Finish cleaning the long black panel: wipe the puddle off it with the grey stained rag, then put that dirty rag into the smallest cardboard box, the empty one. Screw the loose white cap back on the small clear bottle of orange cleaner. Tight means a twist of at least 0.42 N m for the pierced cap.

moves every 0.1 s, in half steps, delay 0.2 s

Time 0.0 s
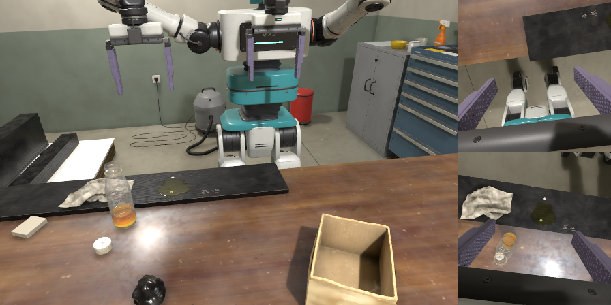C528 R437560458500600500599500511128e404499525 L529558473500600500401500489128e601503491

hold
R498500500
R494500500
R486502498498498500500
R476504497496496498500e494504512
R466504497496496498500e493504518
R458506495496494500500e491508516
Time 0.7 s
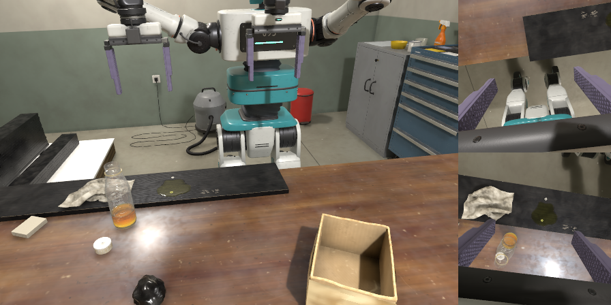C528 R435560458500600499599500512128e403500527 L529558473500600500401500489128e601503491

R450510496496492500500e487514520
R444516498494490498500e485518526
R440520500494488498500e483522529
R436524502494486500500e483526527
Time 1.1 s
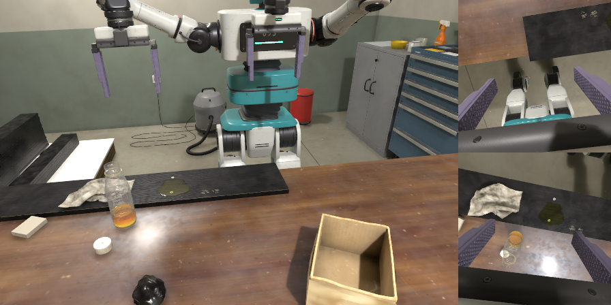C528 R425562457502600496598499517128e400503532 L529558473500600500401500489128e601503491

R434530502494484500500e483530527
R434538502494480498500e483536525
R438546504496476498500e485536521
R442554506496474500500
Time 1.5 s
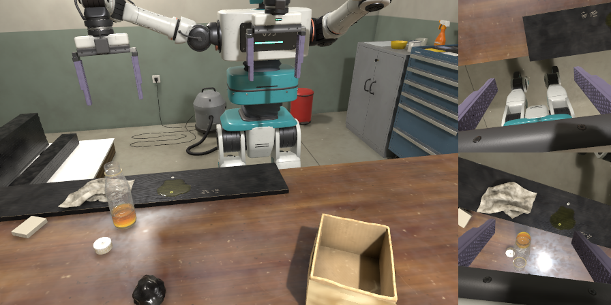C528 R411568457504600491596499529128e396510538 L529558473500600500401500489128e601503491

R448560504496472502500
R456566501496468502500e488546506
R464568499496466502500e490548500
R474570497498462502500e492550498
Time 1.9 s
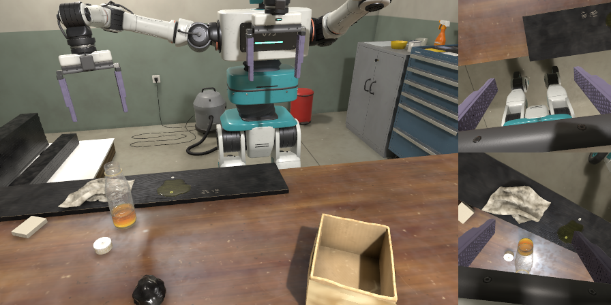C528 R399580458507599489587499549128e393520541 L529558473500600500401500489128e601503491

R482570495498460504500e494548490
R490568490498458504500e497538482
R494566488500456506500e497536478
R497562484498454508500e501532474
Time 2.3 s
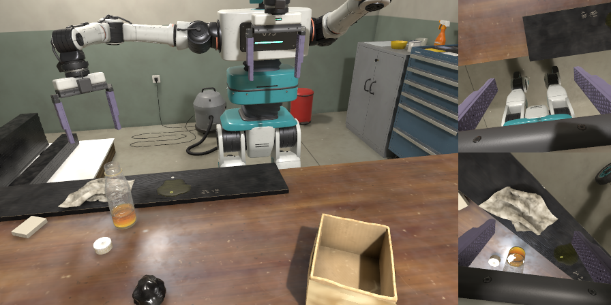C528 R394596457509599489569501572128e392530539 L529558473500600500401500489128e601503491

R501554480498454508500
R501548482498456508500
R501542480498458508500e505522476
R501536480500460510500e507512472 Le500498502
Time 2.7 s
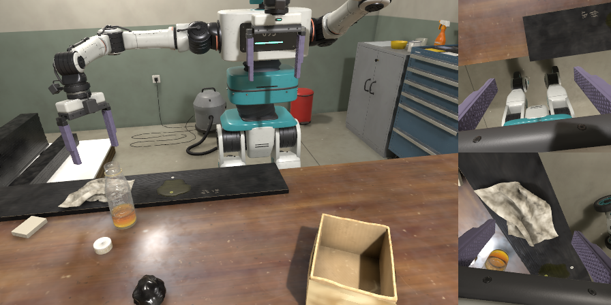C528 R393608454508599492544504590128e392535534 L529558473500600500401500489128e601503491

R501528480500464510500e507506474
R499520476498460512500e505504472
R499518480500468510500e505504478
R498514486500476508500e503502482
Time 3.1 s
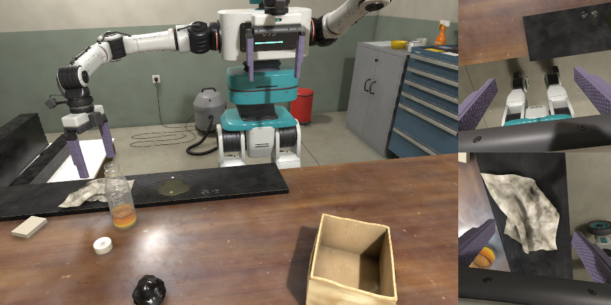C528 R394616449503600493511506599128e394539527 L529558473500600500401500489128e601503491

R498508486500480508500e504498486
R498506490500484506500
R500504494500490504500
hold
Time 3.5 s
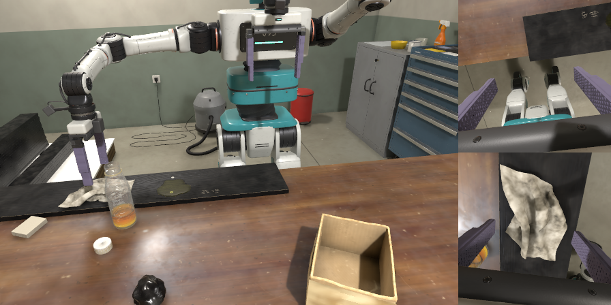C528 R393619446498600494492506599128e395539524 L529558473500600500401500489128e601503491

hold
R500524500502500498478
R502548502506500496460
R502560502508500496460
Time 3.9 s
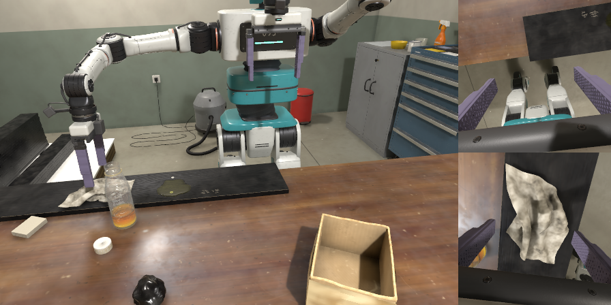C528 R393620445497600494489506599128e395540523 L529558473500600500401500489128e601503491

R502556500508500498460
R502546500504500498468
R500532500
R498516502
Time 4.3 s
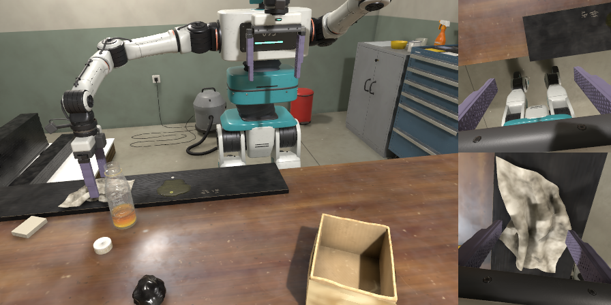C528 R394631445500600499489501599096e397543518 L529558473500600500401500489128e601503491

hold
R500502500500500502497
R500502500500500500490
R500502500500500500490
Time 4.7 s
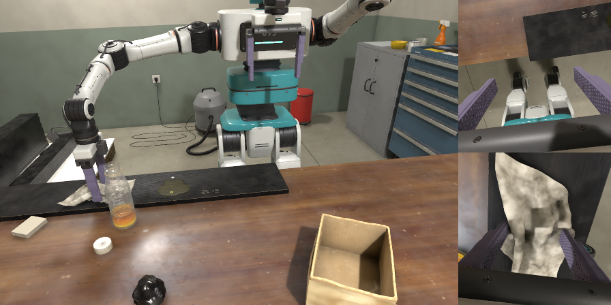C528 R394635446500600500489500599083e398544517 L529558473500600500401500489128e601503491

R500502500500500500490
R500502498500500500490
R500502498500500500490
R500502498498500500490
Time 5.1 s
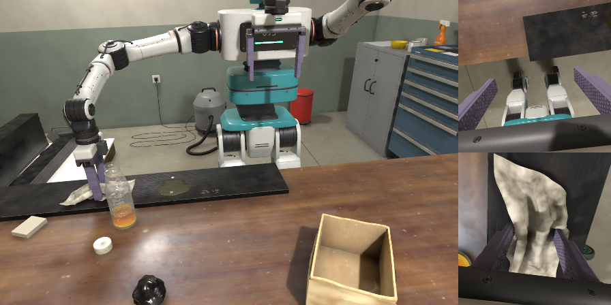C528 R394635446500600500489500599063e398545517 L529558473500600500401500489128e601503491

R500502500498500500490
R500502500500500500490
R500502500500500500490
R500502500500500500490
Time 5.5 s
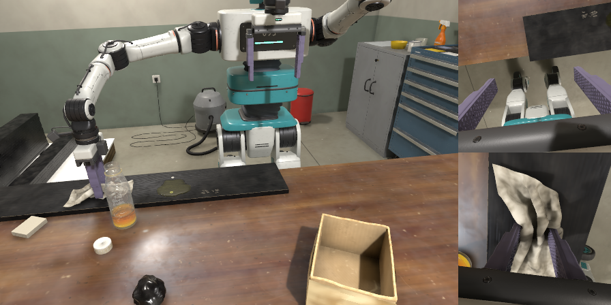C528 R394635446500600500489500599043e398545517 L529558473500600500401500489128e601503491

R500502500500500500490
R500502498500500498490
R502502498498500498490
R500502500498500500490
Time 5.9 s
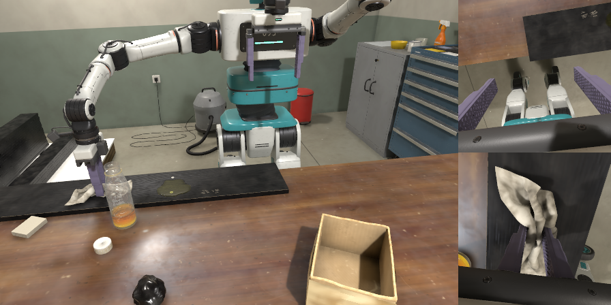C528 R394635446500600500489500599023e398545517 L529558473500600500401500489128e601503491

R500502500500500500492
R500502500500500500493
hold
hold
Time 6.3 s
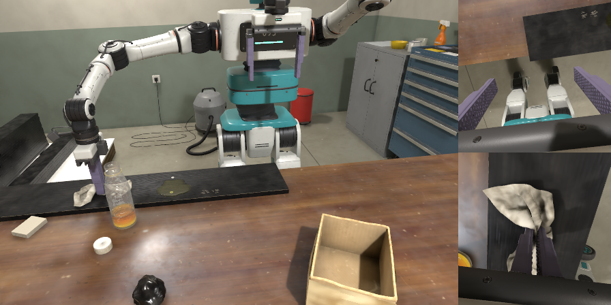C528 R394635446500600500489500599007e398544517 L529558473500600500401500489128e601503491

hold
hold
hold
hold
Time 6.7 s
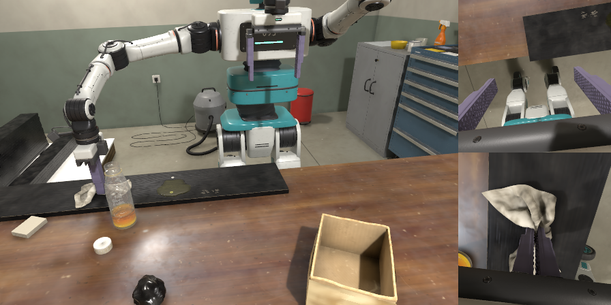C528 R394635445500600499489501599004e398544517 L529558473500600500401500489128e601503491

hold
hold
hold
hold
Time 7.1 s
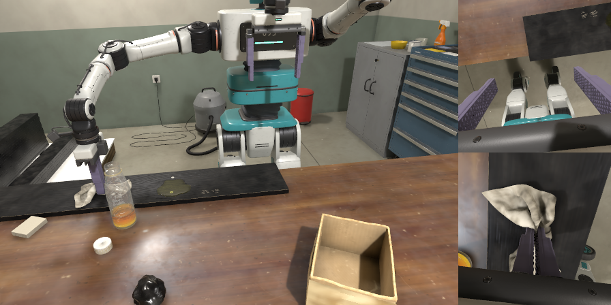C528 R394635445500600499489501599004e398544517 L529558473500600500401500489128e601503491

hold
hold
hold
hold
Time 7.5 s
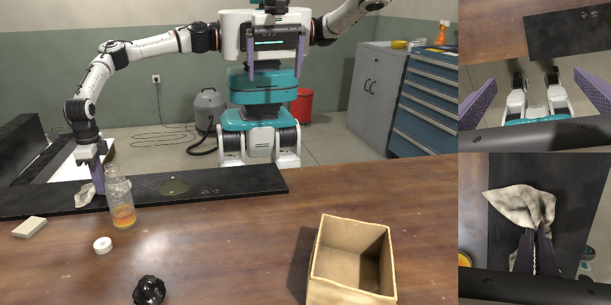C528 R394635445500600499489501599004e398544517 L529558473500600500401500489128e601503491

hold
hold
hold
hold
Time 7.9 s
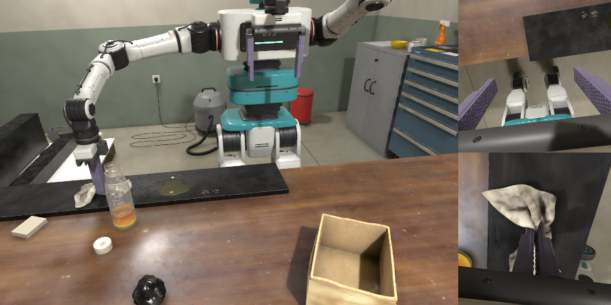C528 R394635445500600499489501599004e398544517 L529558473500600500401500489128e601503491

hold
hold
hold
hold
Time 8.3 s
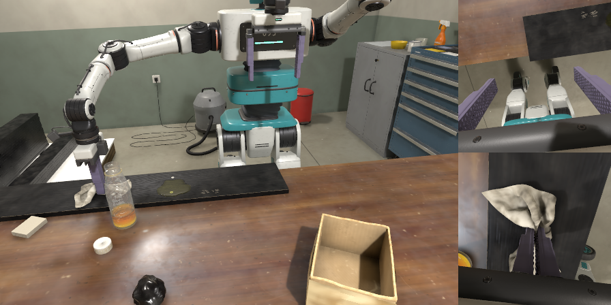C528 R394635445500600499489501599004e398544517 L529558473500600500401500489128e601503491

hold
hold
hold
hold
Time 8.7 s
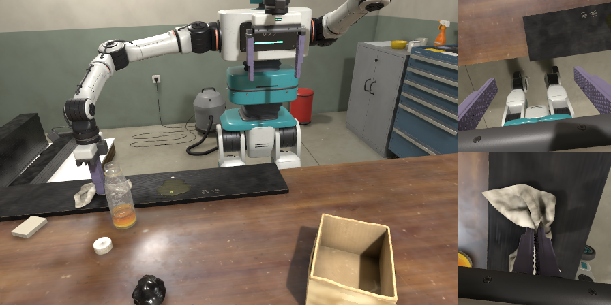C528 R394635445500600499489501599004e398544517 L529558473500600500401500489128e601503491

hold
hold
hold
hold
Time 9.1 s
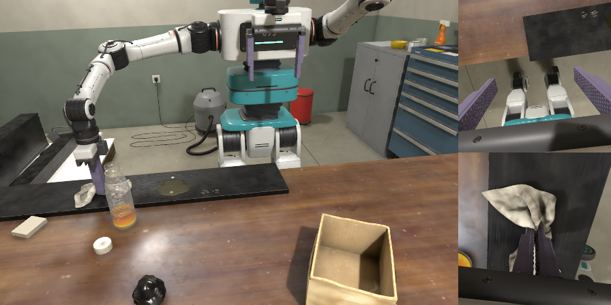C528 R394635445500600499489501599004e398544517 L529558473500600500401500489128e601503491

hold
hold
hold
hold
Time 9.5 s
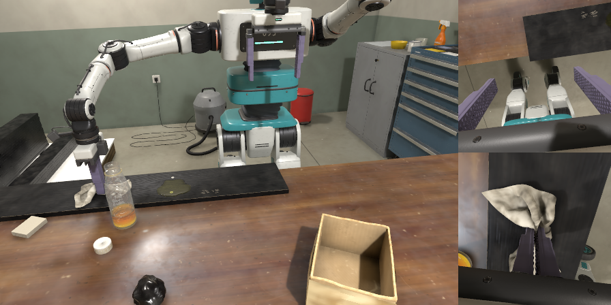C528 R394635445500600499489501599004e398544517 L529558473500600500401500489128e601503491

hold
hold
R504482500
R514460502
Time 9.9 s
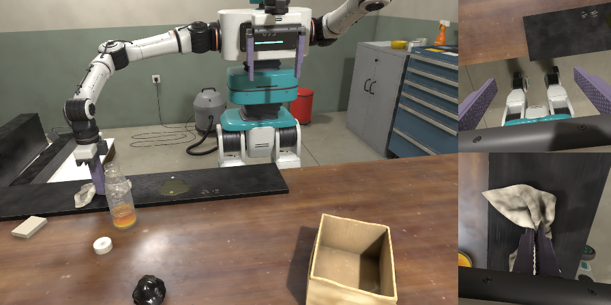C528 R394635445500600499489501599004e398544517 L529558473500600500401500489128e601503491

R532446501
R552446502
R570468504
R584490505
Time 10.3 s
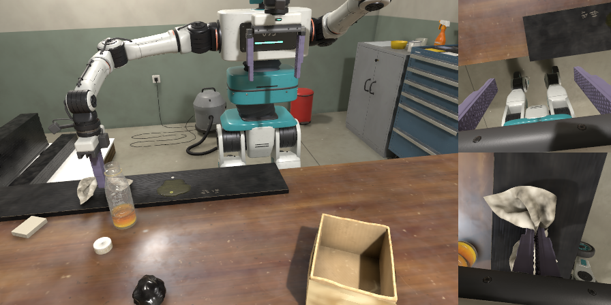C528 R399626446500600499489501599004e397542520 L529558473500600500401500489128e601503491

R590500507498500498500e502494492
R588500507
R574498506
R556500504
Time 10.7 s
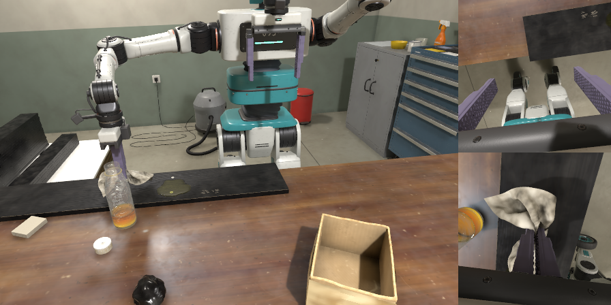C528 R417623447500600498489502599004e397541519 L529558473500600500401500489128e601503491

R530500501
R510500502
hold
hold
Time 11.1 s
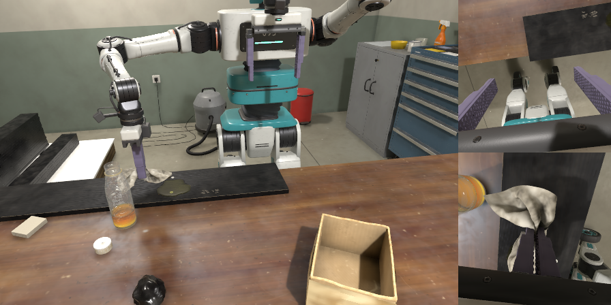C528 R427623447500600498489502599004e398542517 L529558473500600500401500489128e601503491

hold
hold
hold
hold
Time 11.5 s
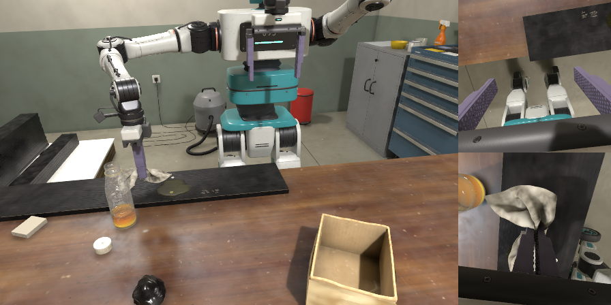C528 R427623448501600498489502599004e398542517 L529558473500600500401500489128e601503491

hold
hold
hold
hold
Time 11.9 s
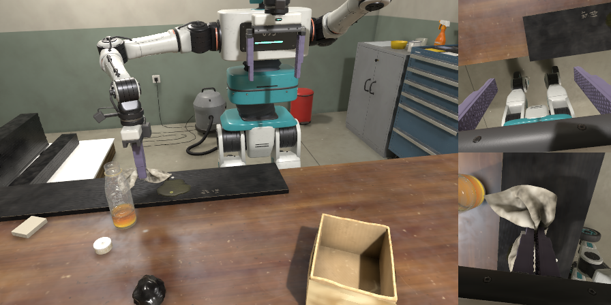C528 R427623448501600498489502599004e398542517 L529558473500600500401500489128e601503491

hold
hold
hold
R514516496
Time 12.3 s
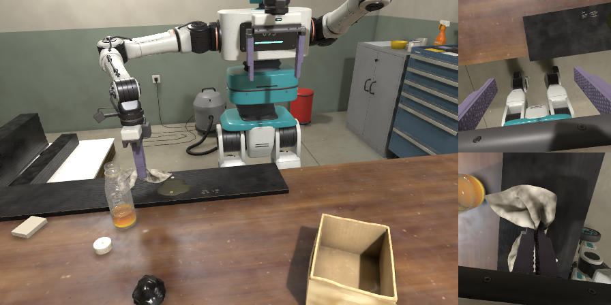C528 R427623448501600498489502599004e398542517 L529558473500600500401500489128e601503491

R526532489498500500500
R532538487
R532538487
R534538489500498500500
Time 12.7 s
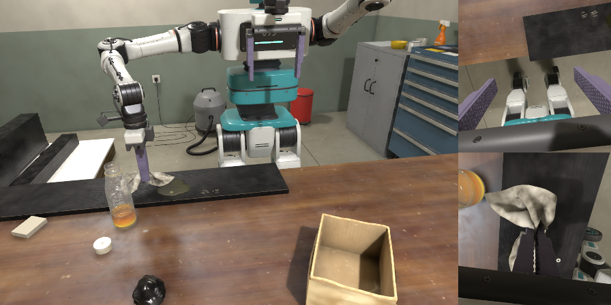C528 R431628446501600497489503599004e400544513 L529558473500600500401500489128e601503491

R532534487
R537520475
R549506464
R561504468
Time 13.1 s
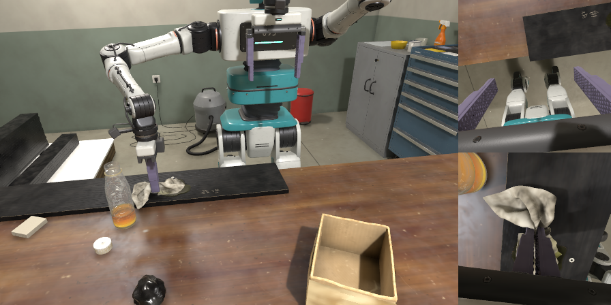C528 R438635443500600498488502599004e404547507 L529558473500600500401500489128e601503491

R570504484
R570504506e519502475
R567504526
R555504544
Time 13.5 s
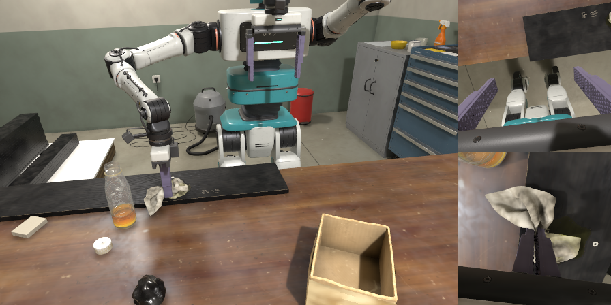C528 R451635438500600497488503599004e410549499 L529558473500600500401500489128e601503491

R540504559
R516504566
R496504568
R472504563
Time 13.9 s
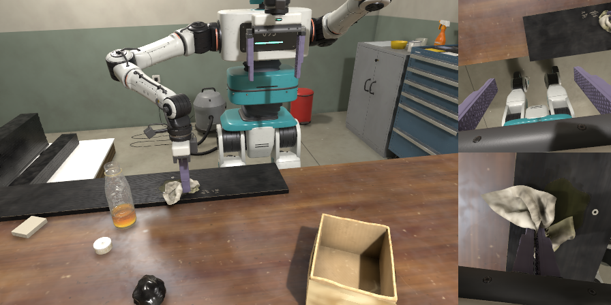C528 R461635447500600497488503599004e408549501 L529558473500600500401500489128e601503491

R454504554
R437504534
R428504516
R428504492
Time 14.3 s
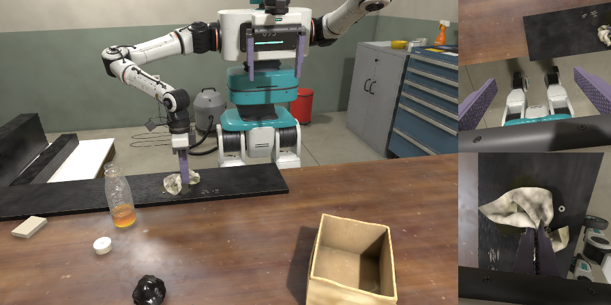C528 R456635458501600496488504599004e402547509 L529558473500600500401500489128e601503491

R433504472
R449504456
R466504443
R490504436
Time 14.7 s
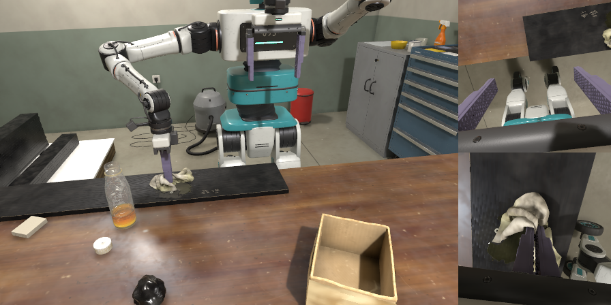C528 R443635457501600497488503599004e399545516 L529558473500600500401500489128e601503491

R512504436e528508451
R536504447e532508449
R555504460e533510453
R567504482
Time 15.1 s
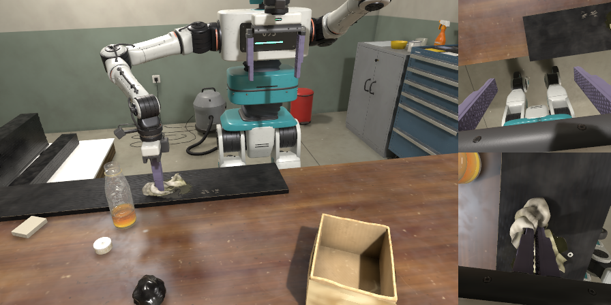C528 R441635443501600498488502599004e405547505 L529558473500600500401500489128e601503491

R570504504498500500500
R563504528
R552504548
R528504561
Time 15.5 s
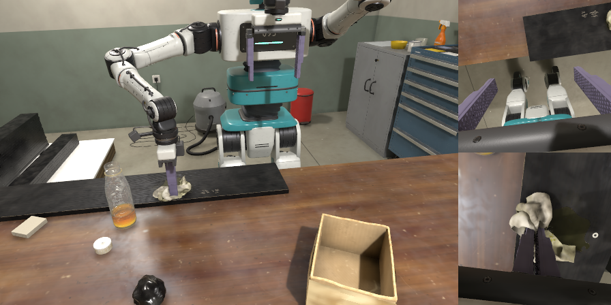C528 R454635441500600497488503599004e409549500 L529558473500600500401500489128e601503491

R504504568
R476504563
R456504551
R439504532
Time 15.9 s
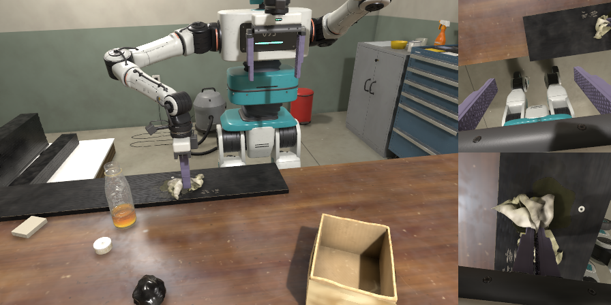C528 R459635453500600496488504599004e404548506 L529558473500600500401500489128e601503491

R428504510
R429504484
R441504464
R464504447
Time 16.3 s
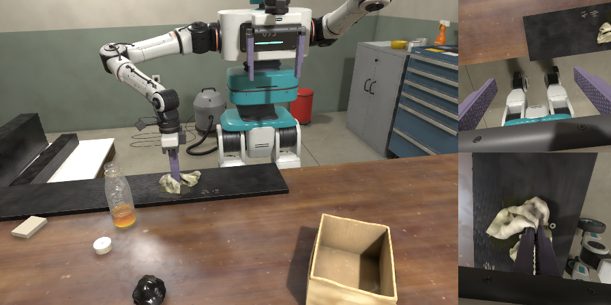C528 R446635457501600497488503599004e399545515 L529558473500600500401500489128e601503491

R488504438e523506459
R516504439e528504451
R538504449
R559504472
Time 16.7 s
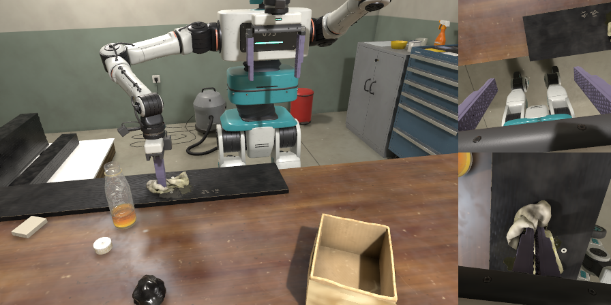C528 R441635448501600498488502599004e402546510 L529558473500600500401500489128e601503491

R568504496
R563504524
R549504544
R522504559
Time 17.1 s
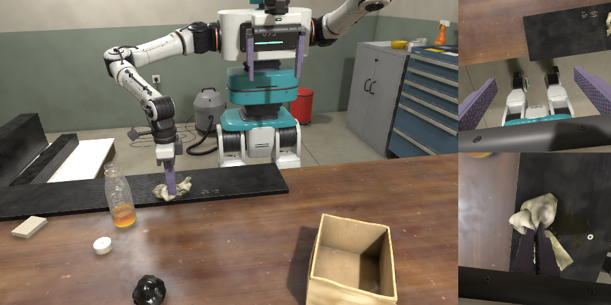C528 R451635441500600497489503599004e408548501 L529558473500600500401500489128e601503491

R494504564
R466504555
R445504538
R434504512
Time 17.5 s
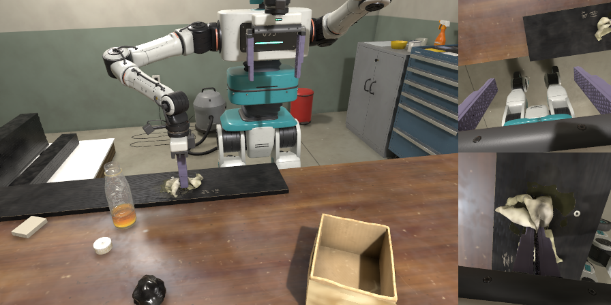C528 R456635453500600496488504599004e403547508 L529558473500600500401500489128e601503491

R434504486
R451504460
R474504443
R506504440
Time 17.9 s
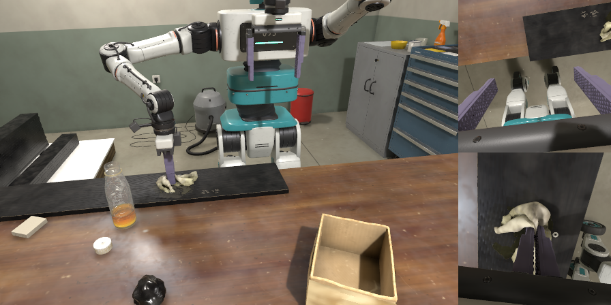C528 R444635454501600497488503599004e400546512 L529558473500600500401500489128e601503491

R534504451
R553504476e529508459
R560504498e521504471
R542504505e512504486
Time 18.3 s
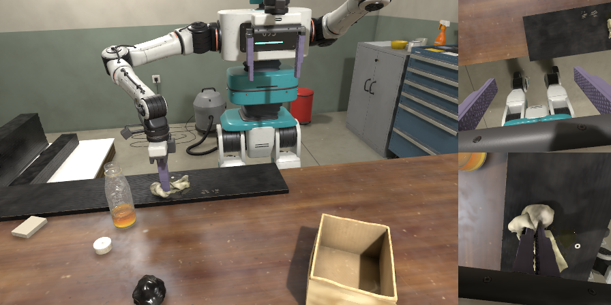C528 R447635443500600498489502599004e406548503 L529558473500600500401500489128e601503491

Re504498494
hold
hold
R515504526
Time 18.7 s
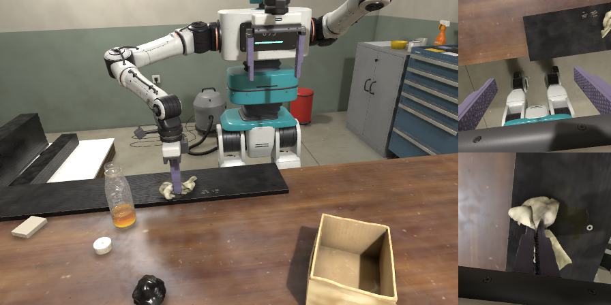C528 R453635443500600497488503599004e408548501 L529558473500600500401500489128e601503491

R522504547
R504504556
R480504553
R457504535
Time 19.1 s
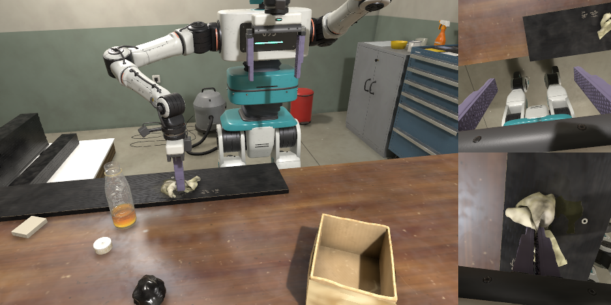C528 R456635449500600496488504599004e405547505 L529558473500600500401500489128e601503491

R444504516
R446504490
R457504469
R479504457
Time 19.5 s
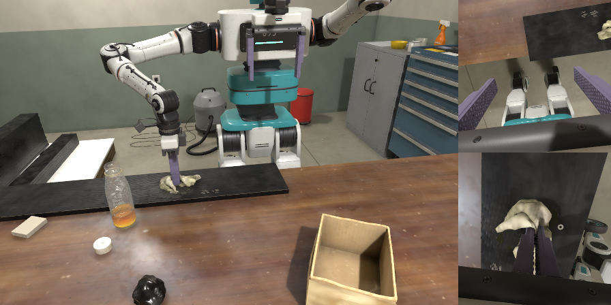C528 R448635455501600497488503599004e401545512 L529558473500600500401500489128e601503491

R501504454
R525504463
R541504477
R546504499
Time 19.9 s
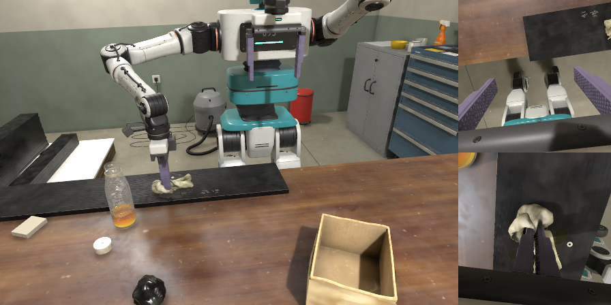C528 R444635447501600498489502599004e403546508 L529558473500600500401500489128e601503491

R541504519
R525504533
R505504542
R485504536
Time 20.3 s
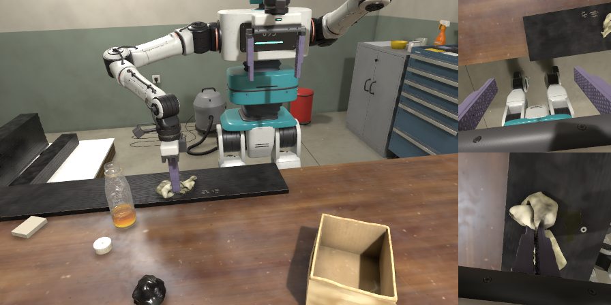C528 R454635447500600497488503599004e406548504 L529558473500600500401500489128e601503491

R471504527
R462504511
R462504495
R471504481
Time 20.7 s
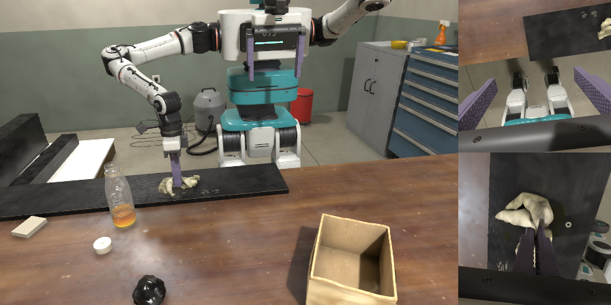C528 R452635453501600496488504599004e403547509 L529558473500600500401500489128e601503491

R485504474
R501504474
R511502478
R515484483e508492486
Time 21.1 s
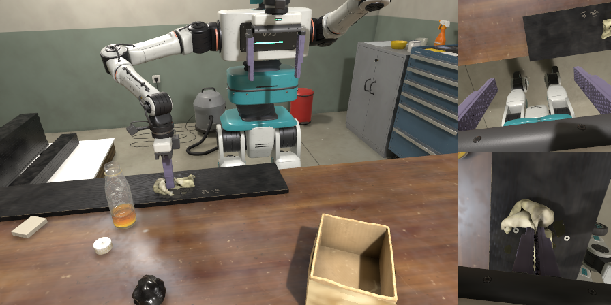C528 R446635450501600497489503599004e402547509 L529558473500600500401500489128e601503491

R518464487
R528442485
R537432481
R553444470498496498500
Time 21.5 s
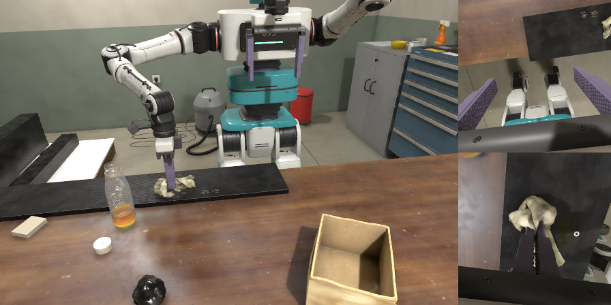C528 R450630446500600497488503599004e405545505 L529558473500600500401500489128e601503491

R569460462494492494500
R575470458494490494500
R575476458494492494500
R565482464496494496500e537492461
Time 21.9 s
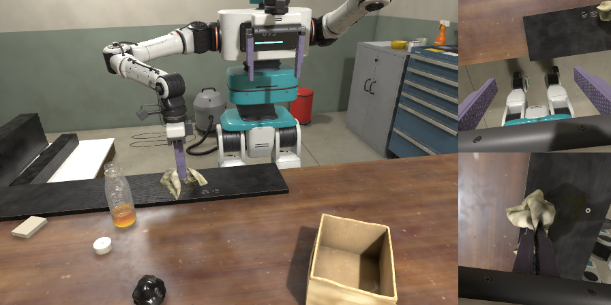C528 R463618439503600494485506599004e411544496 L529558473500600500401500489128e601503491

R547486474496494496500e529492471
R526490487
hold
hold
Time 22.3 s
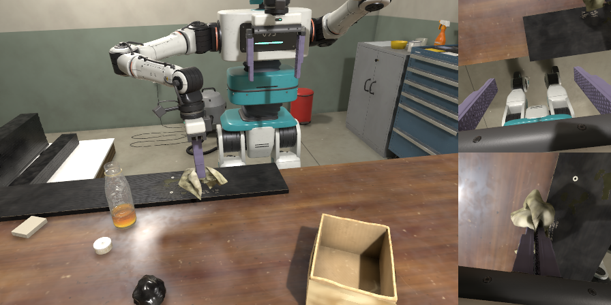C528 R475615432506599492480509598004e417544490 L529558473500600500401500489128e601503491

hold
hold
hold
hold
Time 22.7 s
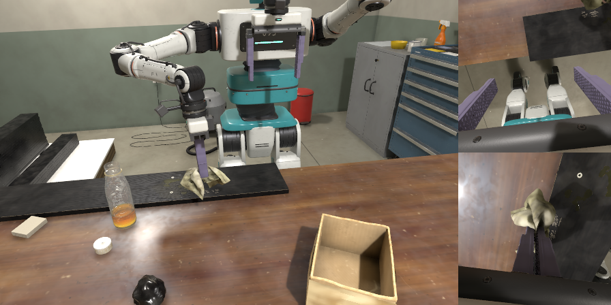C528 R476614432507599491480510598004e417544490 L529558473500600500401500489128e601503491

hold
hold
hold
hold
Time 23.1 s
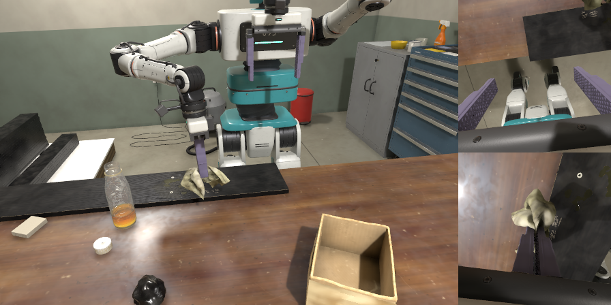C528 R476614432507599491480510598004e417544490 L529558473500600500401500489128e601503491

R500500498
hold
hold
hold
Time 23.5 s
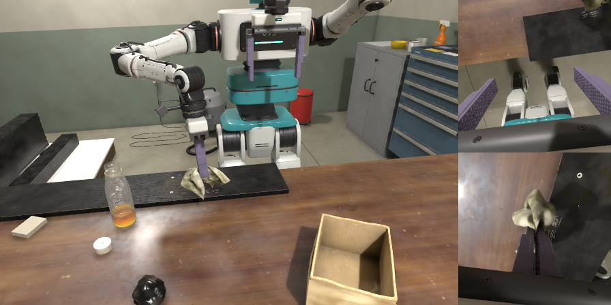C528 R476614431507599491480510598004e417544490 L529558473500600500401500489128e601503491

hold
hold
hold
hold
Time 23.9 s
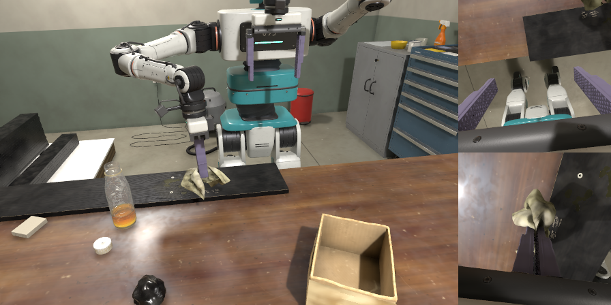C528 R476614431507599491480510598004e417544490 L529558473500600500401500489128e601503491

hold
hold
hold
hold
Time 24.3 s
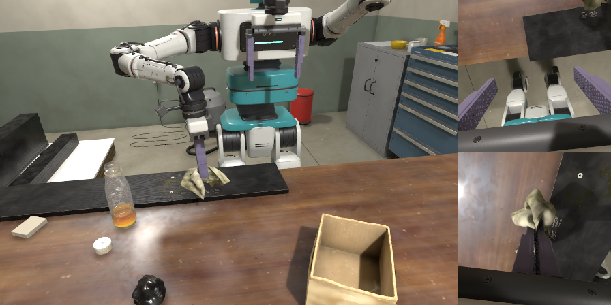C528 R476614431507599491480510598004e417544490 L529558473500600500401500489128e601503491

R478518513502504504500
R459538523506510506500
R445552530508512506500
R443558530508512508500
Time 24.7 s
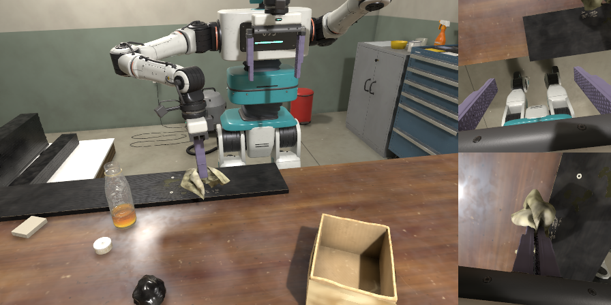C528 R472617433504600493482508598004e416545492 L529558473500600500401500489128e601503491

R455556525
R469550519502502502500
R483544521
R495538526
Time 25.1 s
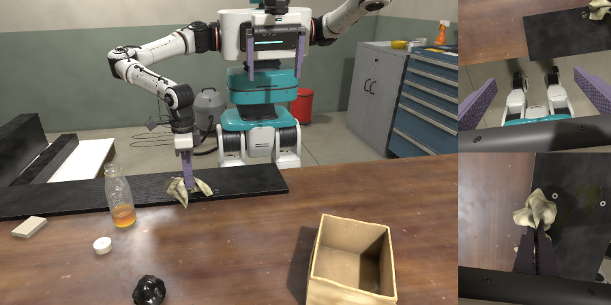C528 R463628438501600497489503599004e413547495 L529558473500600500401500489128e601503491

R507522534
R515506544
R510506552
R498506550
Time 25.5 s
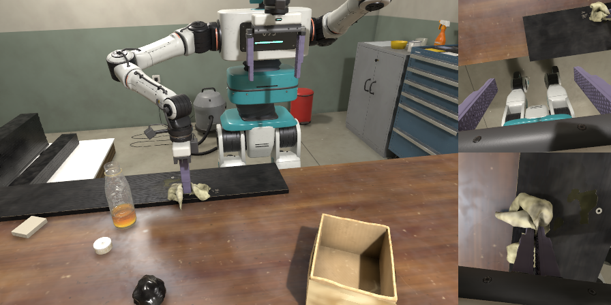C528 R461635444500600497489503599004e410549498 L529558473500600500401500489128e601503491

R475506537
R457506521
R446506508
R444506498
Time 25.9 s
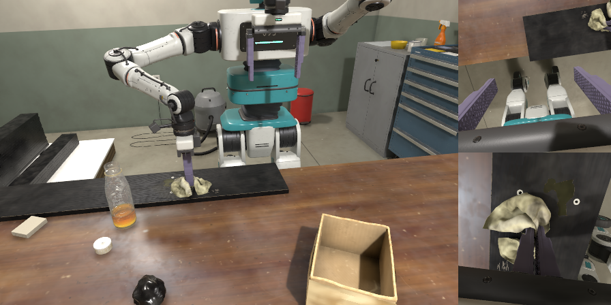C528 R460635453501600496489504599004e405548506 L529558473500600500401500489128e601503491

R444506492
R444506492
R448506502
R454506515
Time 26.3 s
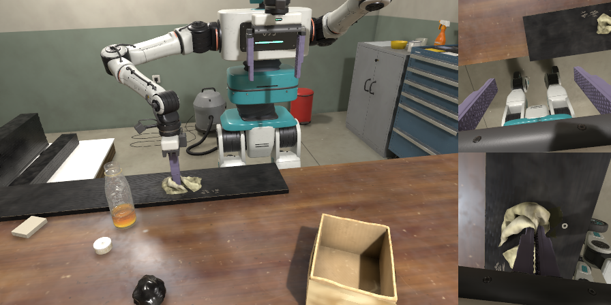C528 R449635453501600497489503599004e401546511 L529558473500600500401500489128e601503491

R475506533
R497506542
R521506539
R539506529
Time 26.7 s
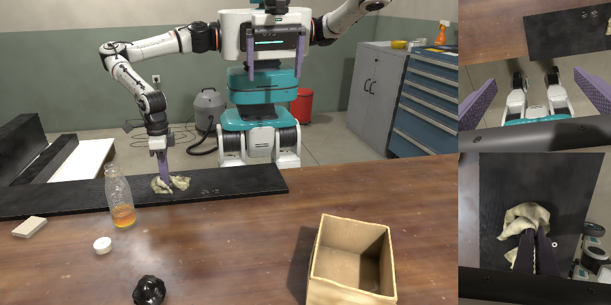C528 R442635457501600497489504599004e398545517 L529558473500600500401500489128e601503491

R548506514e511504476
R546506503
R516506487
R479506477
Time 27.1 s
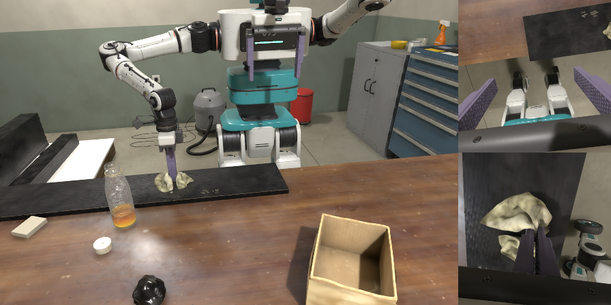C528 R448635461500600497489503599004e399545515 L529558473500600500401500489128e601503491

R457506473
R451506482
R466506505
R489506526
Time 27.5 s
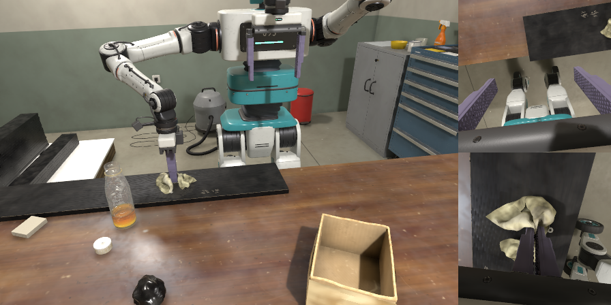C528 R447635458501600498488502599004e400545514 L529558473500600500401500489128e601503491

R515506524
R538506509
R548506490
R545506477
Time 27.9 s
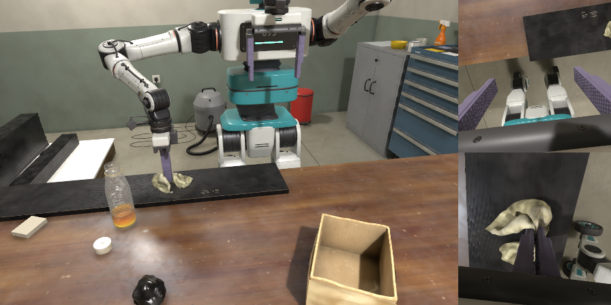C528 R445635460500600497489503599004e399545515 L529558473500600500401500489128e601503491

R537506463
R529506453
R531506453
R537506461e529504459
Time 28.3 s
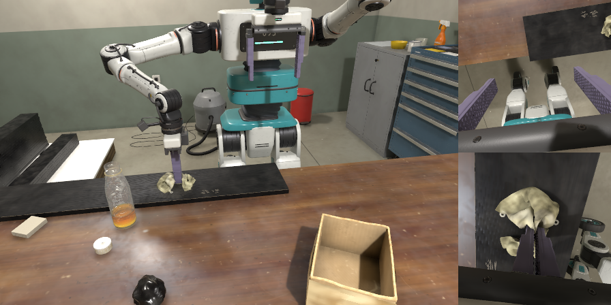C528 R453635456500600498489502599004e402547509 L529558473500600500401500489128e601503491

R545506481
R548506494
R538506489
R521506473
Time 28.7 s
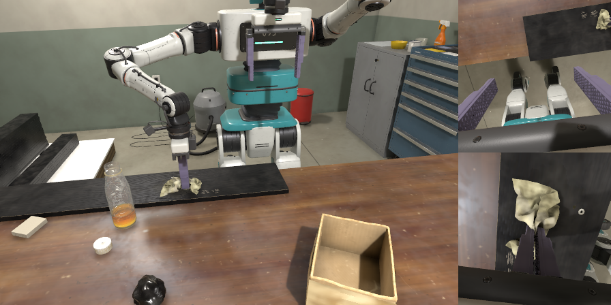C528 R460635449500600498489502599004e408548501 L529558473500600500401500489128e601503491

R497506464
R473506465
R459506481
R456502499
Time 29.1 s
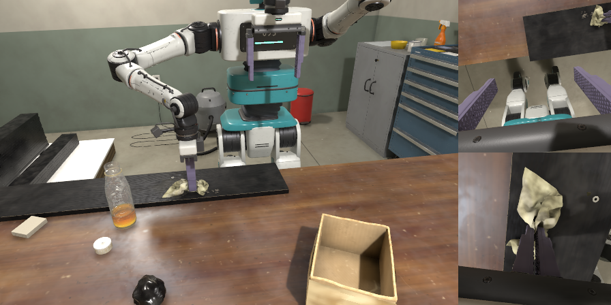C528 R464635445500600498489502599004e412549497 L529558473500600500401500489128e601503491

R468484511
R490462510
R518434489496496502500
R539420469494492504500
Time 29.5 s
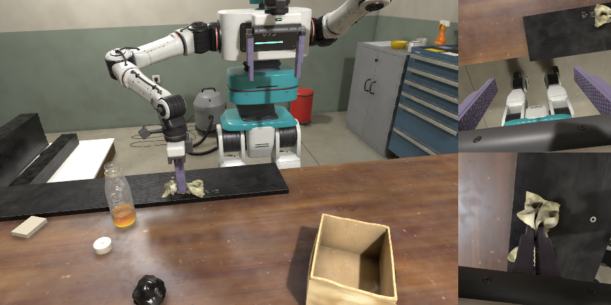C528 R457634444501600498489502599004e408548500 L529558473500600500401500489128e601503491

R558426452490482508500
R570440440484472513500e554480440
R574446434480468515500e558480442
R574448434480468513500e558478448
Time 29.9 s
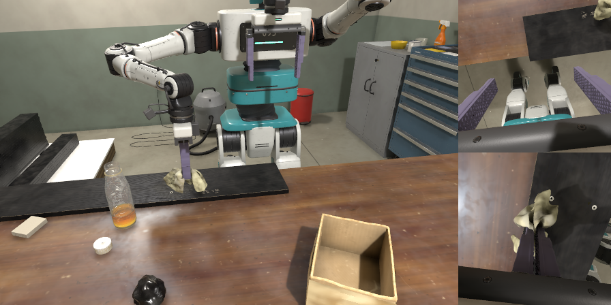C528 R464618438498600492481507598004e412545495 L529558473500600500401500489128e601503491

R576450434480470513500
R574450436480470513500
R566456444482474511500
R553464456484478509500
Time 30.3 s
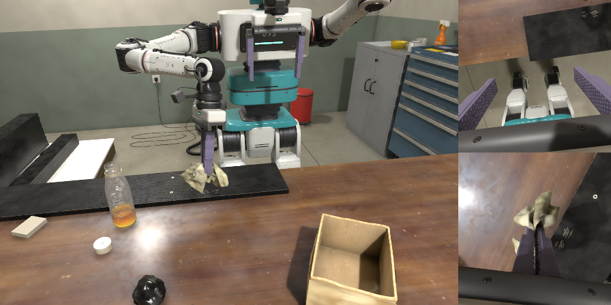C528 R483606421490596475455518587004e429539481 L529558473500600500401500489128e601503491

R529480475
R510494492496496500500
hold
hold
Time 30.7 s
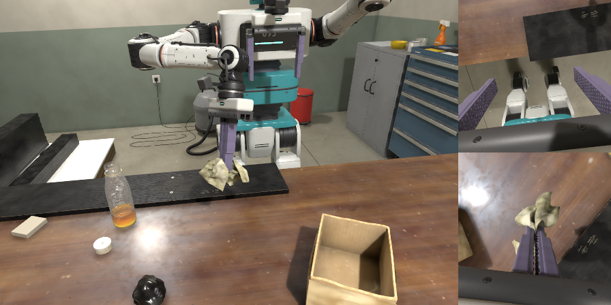C528 R492599414489593466443522579004e436537477 L529558473500600500401500489128e601503491

hold
hold
hold
hold
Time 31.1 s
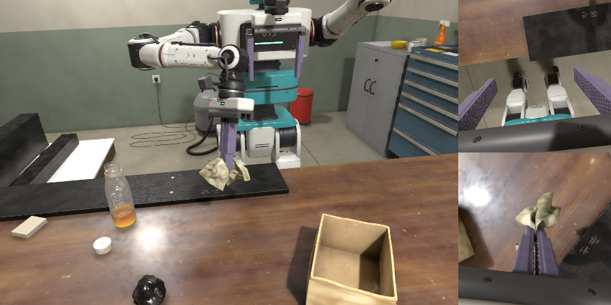C528 R492599414490593465443523579004e435537477 L529558473500600500401500489128e601503491

hold
hold
hold
hold
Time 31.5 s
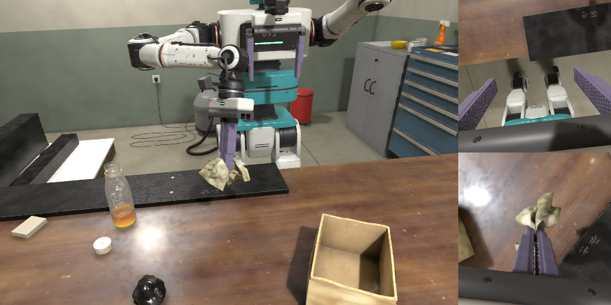C528 R492599414490593465443523579004e435537477 L529558473500600500401500489128e601503491

hold
hold
hold
hold
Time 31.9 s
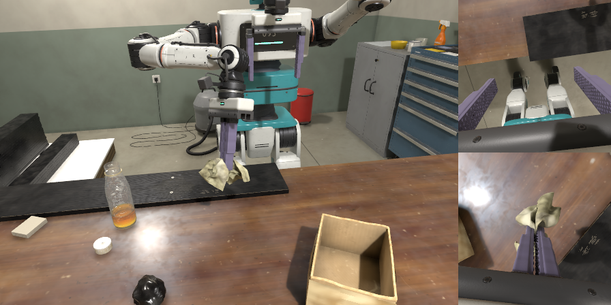C528 R492599414490593465443523579004e435537477 L529558473500600500401500489128e601503491

hold
hold
hold
hold
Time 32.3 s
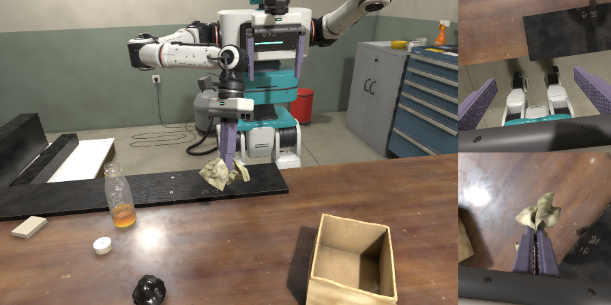C528 R492599414490593465443523579004e435537477 L529558473500600500401500489128e601503491

hold
hold
hold
hold
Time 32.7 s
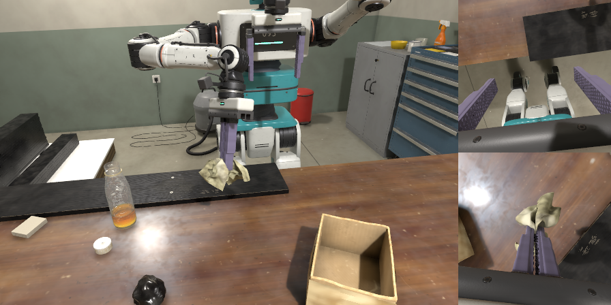C528 R492599414490593465443523579004e435537477 L529558473500600500401500489128e601503491

hold
hold
hold
hold
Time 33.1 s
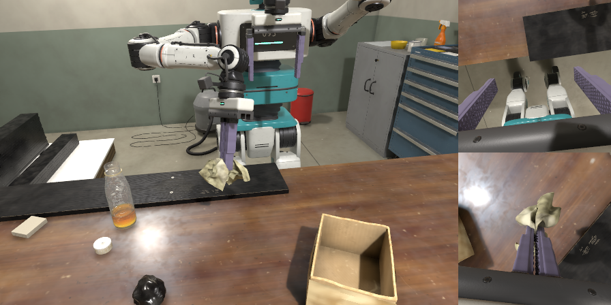C528 R492599414490593465443523579004e435537477 L529558473500600500401500489128e601503491

hold
hold
hold
hold
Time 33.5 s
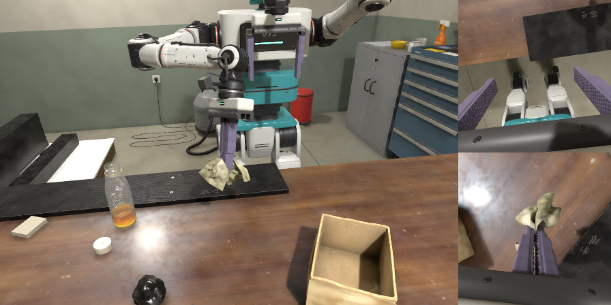C528 R492599414490593465443523579004e435537477 L529558473500600500401500489128e601503491

R504498496500498500500 L504500500500498500500
R521490479492488504500 L528496497500490500500
R543482463486476508500 L554492496500482500500
R558476452480470511500 L580490495500474500500
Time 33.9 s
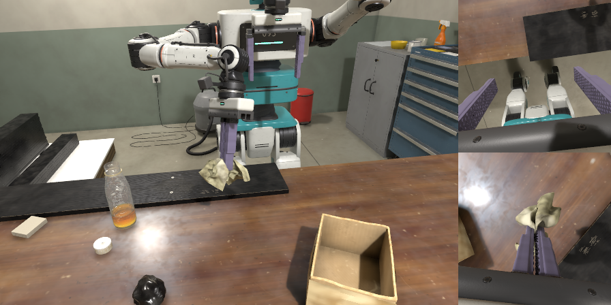C528 R493599413490593464441523578004e437537477 L530558473500600500401500487128e603503492

R566474446478466513500 L592488493500468500500
R568472444478462513500 L596486493500466500500
R570472442476462513500 L598486493502466500500
R570470442476464513500 L598488493502466500500e571500540
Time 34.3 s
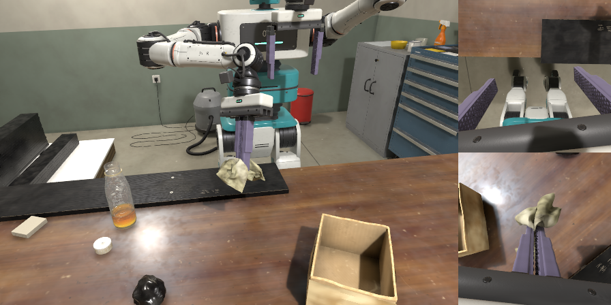C528 R506594402492586450423527557004e447535473 L548555472500600500406500467128e620504497

R570470444476462513500 L598488493500466498500
R570470446476462511500 L598486493500466498500
R570472446476462511500 L594488493500468498500
R572472444476462513500 L584490493500472500500e543500543
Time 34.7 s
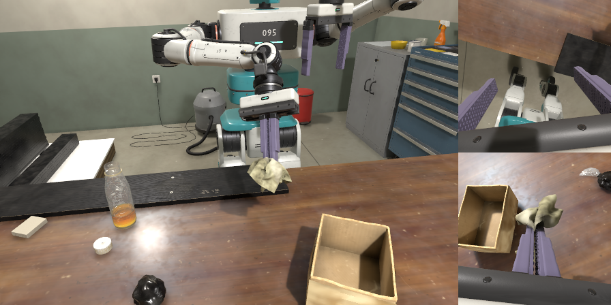C528 R521587389501576435408525529004e457534471 L570553470500600500418500443128e635505506

R572470446476462513500 L566492494500476500500e531486541
R572470446476462511500 L536492497e513486524
R572470446476462511500 L510496500500496498500
R572474448478464513500
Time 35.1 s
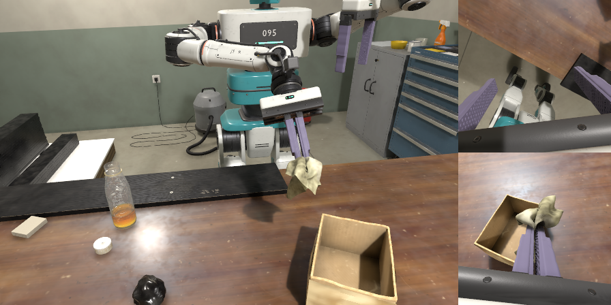C528 R537581377514565425402518497004e467534470 L586550469499600500431499428128e642504514

R572472450478464511500
R567474454478466511500
R555478460482470509500
R533486477488482504500
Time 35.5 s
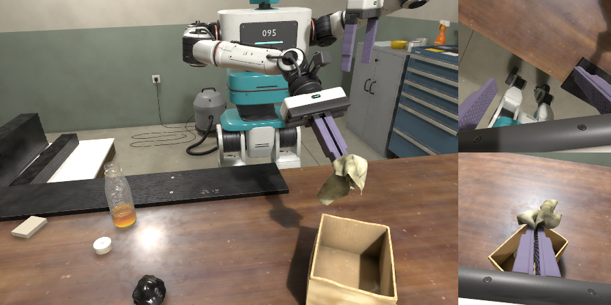C528 R553575366529555421405506469004e480535470 L586550469500600500431500427128e642504514

hold
hold
hold
hold
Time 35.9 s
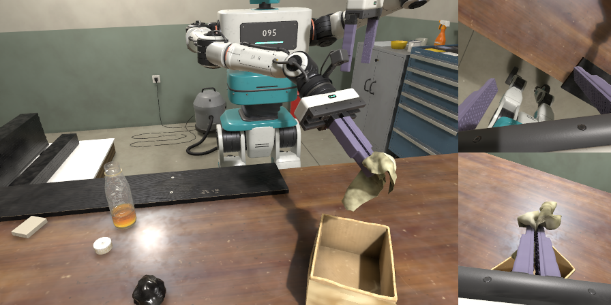C528 R559572362536550421409500458004e485536471 L586550469500600500431500428128e642504514

hold
hold
hold
hold
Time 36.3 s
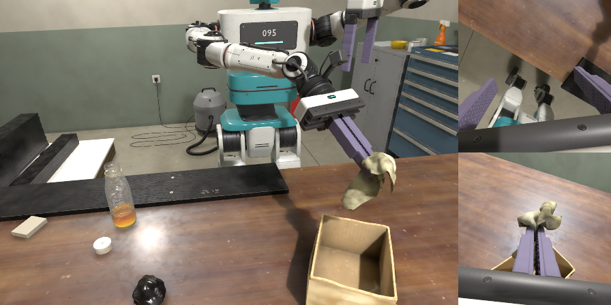C528 R558572362536550421409500459004e484536471 L586550469500600500431500428128e642504514

hold
hold
hold
R500504500 L500504500
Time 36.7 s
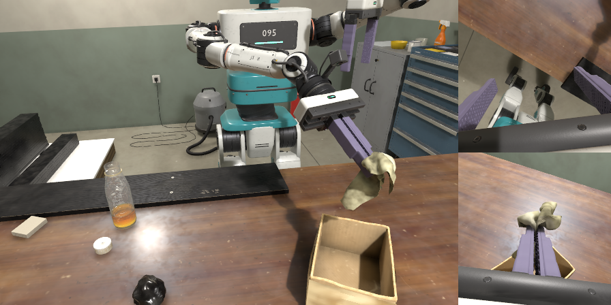C528 R558573362536550421409500459004e484536471 L586550469500600500431500428128e642504514

R500512500e502508500 L500514500e500514500
R500526500e502520500 L500526500e500526500
R500536500e502534500 L500536500e500536500
R500544500e502542500 L500544500e500542500
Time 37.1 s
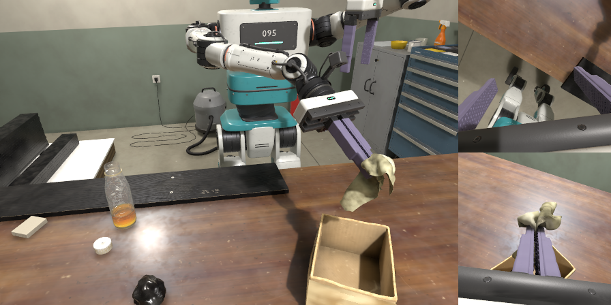C528 R558575362536550421409500459004e485538471 L586553469500600500431500428128e642507514

R500554500e502550500 L500552500e502548500
R500552500e502548500 L502550500e502546500
R500544500e500542500 L502544500e502542500
R500534500e500538500 L500538500e500538500
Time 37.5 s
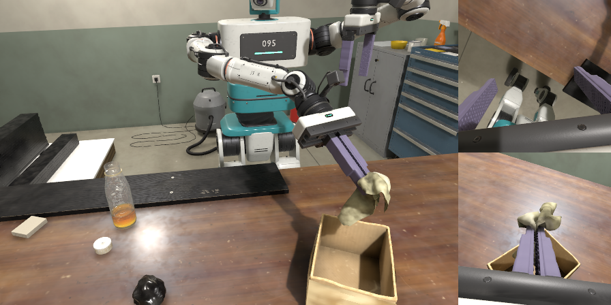C528 R558584362536550421409500459004e485546471 L586561469500600500431500428128e642514514

R500536500e500538500 L500538500e498538500
R500540500e500540500 L500540500e498542500
R500542500e500542500 L500540500e500544500
R500540500e500542500 L500540500e500542500
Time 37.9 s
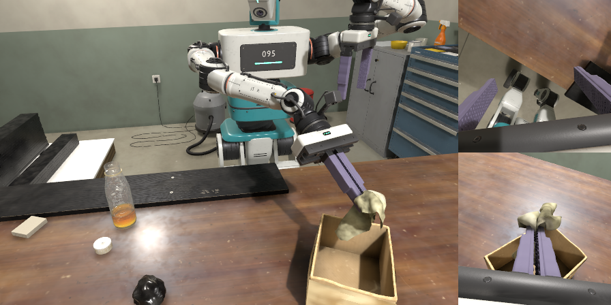C528 R558593362536550421409500459004e485555471 L586571469500600500431500428128e643523514

R500542500e500544500 L500544500e500542500
R500546500e502544500 L500546500e500542500
R500542500e500542500 L500540500e500542500
R500538500e500540500 L500538500e500542500
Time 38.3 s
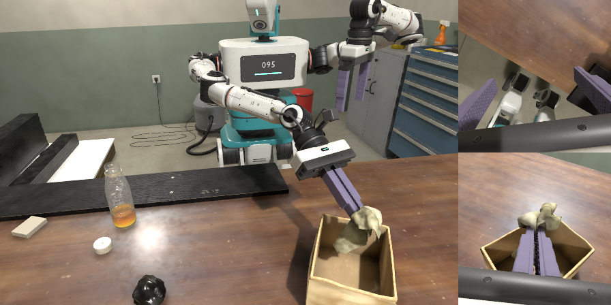C528 R558602362536550421409500459004e485565471 L586580469500600500431500428128e643532514

R500540500e500542500 L500540500e500542500
R500540500e500542500 L500540500e500540500
R500534500e500536500 L500534500e498536500
R500522500e500526500 L500522500e496528500
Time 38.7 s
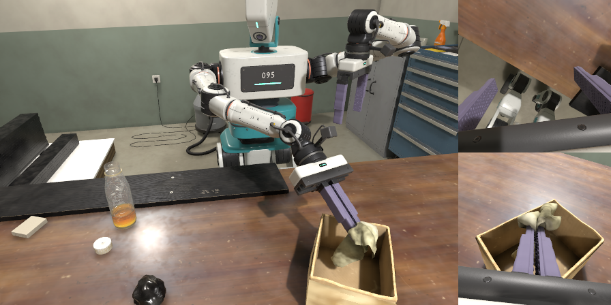C528 R558613362536550421409500459004e485576471 L586590469500600500431500428128e643544514

Re500512500 L500510500
hold
hold
hold
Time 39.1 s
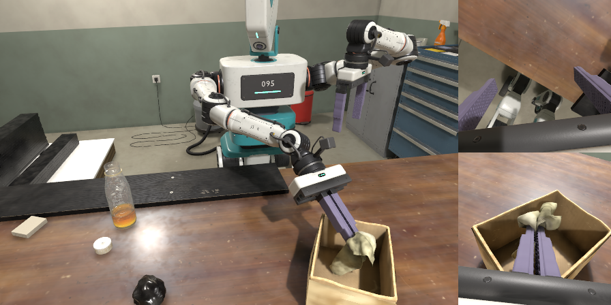C528 R559617362536550421409500459004e485580471 L586594469500600500431500427128e642548515

hold
R500502500
hold
hold
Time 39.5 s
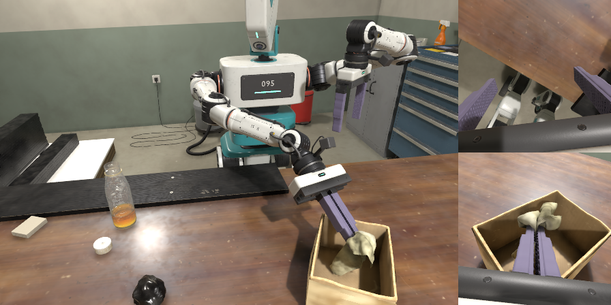C528 R558617362536550421409500459004e485580471 L586594469500600500431500428128e642548515

hold
hold
hold
hold
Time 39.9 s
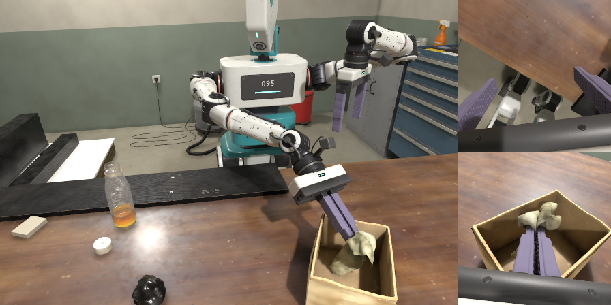C528 R558617362536550421409500459004e485580471 L586595469500600500431500428128e642548515

R500500500500500500540
hold
hold
hold
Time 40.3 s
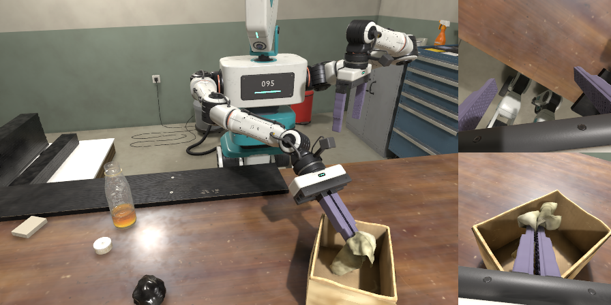C528 R558617362536550421409500459004e485580471 L586595469500600500431500428128e642548515

hold
hold
hold
hold
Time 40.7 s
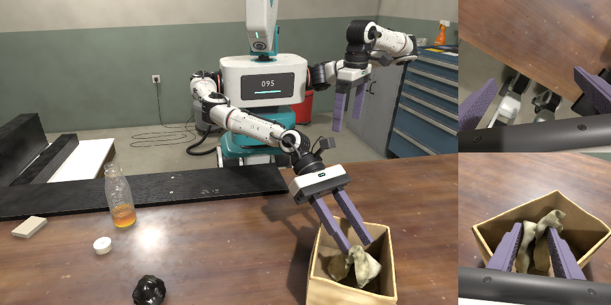C528 R558617362536550421409500459044e485580471 L586595469500600500431500428128e642548515

R496496506
R491486520
R485474530
R481468535
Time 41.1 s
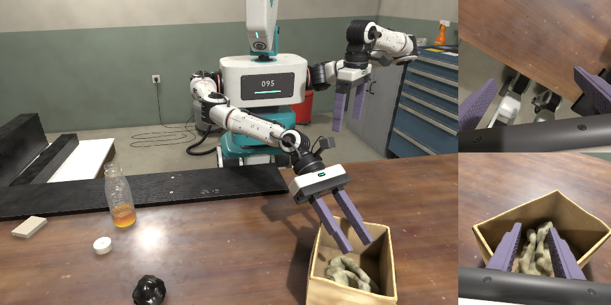C528 R558616362536550421409500459044e484579471 L586595469500600500431500428128e642548515

R479464539502500500507
R475458541
R477456539500500500510
R481462533
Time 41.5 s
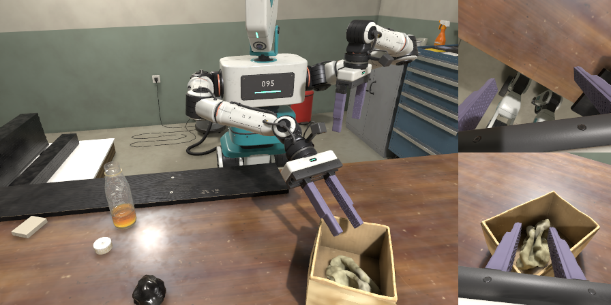C528 R554610370536550421409500459044e472574470 L586595469500600500431500428128e642548515

R487476520
R494490508
hold
R500500500
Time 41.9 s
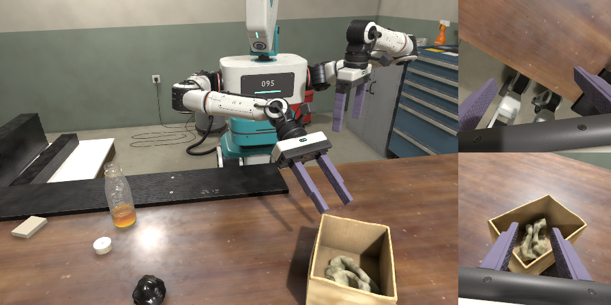C528 R550602377536550421409500459054e463569471 L586595469500600500431500428128e642548515

hold
hold
hold
R466504501500514500500
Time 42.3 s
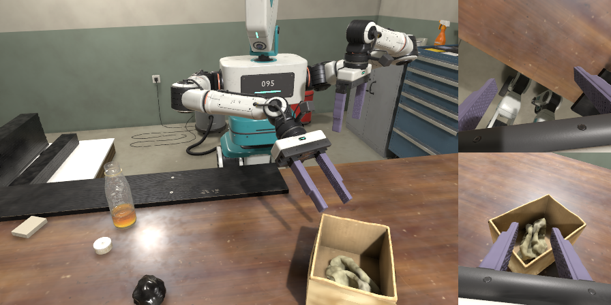C528 R550601377536550421409500459054e463569471 L586595469500600500431500428128e642548515

R428510504502530500500
R404512507502540498500
R394514509502546500500
R388516510502550500500
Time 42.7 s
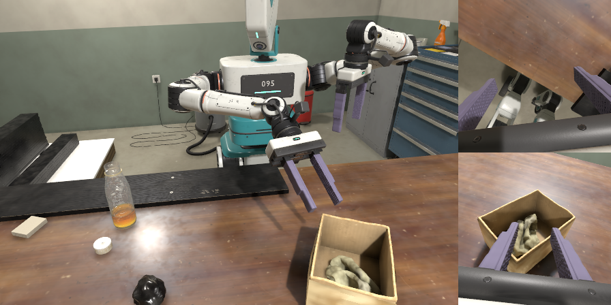C528 R542602377527550418405501469054e459568471 L586595469500600500431500428128e642548515

R386514512502550500500e482494505
R384514514502550500500e484492505
R386514514502550500500
R386514514502550500500
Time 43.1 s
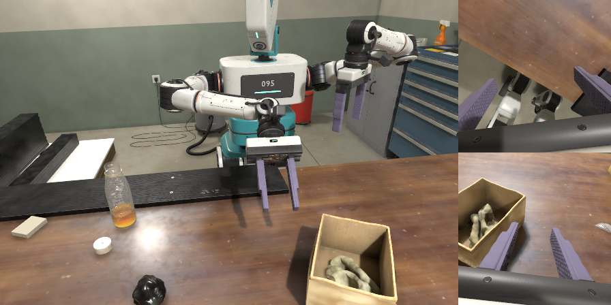C528 R518605380497551414400502504054e453568472 L586595469500600500431500428128e642548515

R386516516502550500500
R387516518502550500500
R389516520504550502500
R389514520504550500500
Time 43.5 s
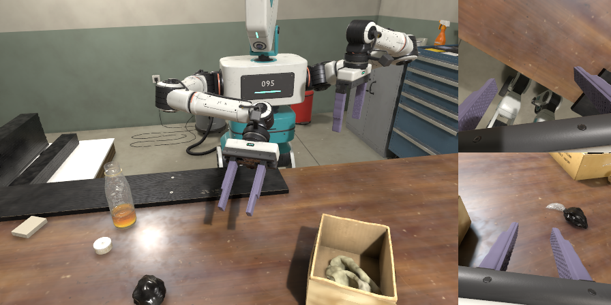C528 R490609384463552423410503544054e450569473 L586595469500600500431500428128e642548515

R391514520502550500500e498506500
R391514522502550500500e500502500
R395514521502548500500
R397514521502548500500
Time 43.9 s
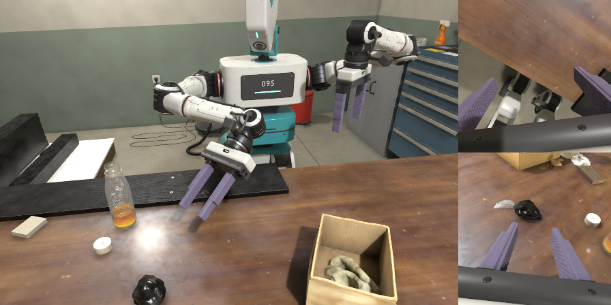C528 R466612388438554443433501574054e449570473 L586595469500600500431500428128e642548515

R399518521502548500500
R410526515502540500500
R422532506500532502500
R438536500500524502500
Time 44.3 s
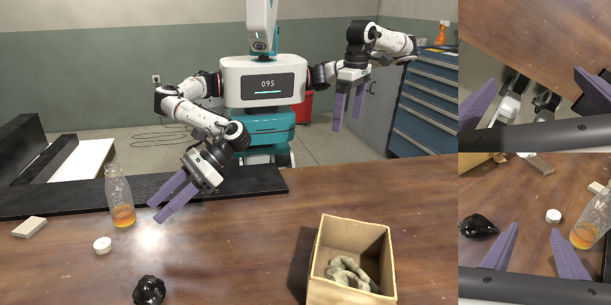C528 R443616393422555470464501593054e450574472 L586595469500600500431500428128e642548515

R454534497500518500500
R476522499500510500500
hold
hold
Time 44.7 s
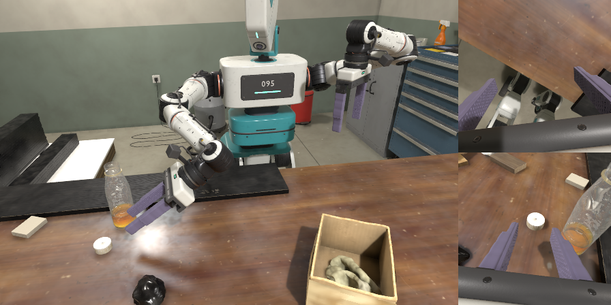C528 R431623393418555483480500598054e453578471 L586595469500600500431500428128e642548515

R500498498
hold
hold
R484510497
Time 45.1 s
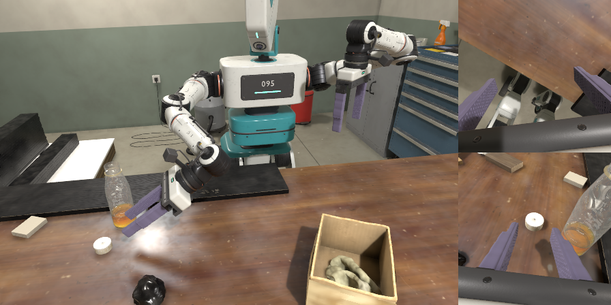C528 R430624393418555484481500598054e454579471 L586595469500600500431500428128e642548515

R468522493
R458530491
R456530491
R454530491
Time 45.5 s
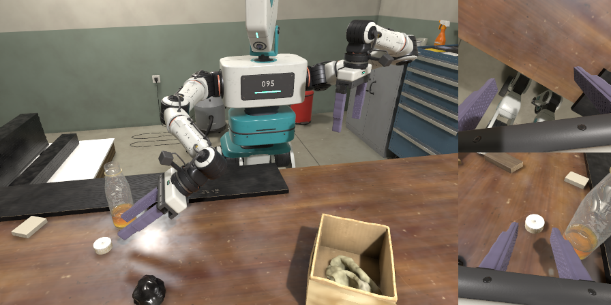C528 R427626392418555484481500598054e453580471 L586595469500600500431500428128e642548515

R458528491
R466526493
R474520493
R480514495
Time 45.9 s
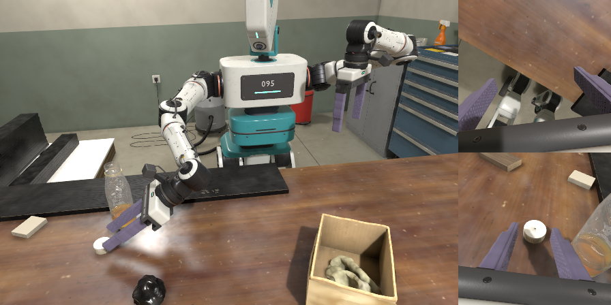C528 R417632390418555484481500598054e451584472 L586595469500600500431500428128e642548515

R486512496
R492508498
hold
hold
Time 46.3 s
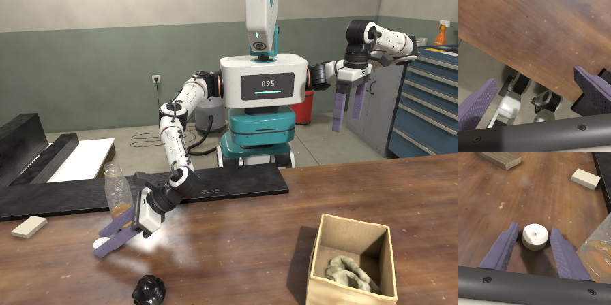C528 R412636389418555484481500598054e451587472 L586595469500600500431500428128e642548515

hold
R498500500500500500460
R500500500500500500460
R500500500500500500460
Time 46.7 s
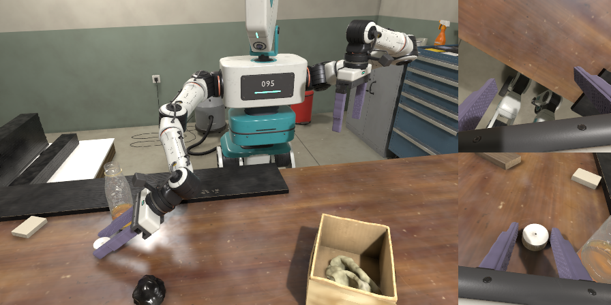C528 R412636389418555484481500598054e451587472 L586595469500600500431500428128e642548515

hold
hold
R500500500500500500460
hold
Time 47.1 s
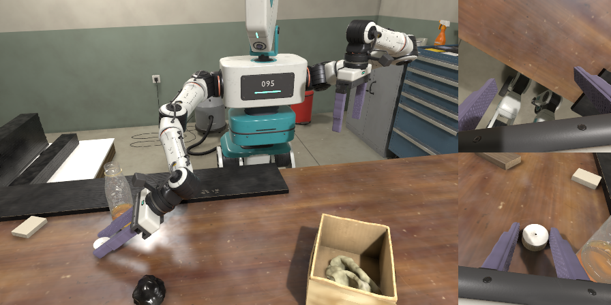C528 R412636389418555484481500598041e451587472 L586595469500600500431500428128e642548515

hold
hold
hold
hold
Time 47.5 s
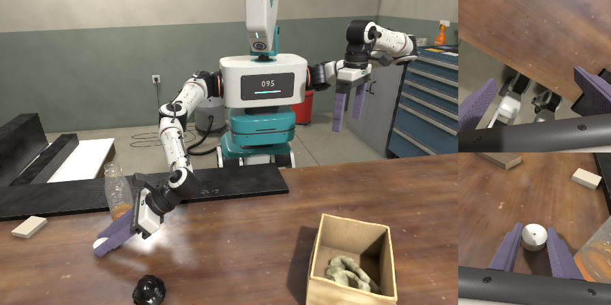C528 R412636389418555484481500598040e451587472 L586595469500600500431500428128e642548515

hold
R504474500
R506448500
R508426500e492456500
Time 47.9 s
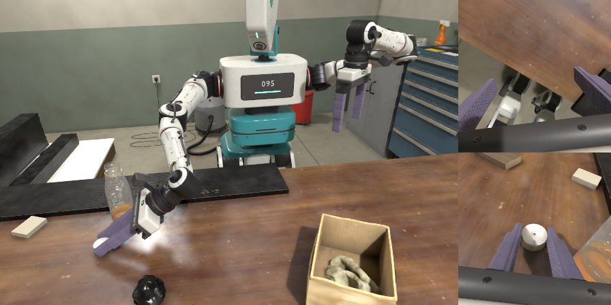C528 R412636389418555484481500598040e450586472 L586595469500600500431500428128e642548515

R510416500500500500500e498452500
R510406502500498500500e490450504
R512404504500496502500e486452508
R512402506498494502500e482450511
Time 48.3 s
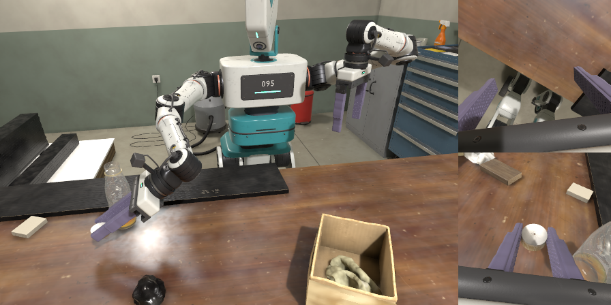C528 R414622389418555484481500598040e449578472 L586595469500600500431500428128e642548514

R512404508498494502500
R508414514500492502500
R507428520498486504500
R505444526496478506500
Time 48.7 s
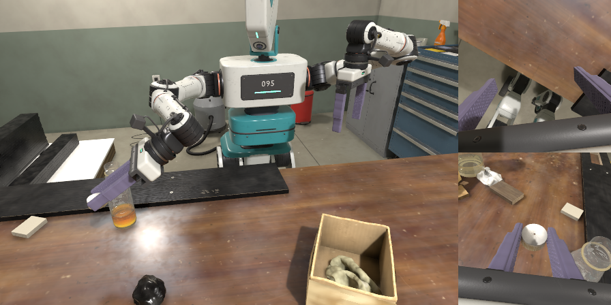C528 R417600390418554479476501597040e445567474 L586595469500600500431500428128e642548514

R503458530496472506500
R501470534498468508500
R501476536496468508500
R503486538496470506500
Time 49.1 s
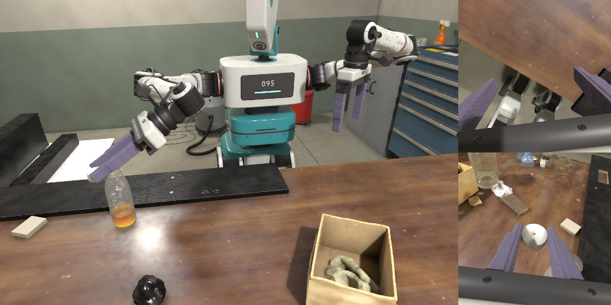C528 R418586396421549462457502590040e426561485 L586595469500600500431500428128e642548514

R507494540498472506500e438502556
R507504542498474506500
R507512542498474506500
R507516538498476506500
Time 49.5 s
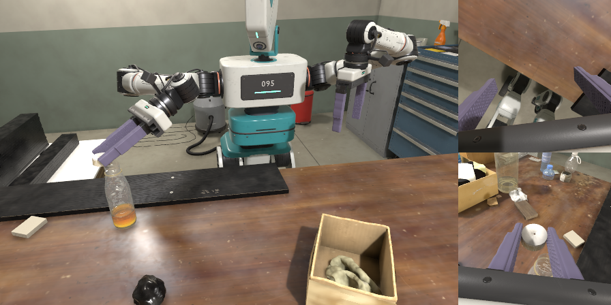C528 R419583405430543443438501578040e412562498 L586595469500600500431500428128e642548514

R509516534498480504500
R507510520498488502500
hold
hold
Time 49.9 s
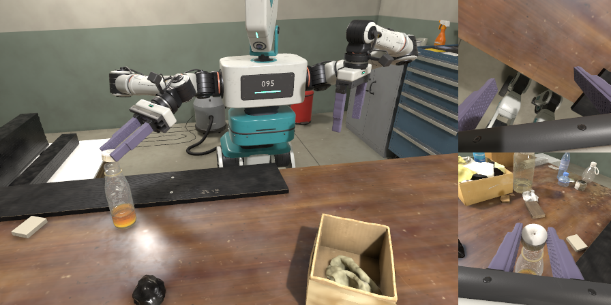C528 R421586413439539431425500567040e404566507 L586595469500600500431500428128e642548515

hold
hold
R500502500494500504500
R500506500488500510500
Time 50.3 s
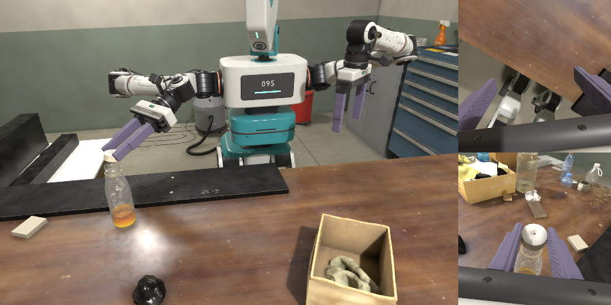C528 R421586413439539431425500566040e404566507 L586595469500600500431500428128e642548515

R500508502486500512500
R502506502486500512500
R502504502486500512500
R502506502484500515500
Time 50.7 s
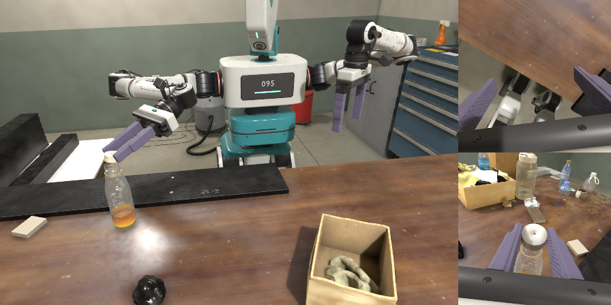C528 R421587414437529428425500566040e404568507 L586595469500600500431500428128e642548515

R500506500486500512500
R500506498
R498504496
R496502494
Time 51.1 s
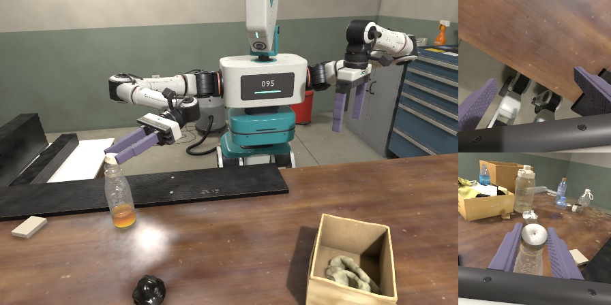C528 R422588414435516426425500566040e404570506 L586595469500600500431500428128e642548515

R494502494502500498500
R494500492504500496500
R492500492510500492500
R494504494516500485500
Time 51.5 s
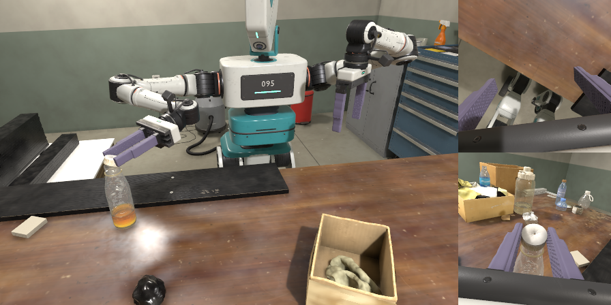C528 R421589413435517426425500566040e404570506 L586595469500600500431500428128e642548515

R496504496519500481500
R496504496523500481500
R498504496523500481500
R498506498521500481500
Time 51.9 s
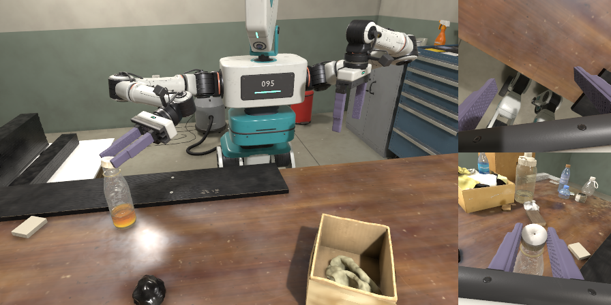C528 R419589411437530429425500566040e404569507 L586595469500600500431500428128e642548515

R500508500517500483500
R502508500514500488500
R502510502510500492500
R502510504e500494502
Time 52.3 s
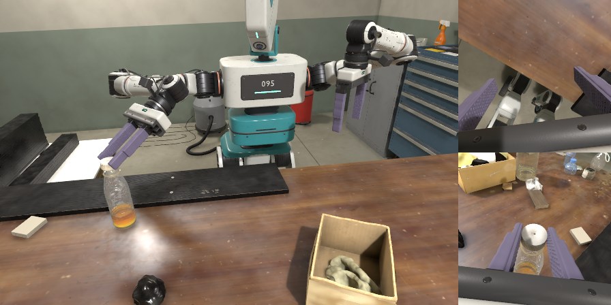C528 R419591411443551436425500566040e404566506 L586595469500600500431500428128e642548515

R502508504
R502504502
hold
hold
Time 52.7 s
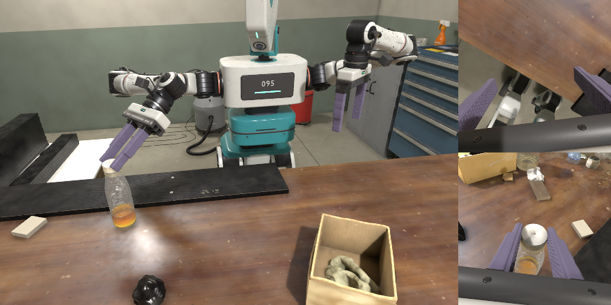C528 R420593412445555437425500566040e404566507 L586595469500600500431500428128e642548514

R500500500500500500540
hold
hold
hold
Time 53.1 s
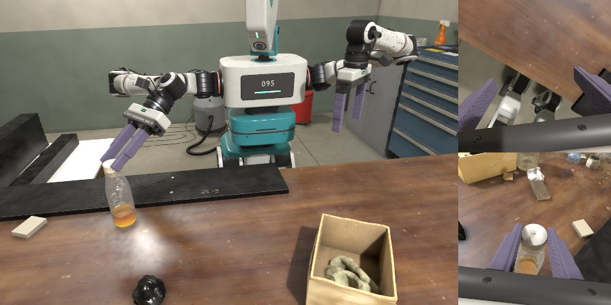C528 R420593412445555437425500566040e404566507 L586595469500600500431500428128e642548514

hold
hold
hold
hold
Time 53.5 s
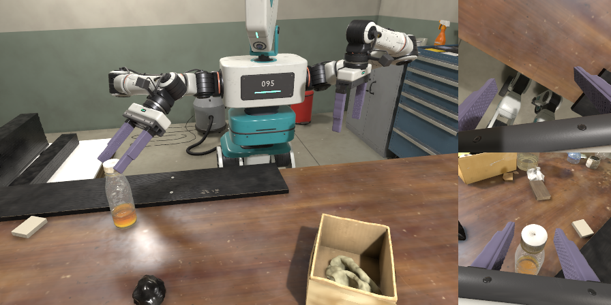C528 R420593412445555437425500566080e404566507 L586595469500600500431500428128e642548514

R500508498500500500504
R498530496498500502500
R494554496496500504504
R494570496494500504500
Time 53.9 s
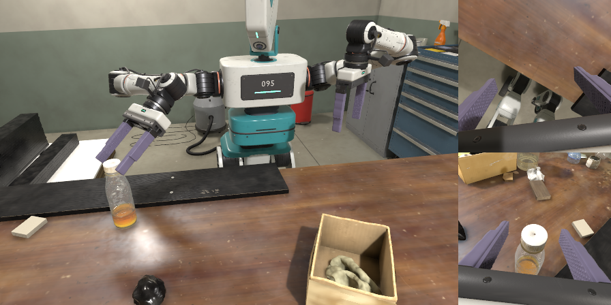C528 R420594411444555437425500566084e404567506 L586595469500600500431500428128e642548515

R496574494494500504500
R494574494496500504500
R494570494496500504500
R494564494494500502500e502516494
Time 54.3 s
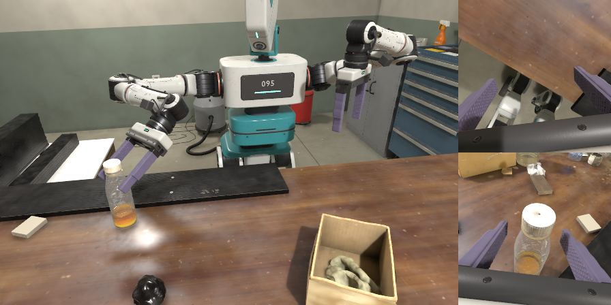C528 R418609410442550435425500566088e404572506 L586595469500600500431500428128e642548515

R498552494496500502500e504512492
R498528498e502506496
R500508500
hold
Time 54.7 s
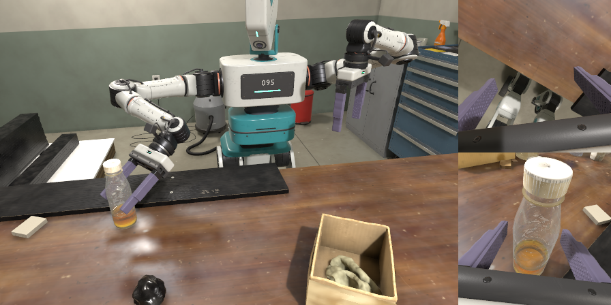C528 R417621409441547434425500567088e404575505 L586594469500600500431500428128e642547514

R500500500500498500460
R500500500500498500460
R500500500500500500460
hold
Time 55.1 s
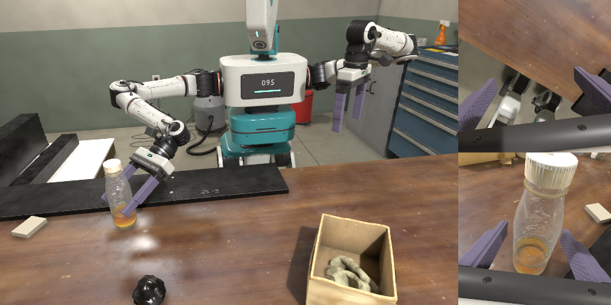C528 R417622409442547434425500566088e404575505 L586595469500600500431500428128e642547514

R500500500500500500460
R500500500500500500490
R500500500500500500490
R500500500500500500490
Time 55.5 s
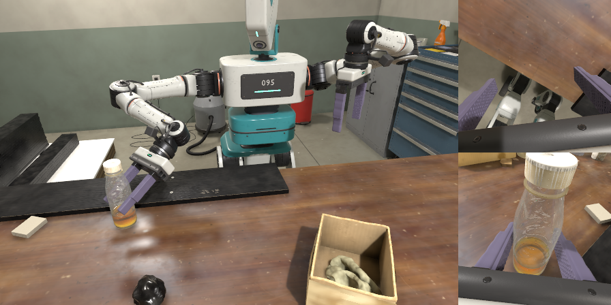C528 R417622409442547434425500566060e404575505 L586595469500600500431500428128e642547514

hold
hold
hold
hold
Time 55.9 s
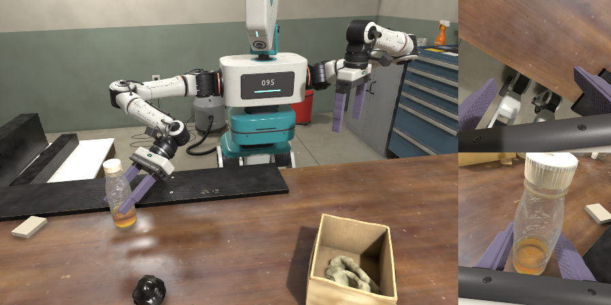C528 R417622409442547434425500566060e404575505 L586595469500600500431500428128e642547514

R500478500
R500456500
R500446500
R500450502
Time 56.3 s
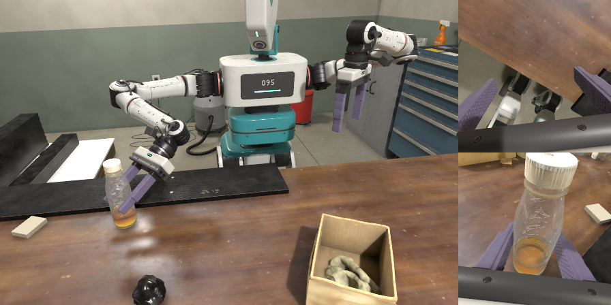C528 R417621409442547434425500566060e404575505 L586595469500600500431500428128e642547514

R500468500
hold
hold
hold
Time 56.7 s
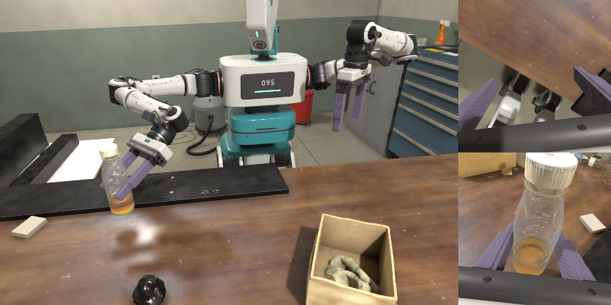C528 R417611409442547434425500566060e403573506 L586595469500600500431500428128e642547514

R530498505500494500500
R564498508500486500500
R590498511500480500500e517488479
R602498513500478500500
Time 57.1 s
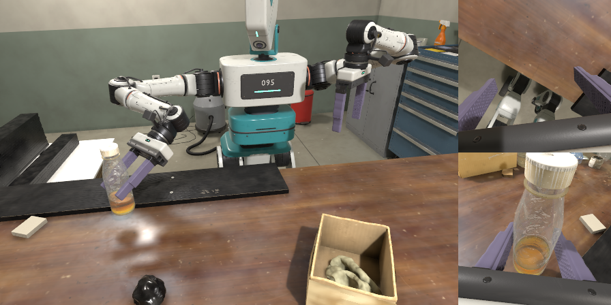C528 R420611409443547433424500565060e404573506 L586595469500600500431500428128e642547514

R606498513500478500500
R606500513500476500500
R607498515500476500500
R609498517500476500500e533486465
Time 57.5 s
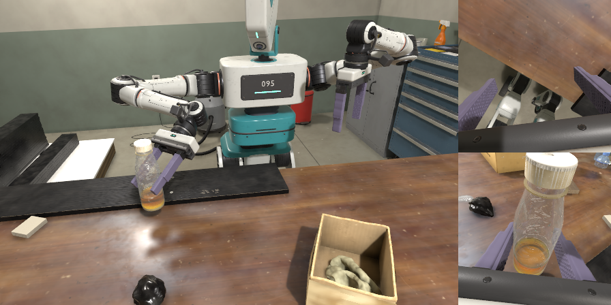C528 R441611412454547424414500552060e408571501 L586595469500600500431500428128e642548514

R609500517500476500500e539484463
R607498517500476500500
R607498519502474500500
R607500521500474500500
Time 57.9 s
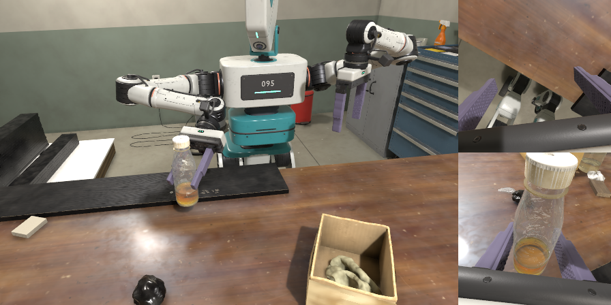C528 R468610416470546416406500533060e417568490 L586595469500600500431500428128e642548514

R607500523500476500500
R607500525500476500500e553486466 L498496498500498500488
R607500527500476500500 L488478490500484500500
R605498527500476498500 L475456481500468500468
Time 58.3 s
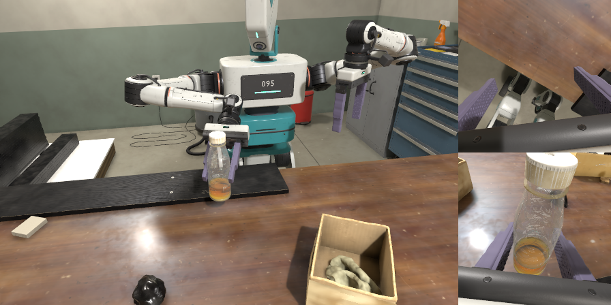C528 R489610420484547413402499517060e425567484 L586595469500600500431500428128e642548514

R605500529500476498500 L463440471500456500500
R605500529500476500500 L453434465500446500475e434438486
R605500531500476500500 L445444460500444502500e424438486
R605500533500474500500 L438460454498446502493
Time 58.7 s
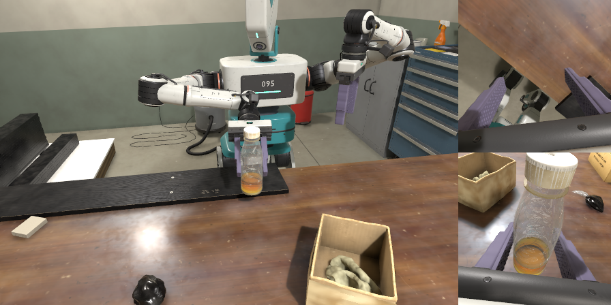C528 R512610426500547412400500499060e439565477 L581586465500600500448500414096e635542511

R605502533500474500500 L434480450498450500500
R603502531500476500500 L430492450500454500493
R589500527500478498500 L430496452500456500500
R573498524500482498500 L432498452498456500494
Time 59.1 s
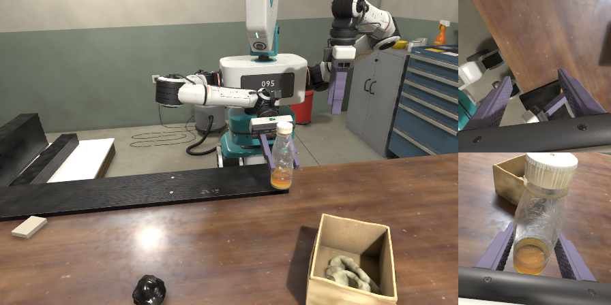C528 R539611433518547414402499479060e457565472 L566576454500600501492501400070e613532504

R540498513500490500500 L439498456498460500500
R512500506 L449500464498468500500
R500500500 L469500479498482500500
hold
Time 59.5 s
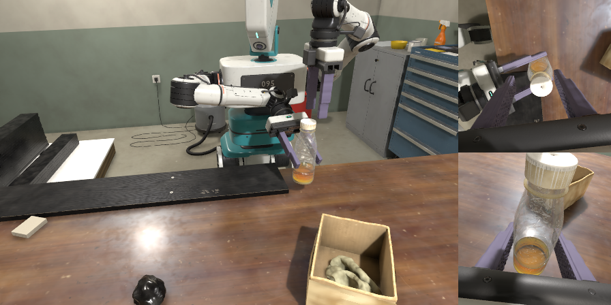C528 R551611437527547416405499469060e463565471 L552576444500600501523501403064e594534499

hold
L502500500
hold
L500500500
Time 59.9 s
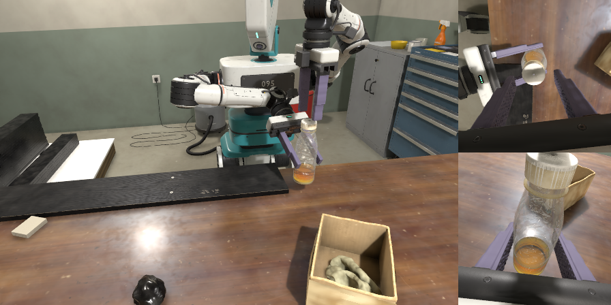C528 R551611437527547416405500469060e463565471 L549576442500600500528500404064e592534498

L500508502e508494504
L500526504e518498503
L502536504
L502536502
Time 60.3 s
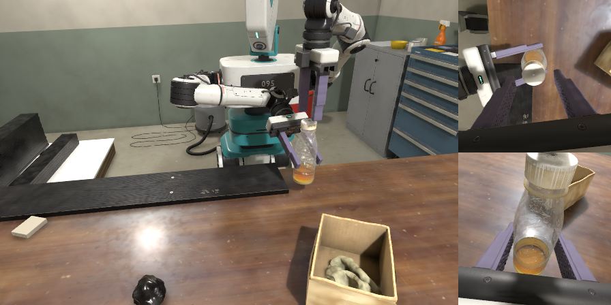C528 R551611437527547416405500469060e463565471 L549577443500600500528500404064e594533499

L500524500
L500512500
hold
L500500500
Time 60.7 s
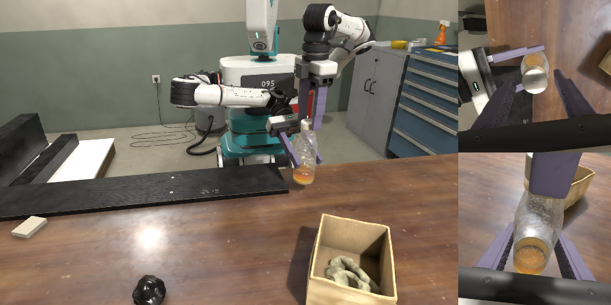C528 R551611437527547416405500469060e463565471 L550584443500600500528500404064e597535498

L500500500500500500460
L500500500500500500460
L500500500500500500460
hold
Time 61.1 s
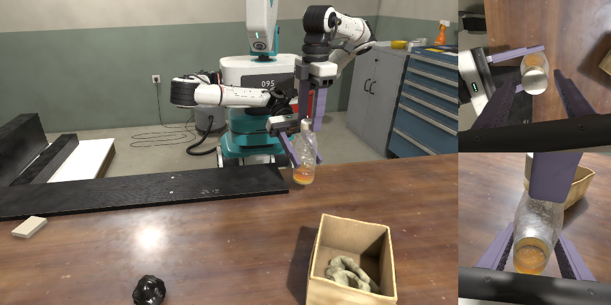C528 R551611437527547416405500469060e463565471 L550584443500600500528500404064e597535498

L500500500500500500460
L500500500500500500490
L500500500500500500490
L500500500500500500490
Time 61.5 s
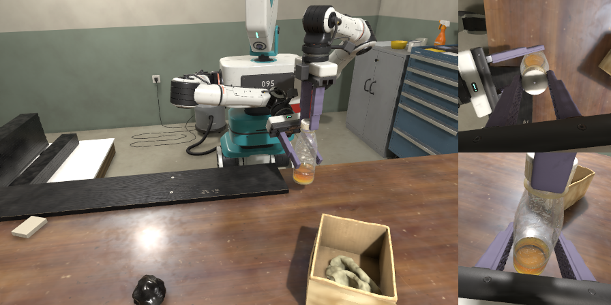C528 R551611437527547416405500469060e463565471 L550584443500600500528500404040e597535498

hold
hold
hold
hold
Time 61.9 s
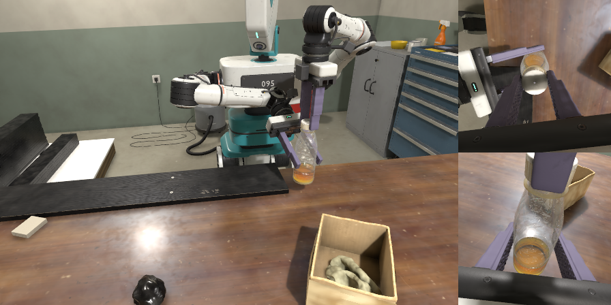C528 R551611437527547416405500469060e463565471 L550584443500600500528500404040e597535498

L500500500500524500500
L500500500500554500500
L500500500500578500500
L500500500500594500500e504508496
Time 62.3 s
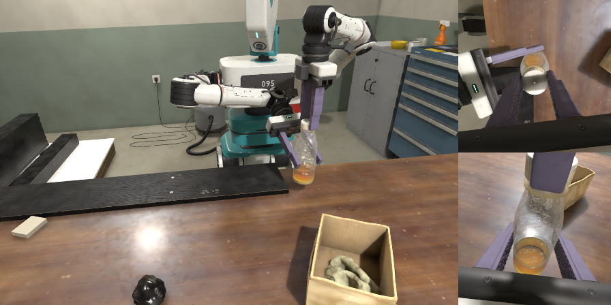C528 R551611437527547416405500469060e463565471 L550584443500600500515500401040e598536497

L500500500500600500500
L500500502500602500500
L500500500500602500500
L500500500500602500500e502508496
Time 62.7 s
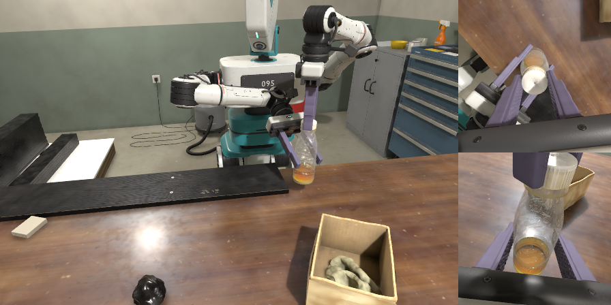C528 R551611437527547416405500469060e463565471 L550584443500600500456500410040e598538496

L500500500500602500500
L500500502500602500500
L500500502500604500500e500510494
L500500502500604500500
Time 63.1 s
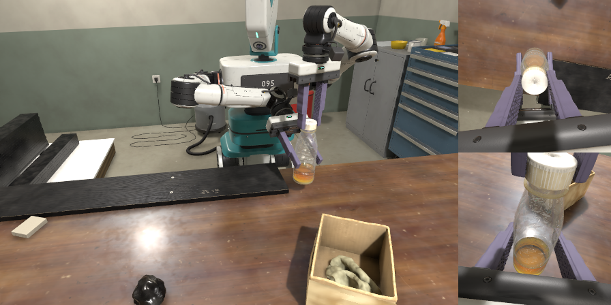C528 R551611437527547416405499469060e463565471 L550584443500600500403500477040e599541494

L500500502500602500500
L500500500500602498500e496504498
L500500500500602498500e496490504
L500500502500602498500
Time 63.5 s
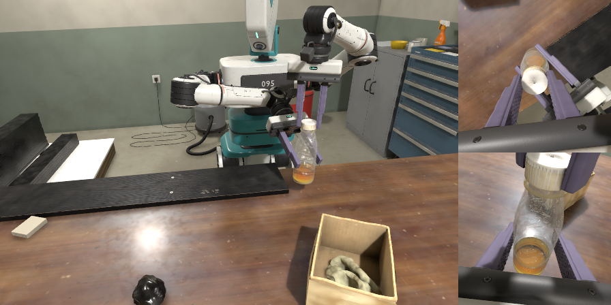C528 R551611437527547416405499469060e463565471 L550584443499600500410499544040e599543493

L502500502500604500500e500504496
L502502500500604500500
L502500500500602498500e496494502
L500500500500602498500
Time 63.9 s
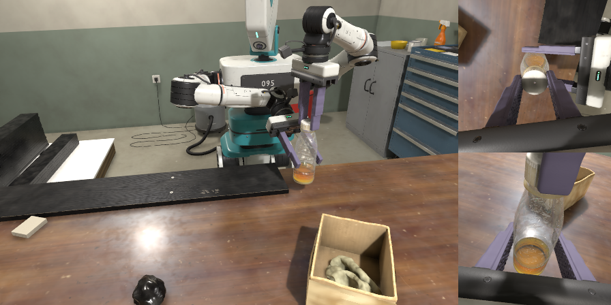C528 R551611437527547416405499469060e463565471 L550584443499600500467500594040e599543493

L500500500500602498500e498502500
L502500500500602498500e498496502
L502500500500592500500e500492504
L500500500500580500500
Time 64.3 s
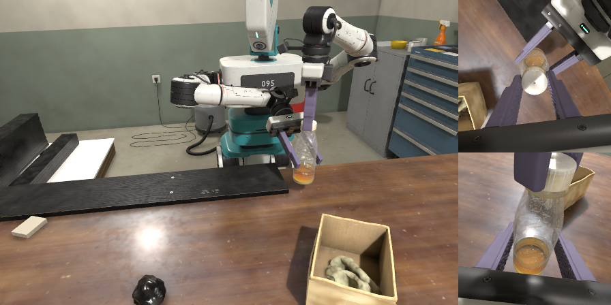C528 R551611437527547416405500469060e463565471 L550585443500600500543500590040e599543493

L500500500500568498500
L502500500498560498500
L502500502500548498500
L502500500500534498500e498498502
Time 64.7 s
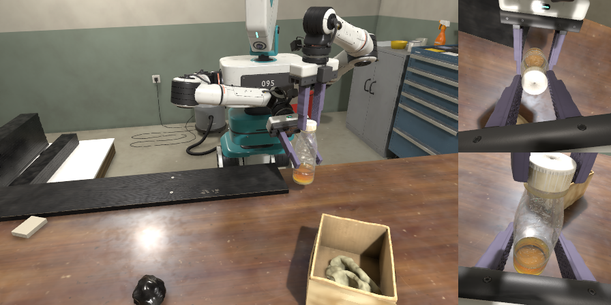C528 R551611437526547416405499470060e463565471 L549585443500600500587500549040e599543493

L500500500500522498500
hold
hold
L502500500500512500500
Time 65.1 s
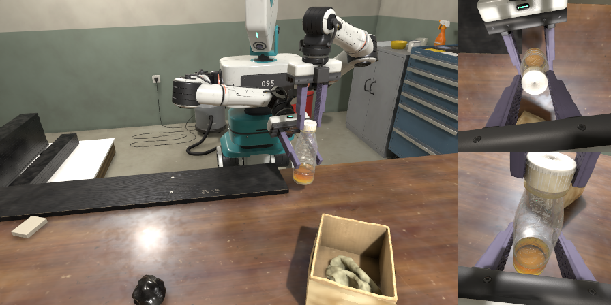C528 R551611437525547415404499471060e464565471 L550585443500600500596500527040e599543493

L502500500500518500522
L502500500500516498500
hold
R502500502500490498500 L500500502
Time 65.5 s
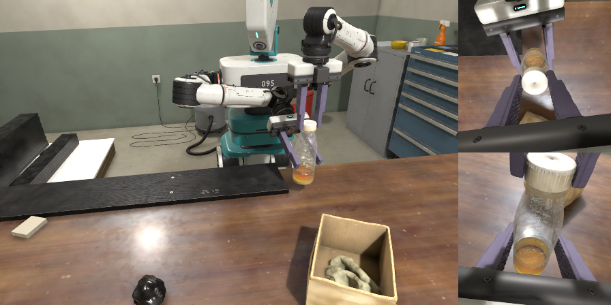C528 R551611437524547415404499473060e465565471 L550585443499600500598501522040e599544493

hold
R500498500
hold
hold
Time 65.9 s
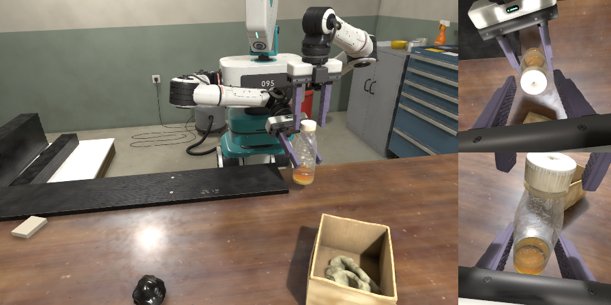C528 R551611437528547416405500468060e462565471 L550585443500600500598500518062e599544493

L500496500
L500478500e490482510
L502458502500500500504e485468519
L518452513e505466524
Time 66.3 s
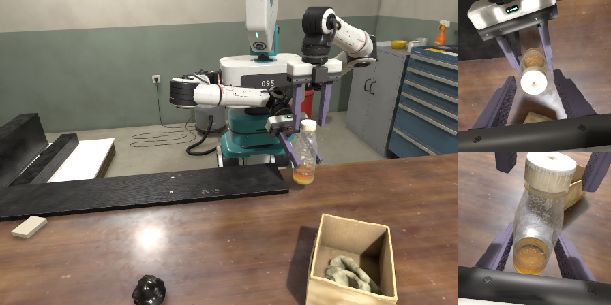C528 R551611437528547416405500469060e462565471 L550584443500600501598500518062e598542494

R496500498500502500500 L539456527500500500511e533464531
R470500491500508500500 L559470542e565464540
R439498482500514500500 L570484552500500500512e585472545
R415498475500518500500 L574490556e589486545
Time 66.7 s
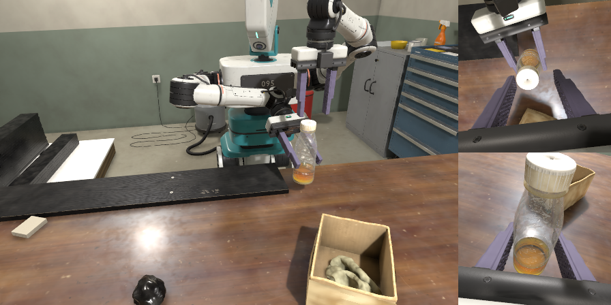C528 R551611437527547416405500469060e462565471 L554575446500600500598500518069e600536498

R399500469500522500500 L574492556500500500504e582490547
R395498467500522500500 L564492546e563494544
R395498469500522500500 L547494537502500500500e545498531
R393500469500524500500 L527498519
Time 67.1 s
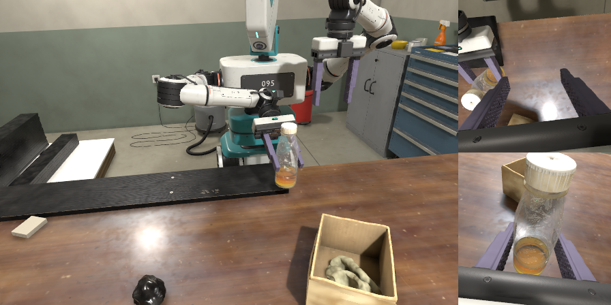C528 R530611431515547413401500484060e446565474 L572572459500600499598500518085e622531510

R393500469500524500500
R393500469500524500500 L500500500
R393498471500524502500e443498532
R393498473500524502500e441498536
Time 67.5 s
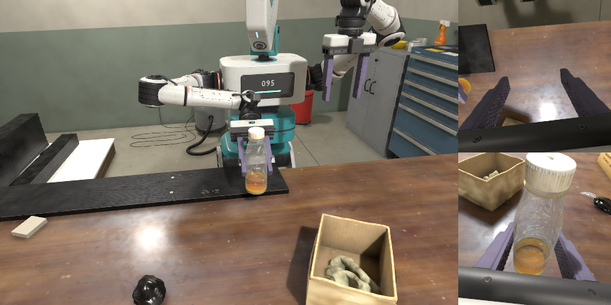C528 R507611424500547412400501501060e431567481 L577572462500600500598500518085e626531512

R393500475500524500500e443504538
R393502477500524500500
R393500479500524500500
R391500481500524500500
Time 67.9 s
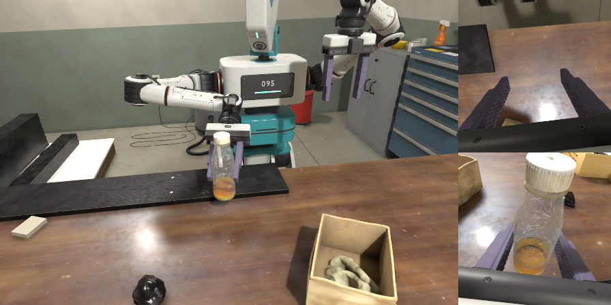C528 R486611419486547413401500516060e422567487 L577572462500600500598500518085e625532512

R391502481500526500500
R391504483500526500500
R391504485500524502500e467506537
R391504485500524502500e473506533
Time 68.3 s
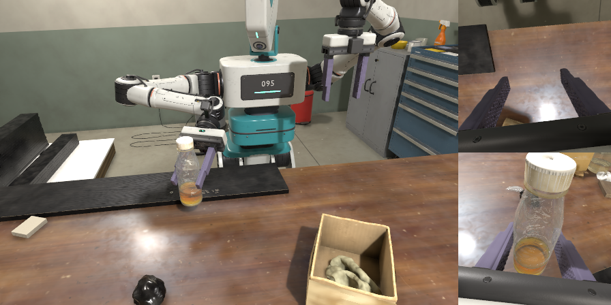C528 R462611415470547417406501534060e412570496 L576572462500600500598500518085e625532512

R391502485500526500500e475508531
R392502487500526500500e477510529
R396504487498524500500e483506525
R414516489498520500500
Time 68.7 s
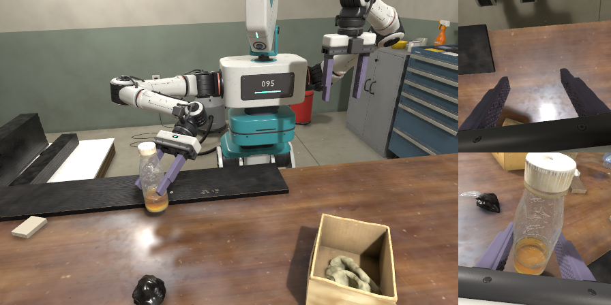C528 R435612411453548426415500553060e405572505 L576572462500600500598500518085e625531512

R438528492500514500500
R466536497500508500500
R490536500
R502528500
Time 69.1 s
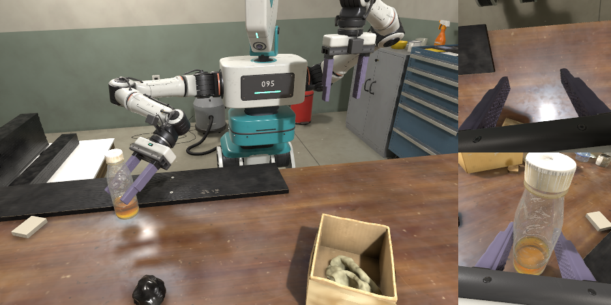C528 R418617409444547432423501564060e403574507 L576572462500600500598500518085e625532512

R504518500
R502508500
R500502502
hold
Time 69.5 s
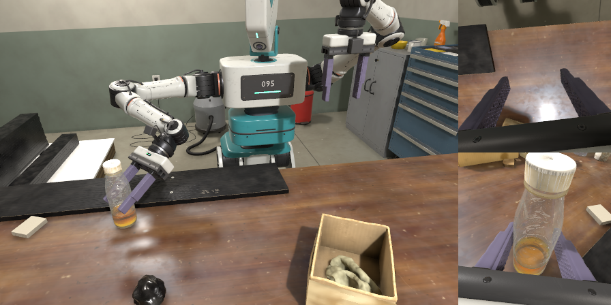C528 R417622409443547432424501564060e403575506 L576572462500600500598500518085e625532512

hold
R500502500500500500540
hold
hold
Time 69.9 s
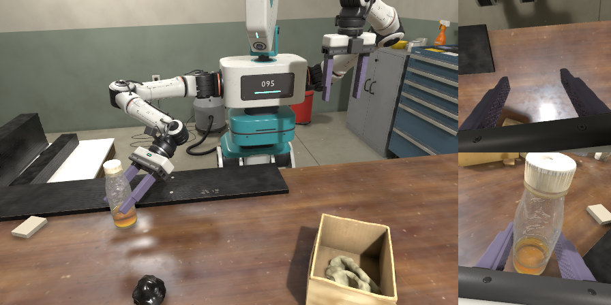C528 R417622409443547432423501564060e403575506 L576572462500600500598500518085e625532512

hold
hold
hold
hold
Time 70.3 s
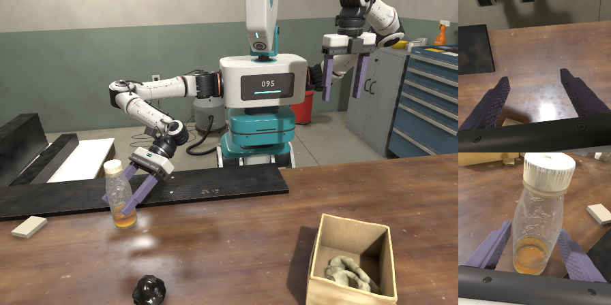C528 R417623409443547432423501564087e403575506 L576572462500600500598500518085e625532512

hold
R502498504
R515492518
R529484533
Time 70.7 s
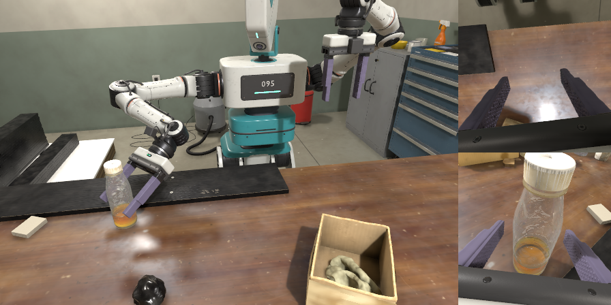C528 R417623409443547432423501564100e403576506 L576572462500600500598500518085e625532512

R542478547
R548472554
R550462556
R548454552
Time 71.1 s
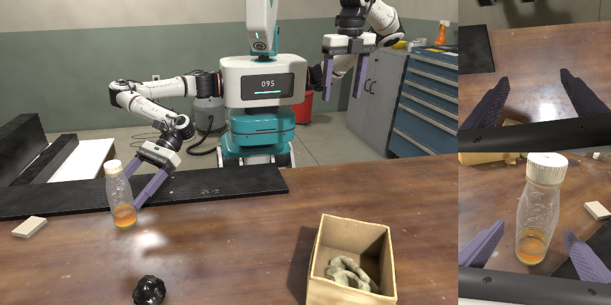C528 R425619417444547432423501564100e403575507 L576572462500600500598500518085e625532512

R539454543e512474488
R529460531e510476490
R515476518
hold
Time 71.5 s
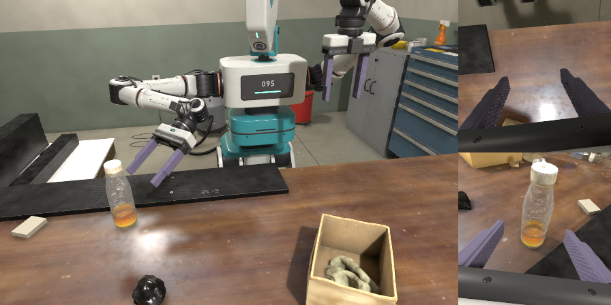C528 R433610427444547432423501564100e404571506 L576572462500600500598500518085e625532512

hold
hold
R500500500
hold
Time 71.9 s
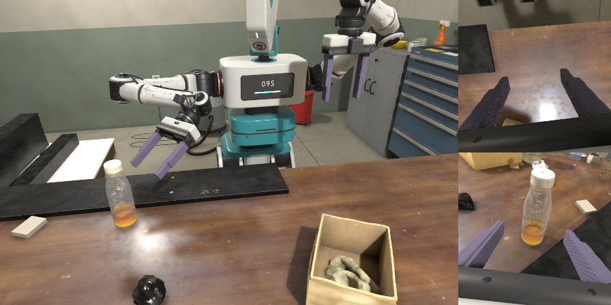C528 R435607429444547432423501564100e405570505 L576572462500600500598500518085e625532512

hold
hold
hold
hold
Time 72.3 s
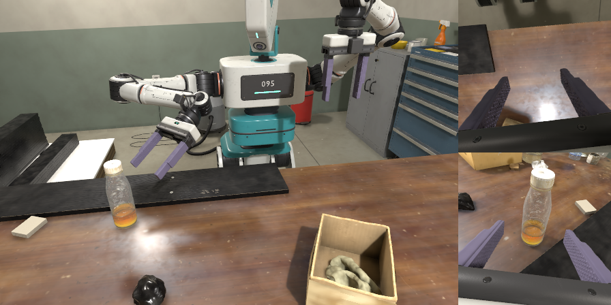C528 R435607429443547432423501564100e405570505 L576572462500600500598500518085e625532512

hold
hold
hold
hold
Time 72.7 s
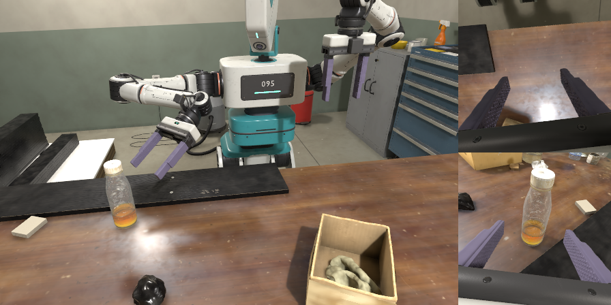C528 R435607429443547432423501564100e405570505 L576572462500600500598500518085e625532512

hold
hold
hold
hold
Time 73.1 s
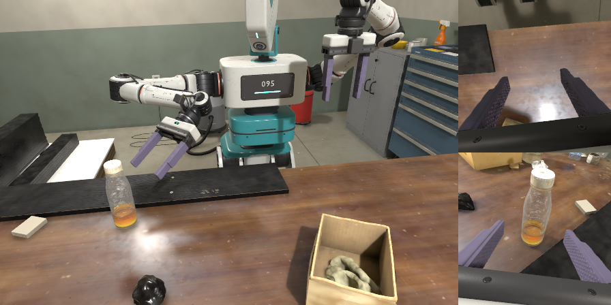C528 R435607429443547432423501564100e405570505 L576572462500600500598500518085e625532512

done
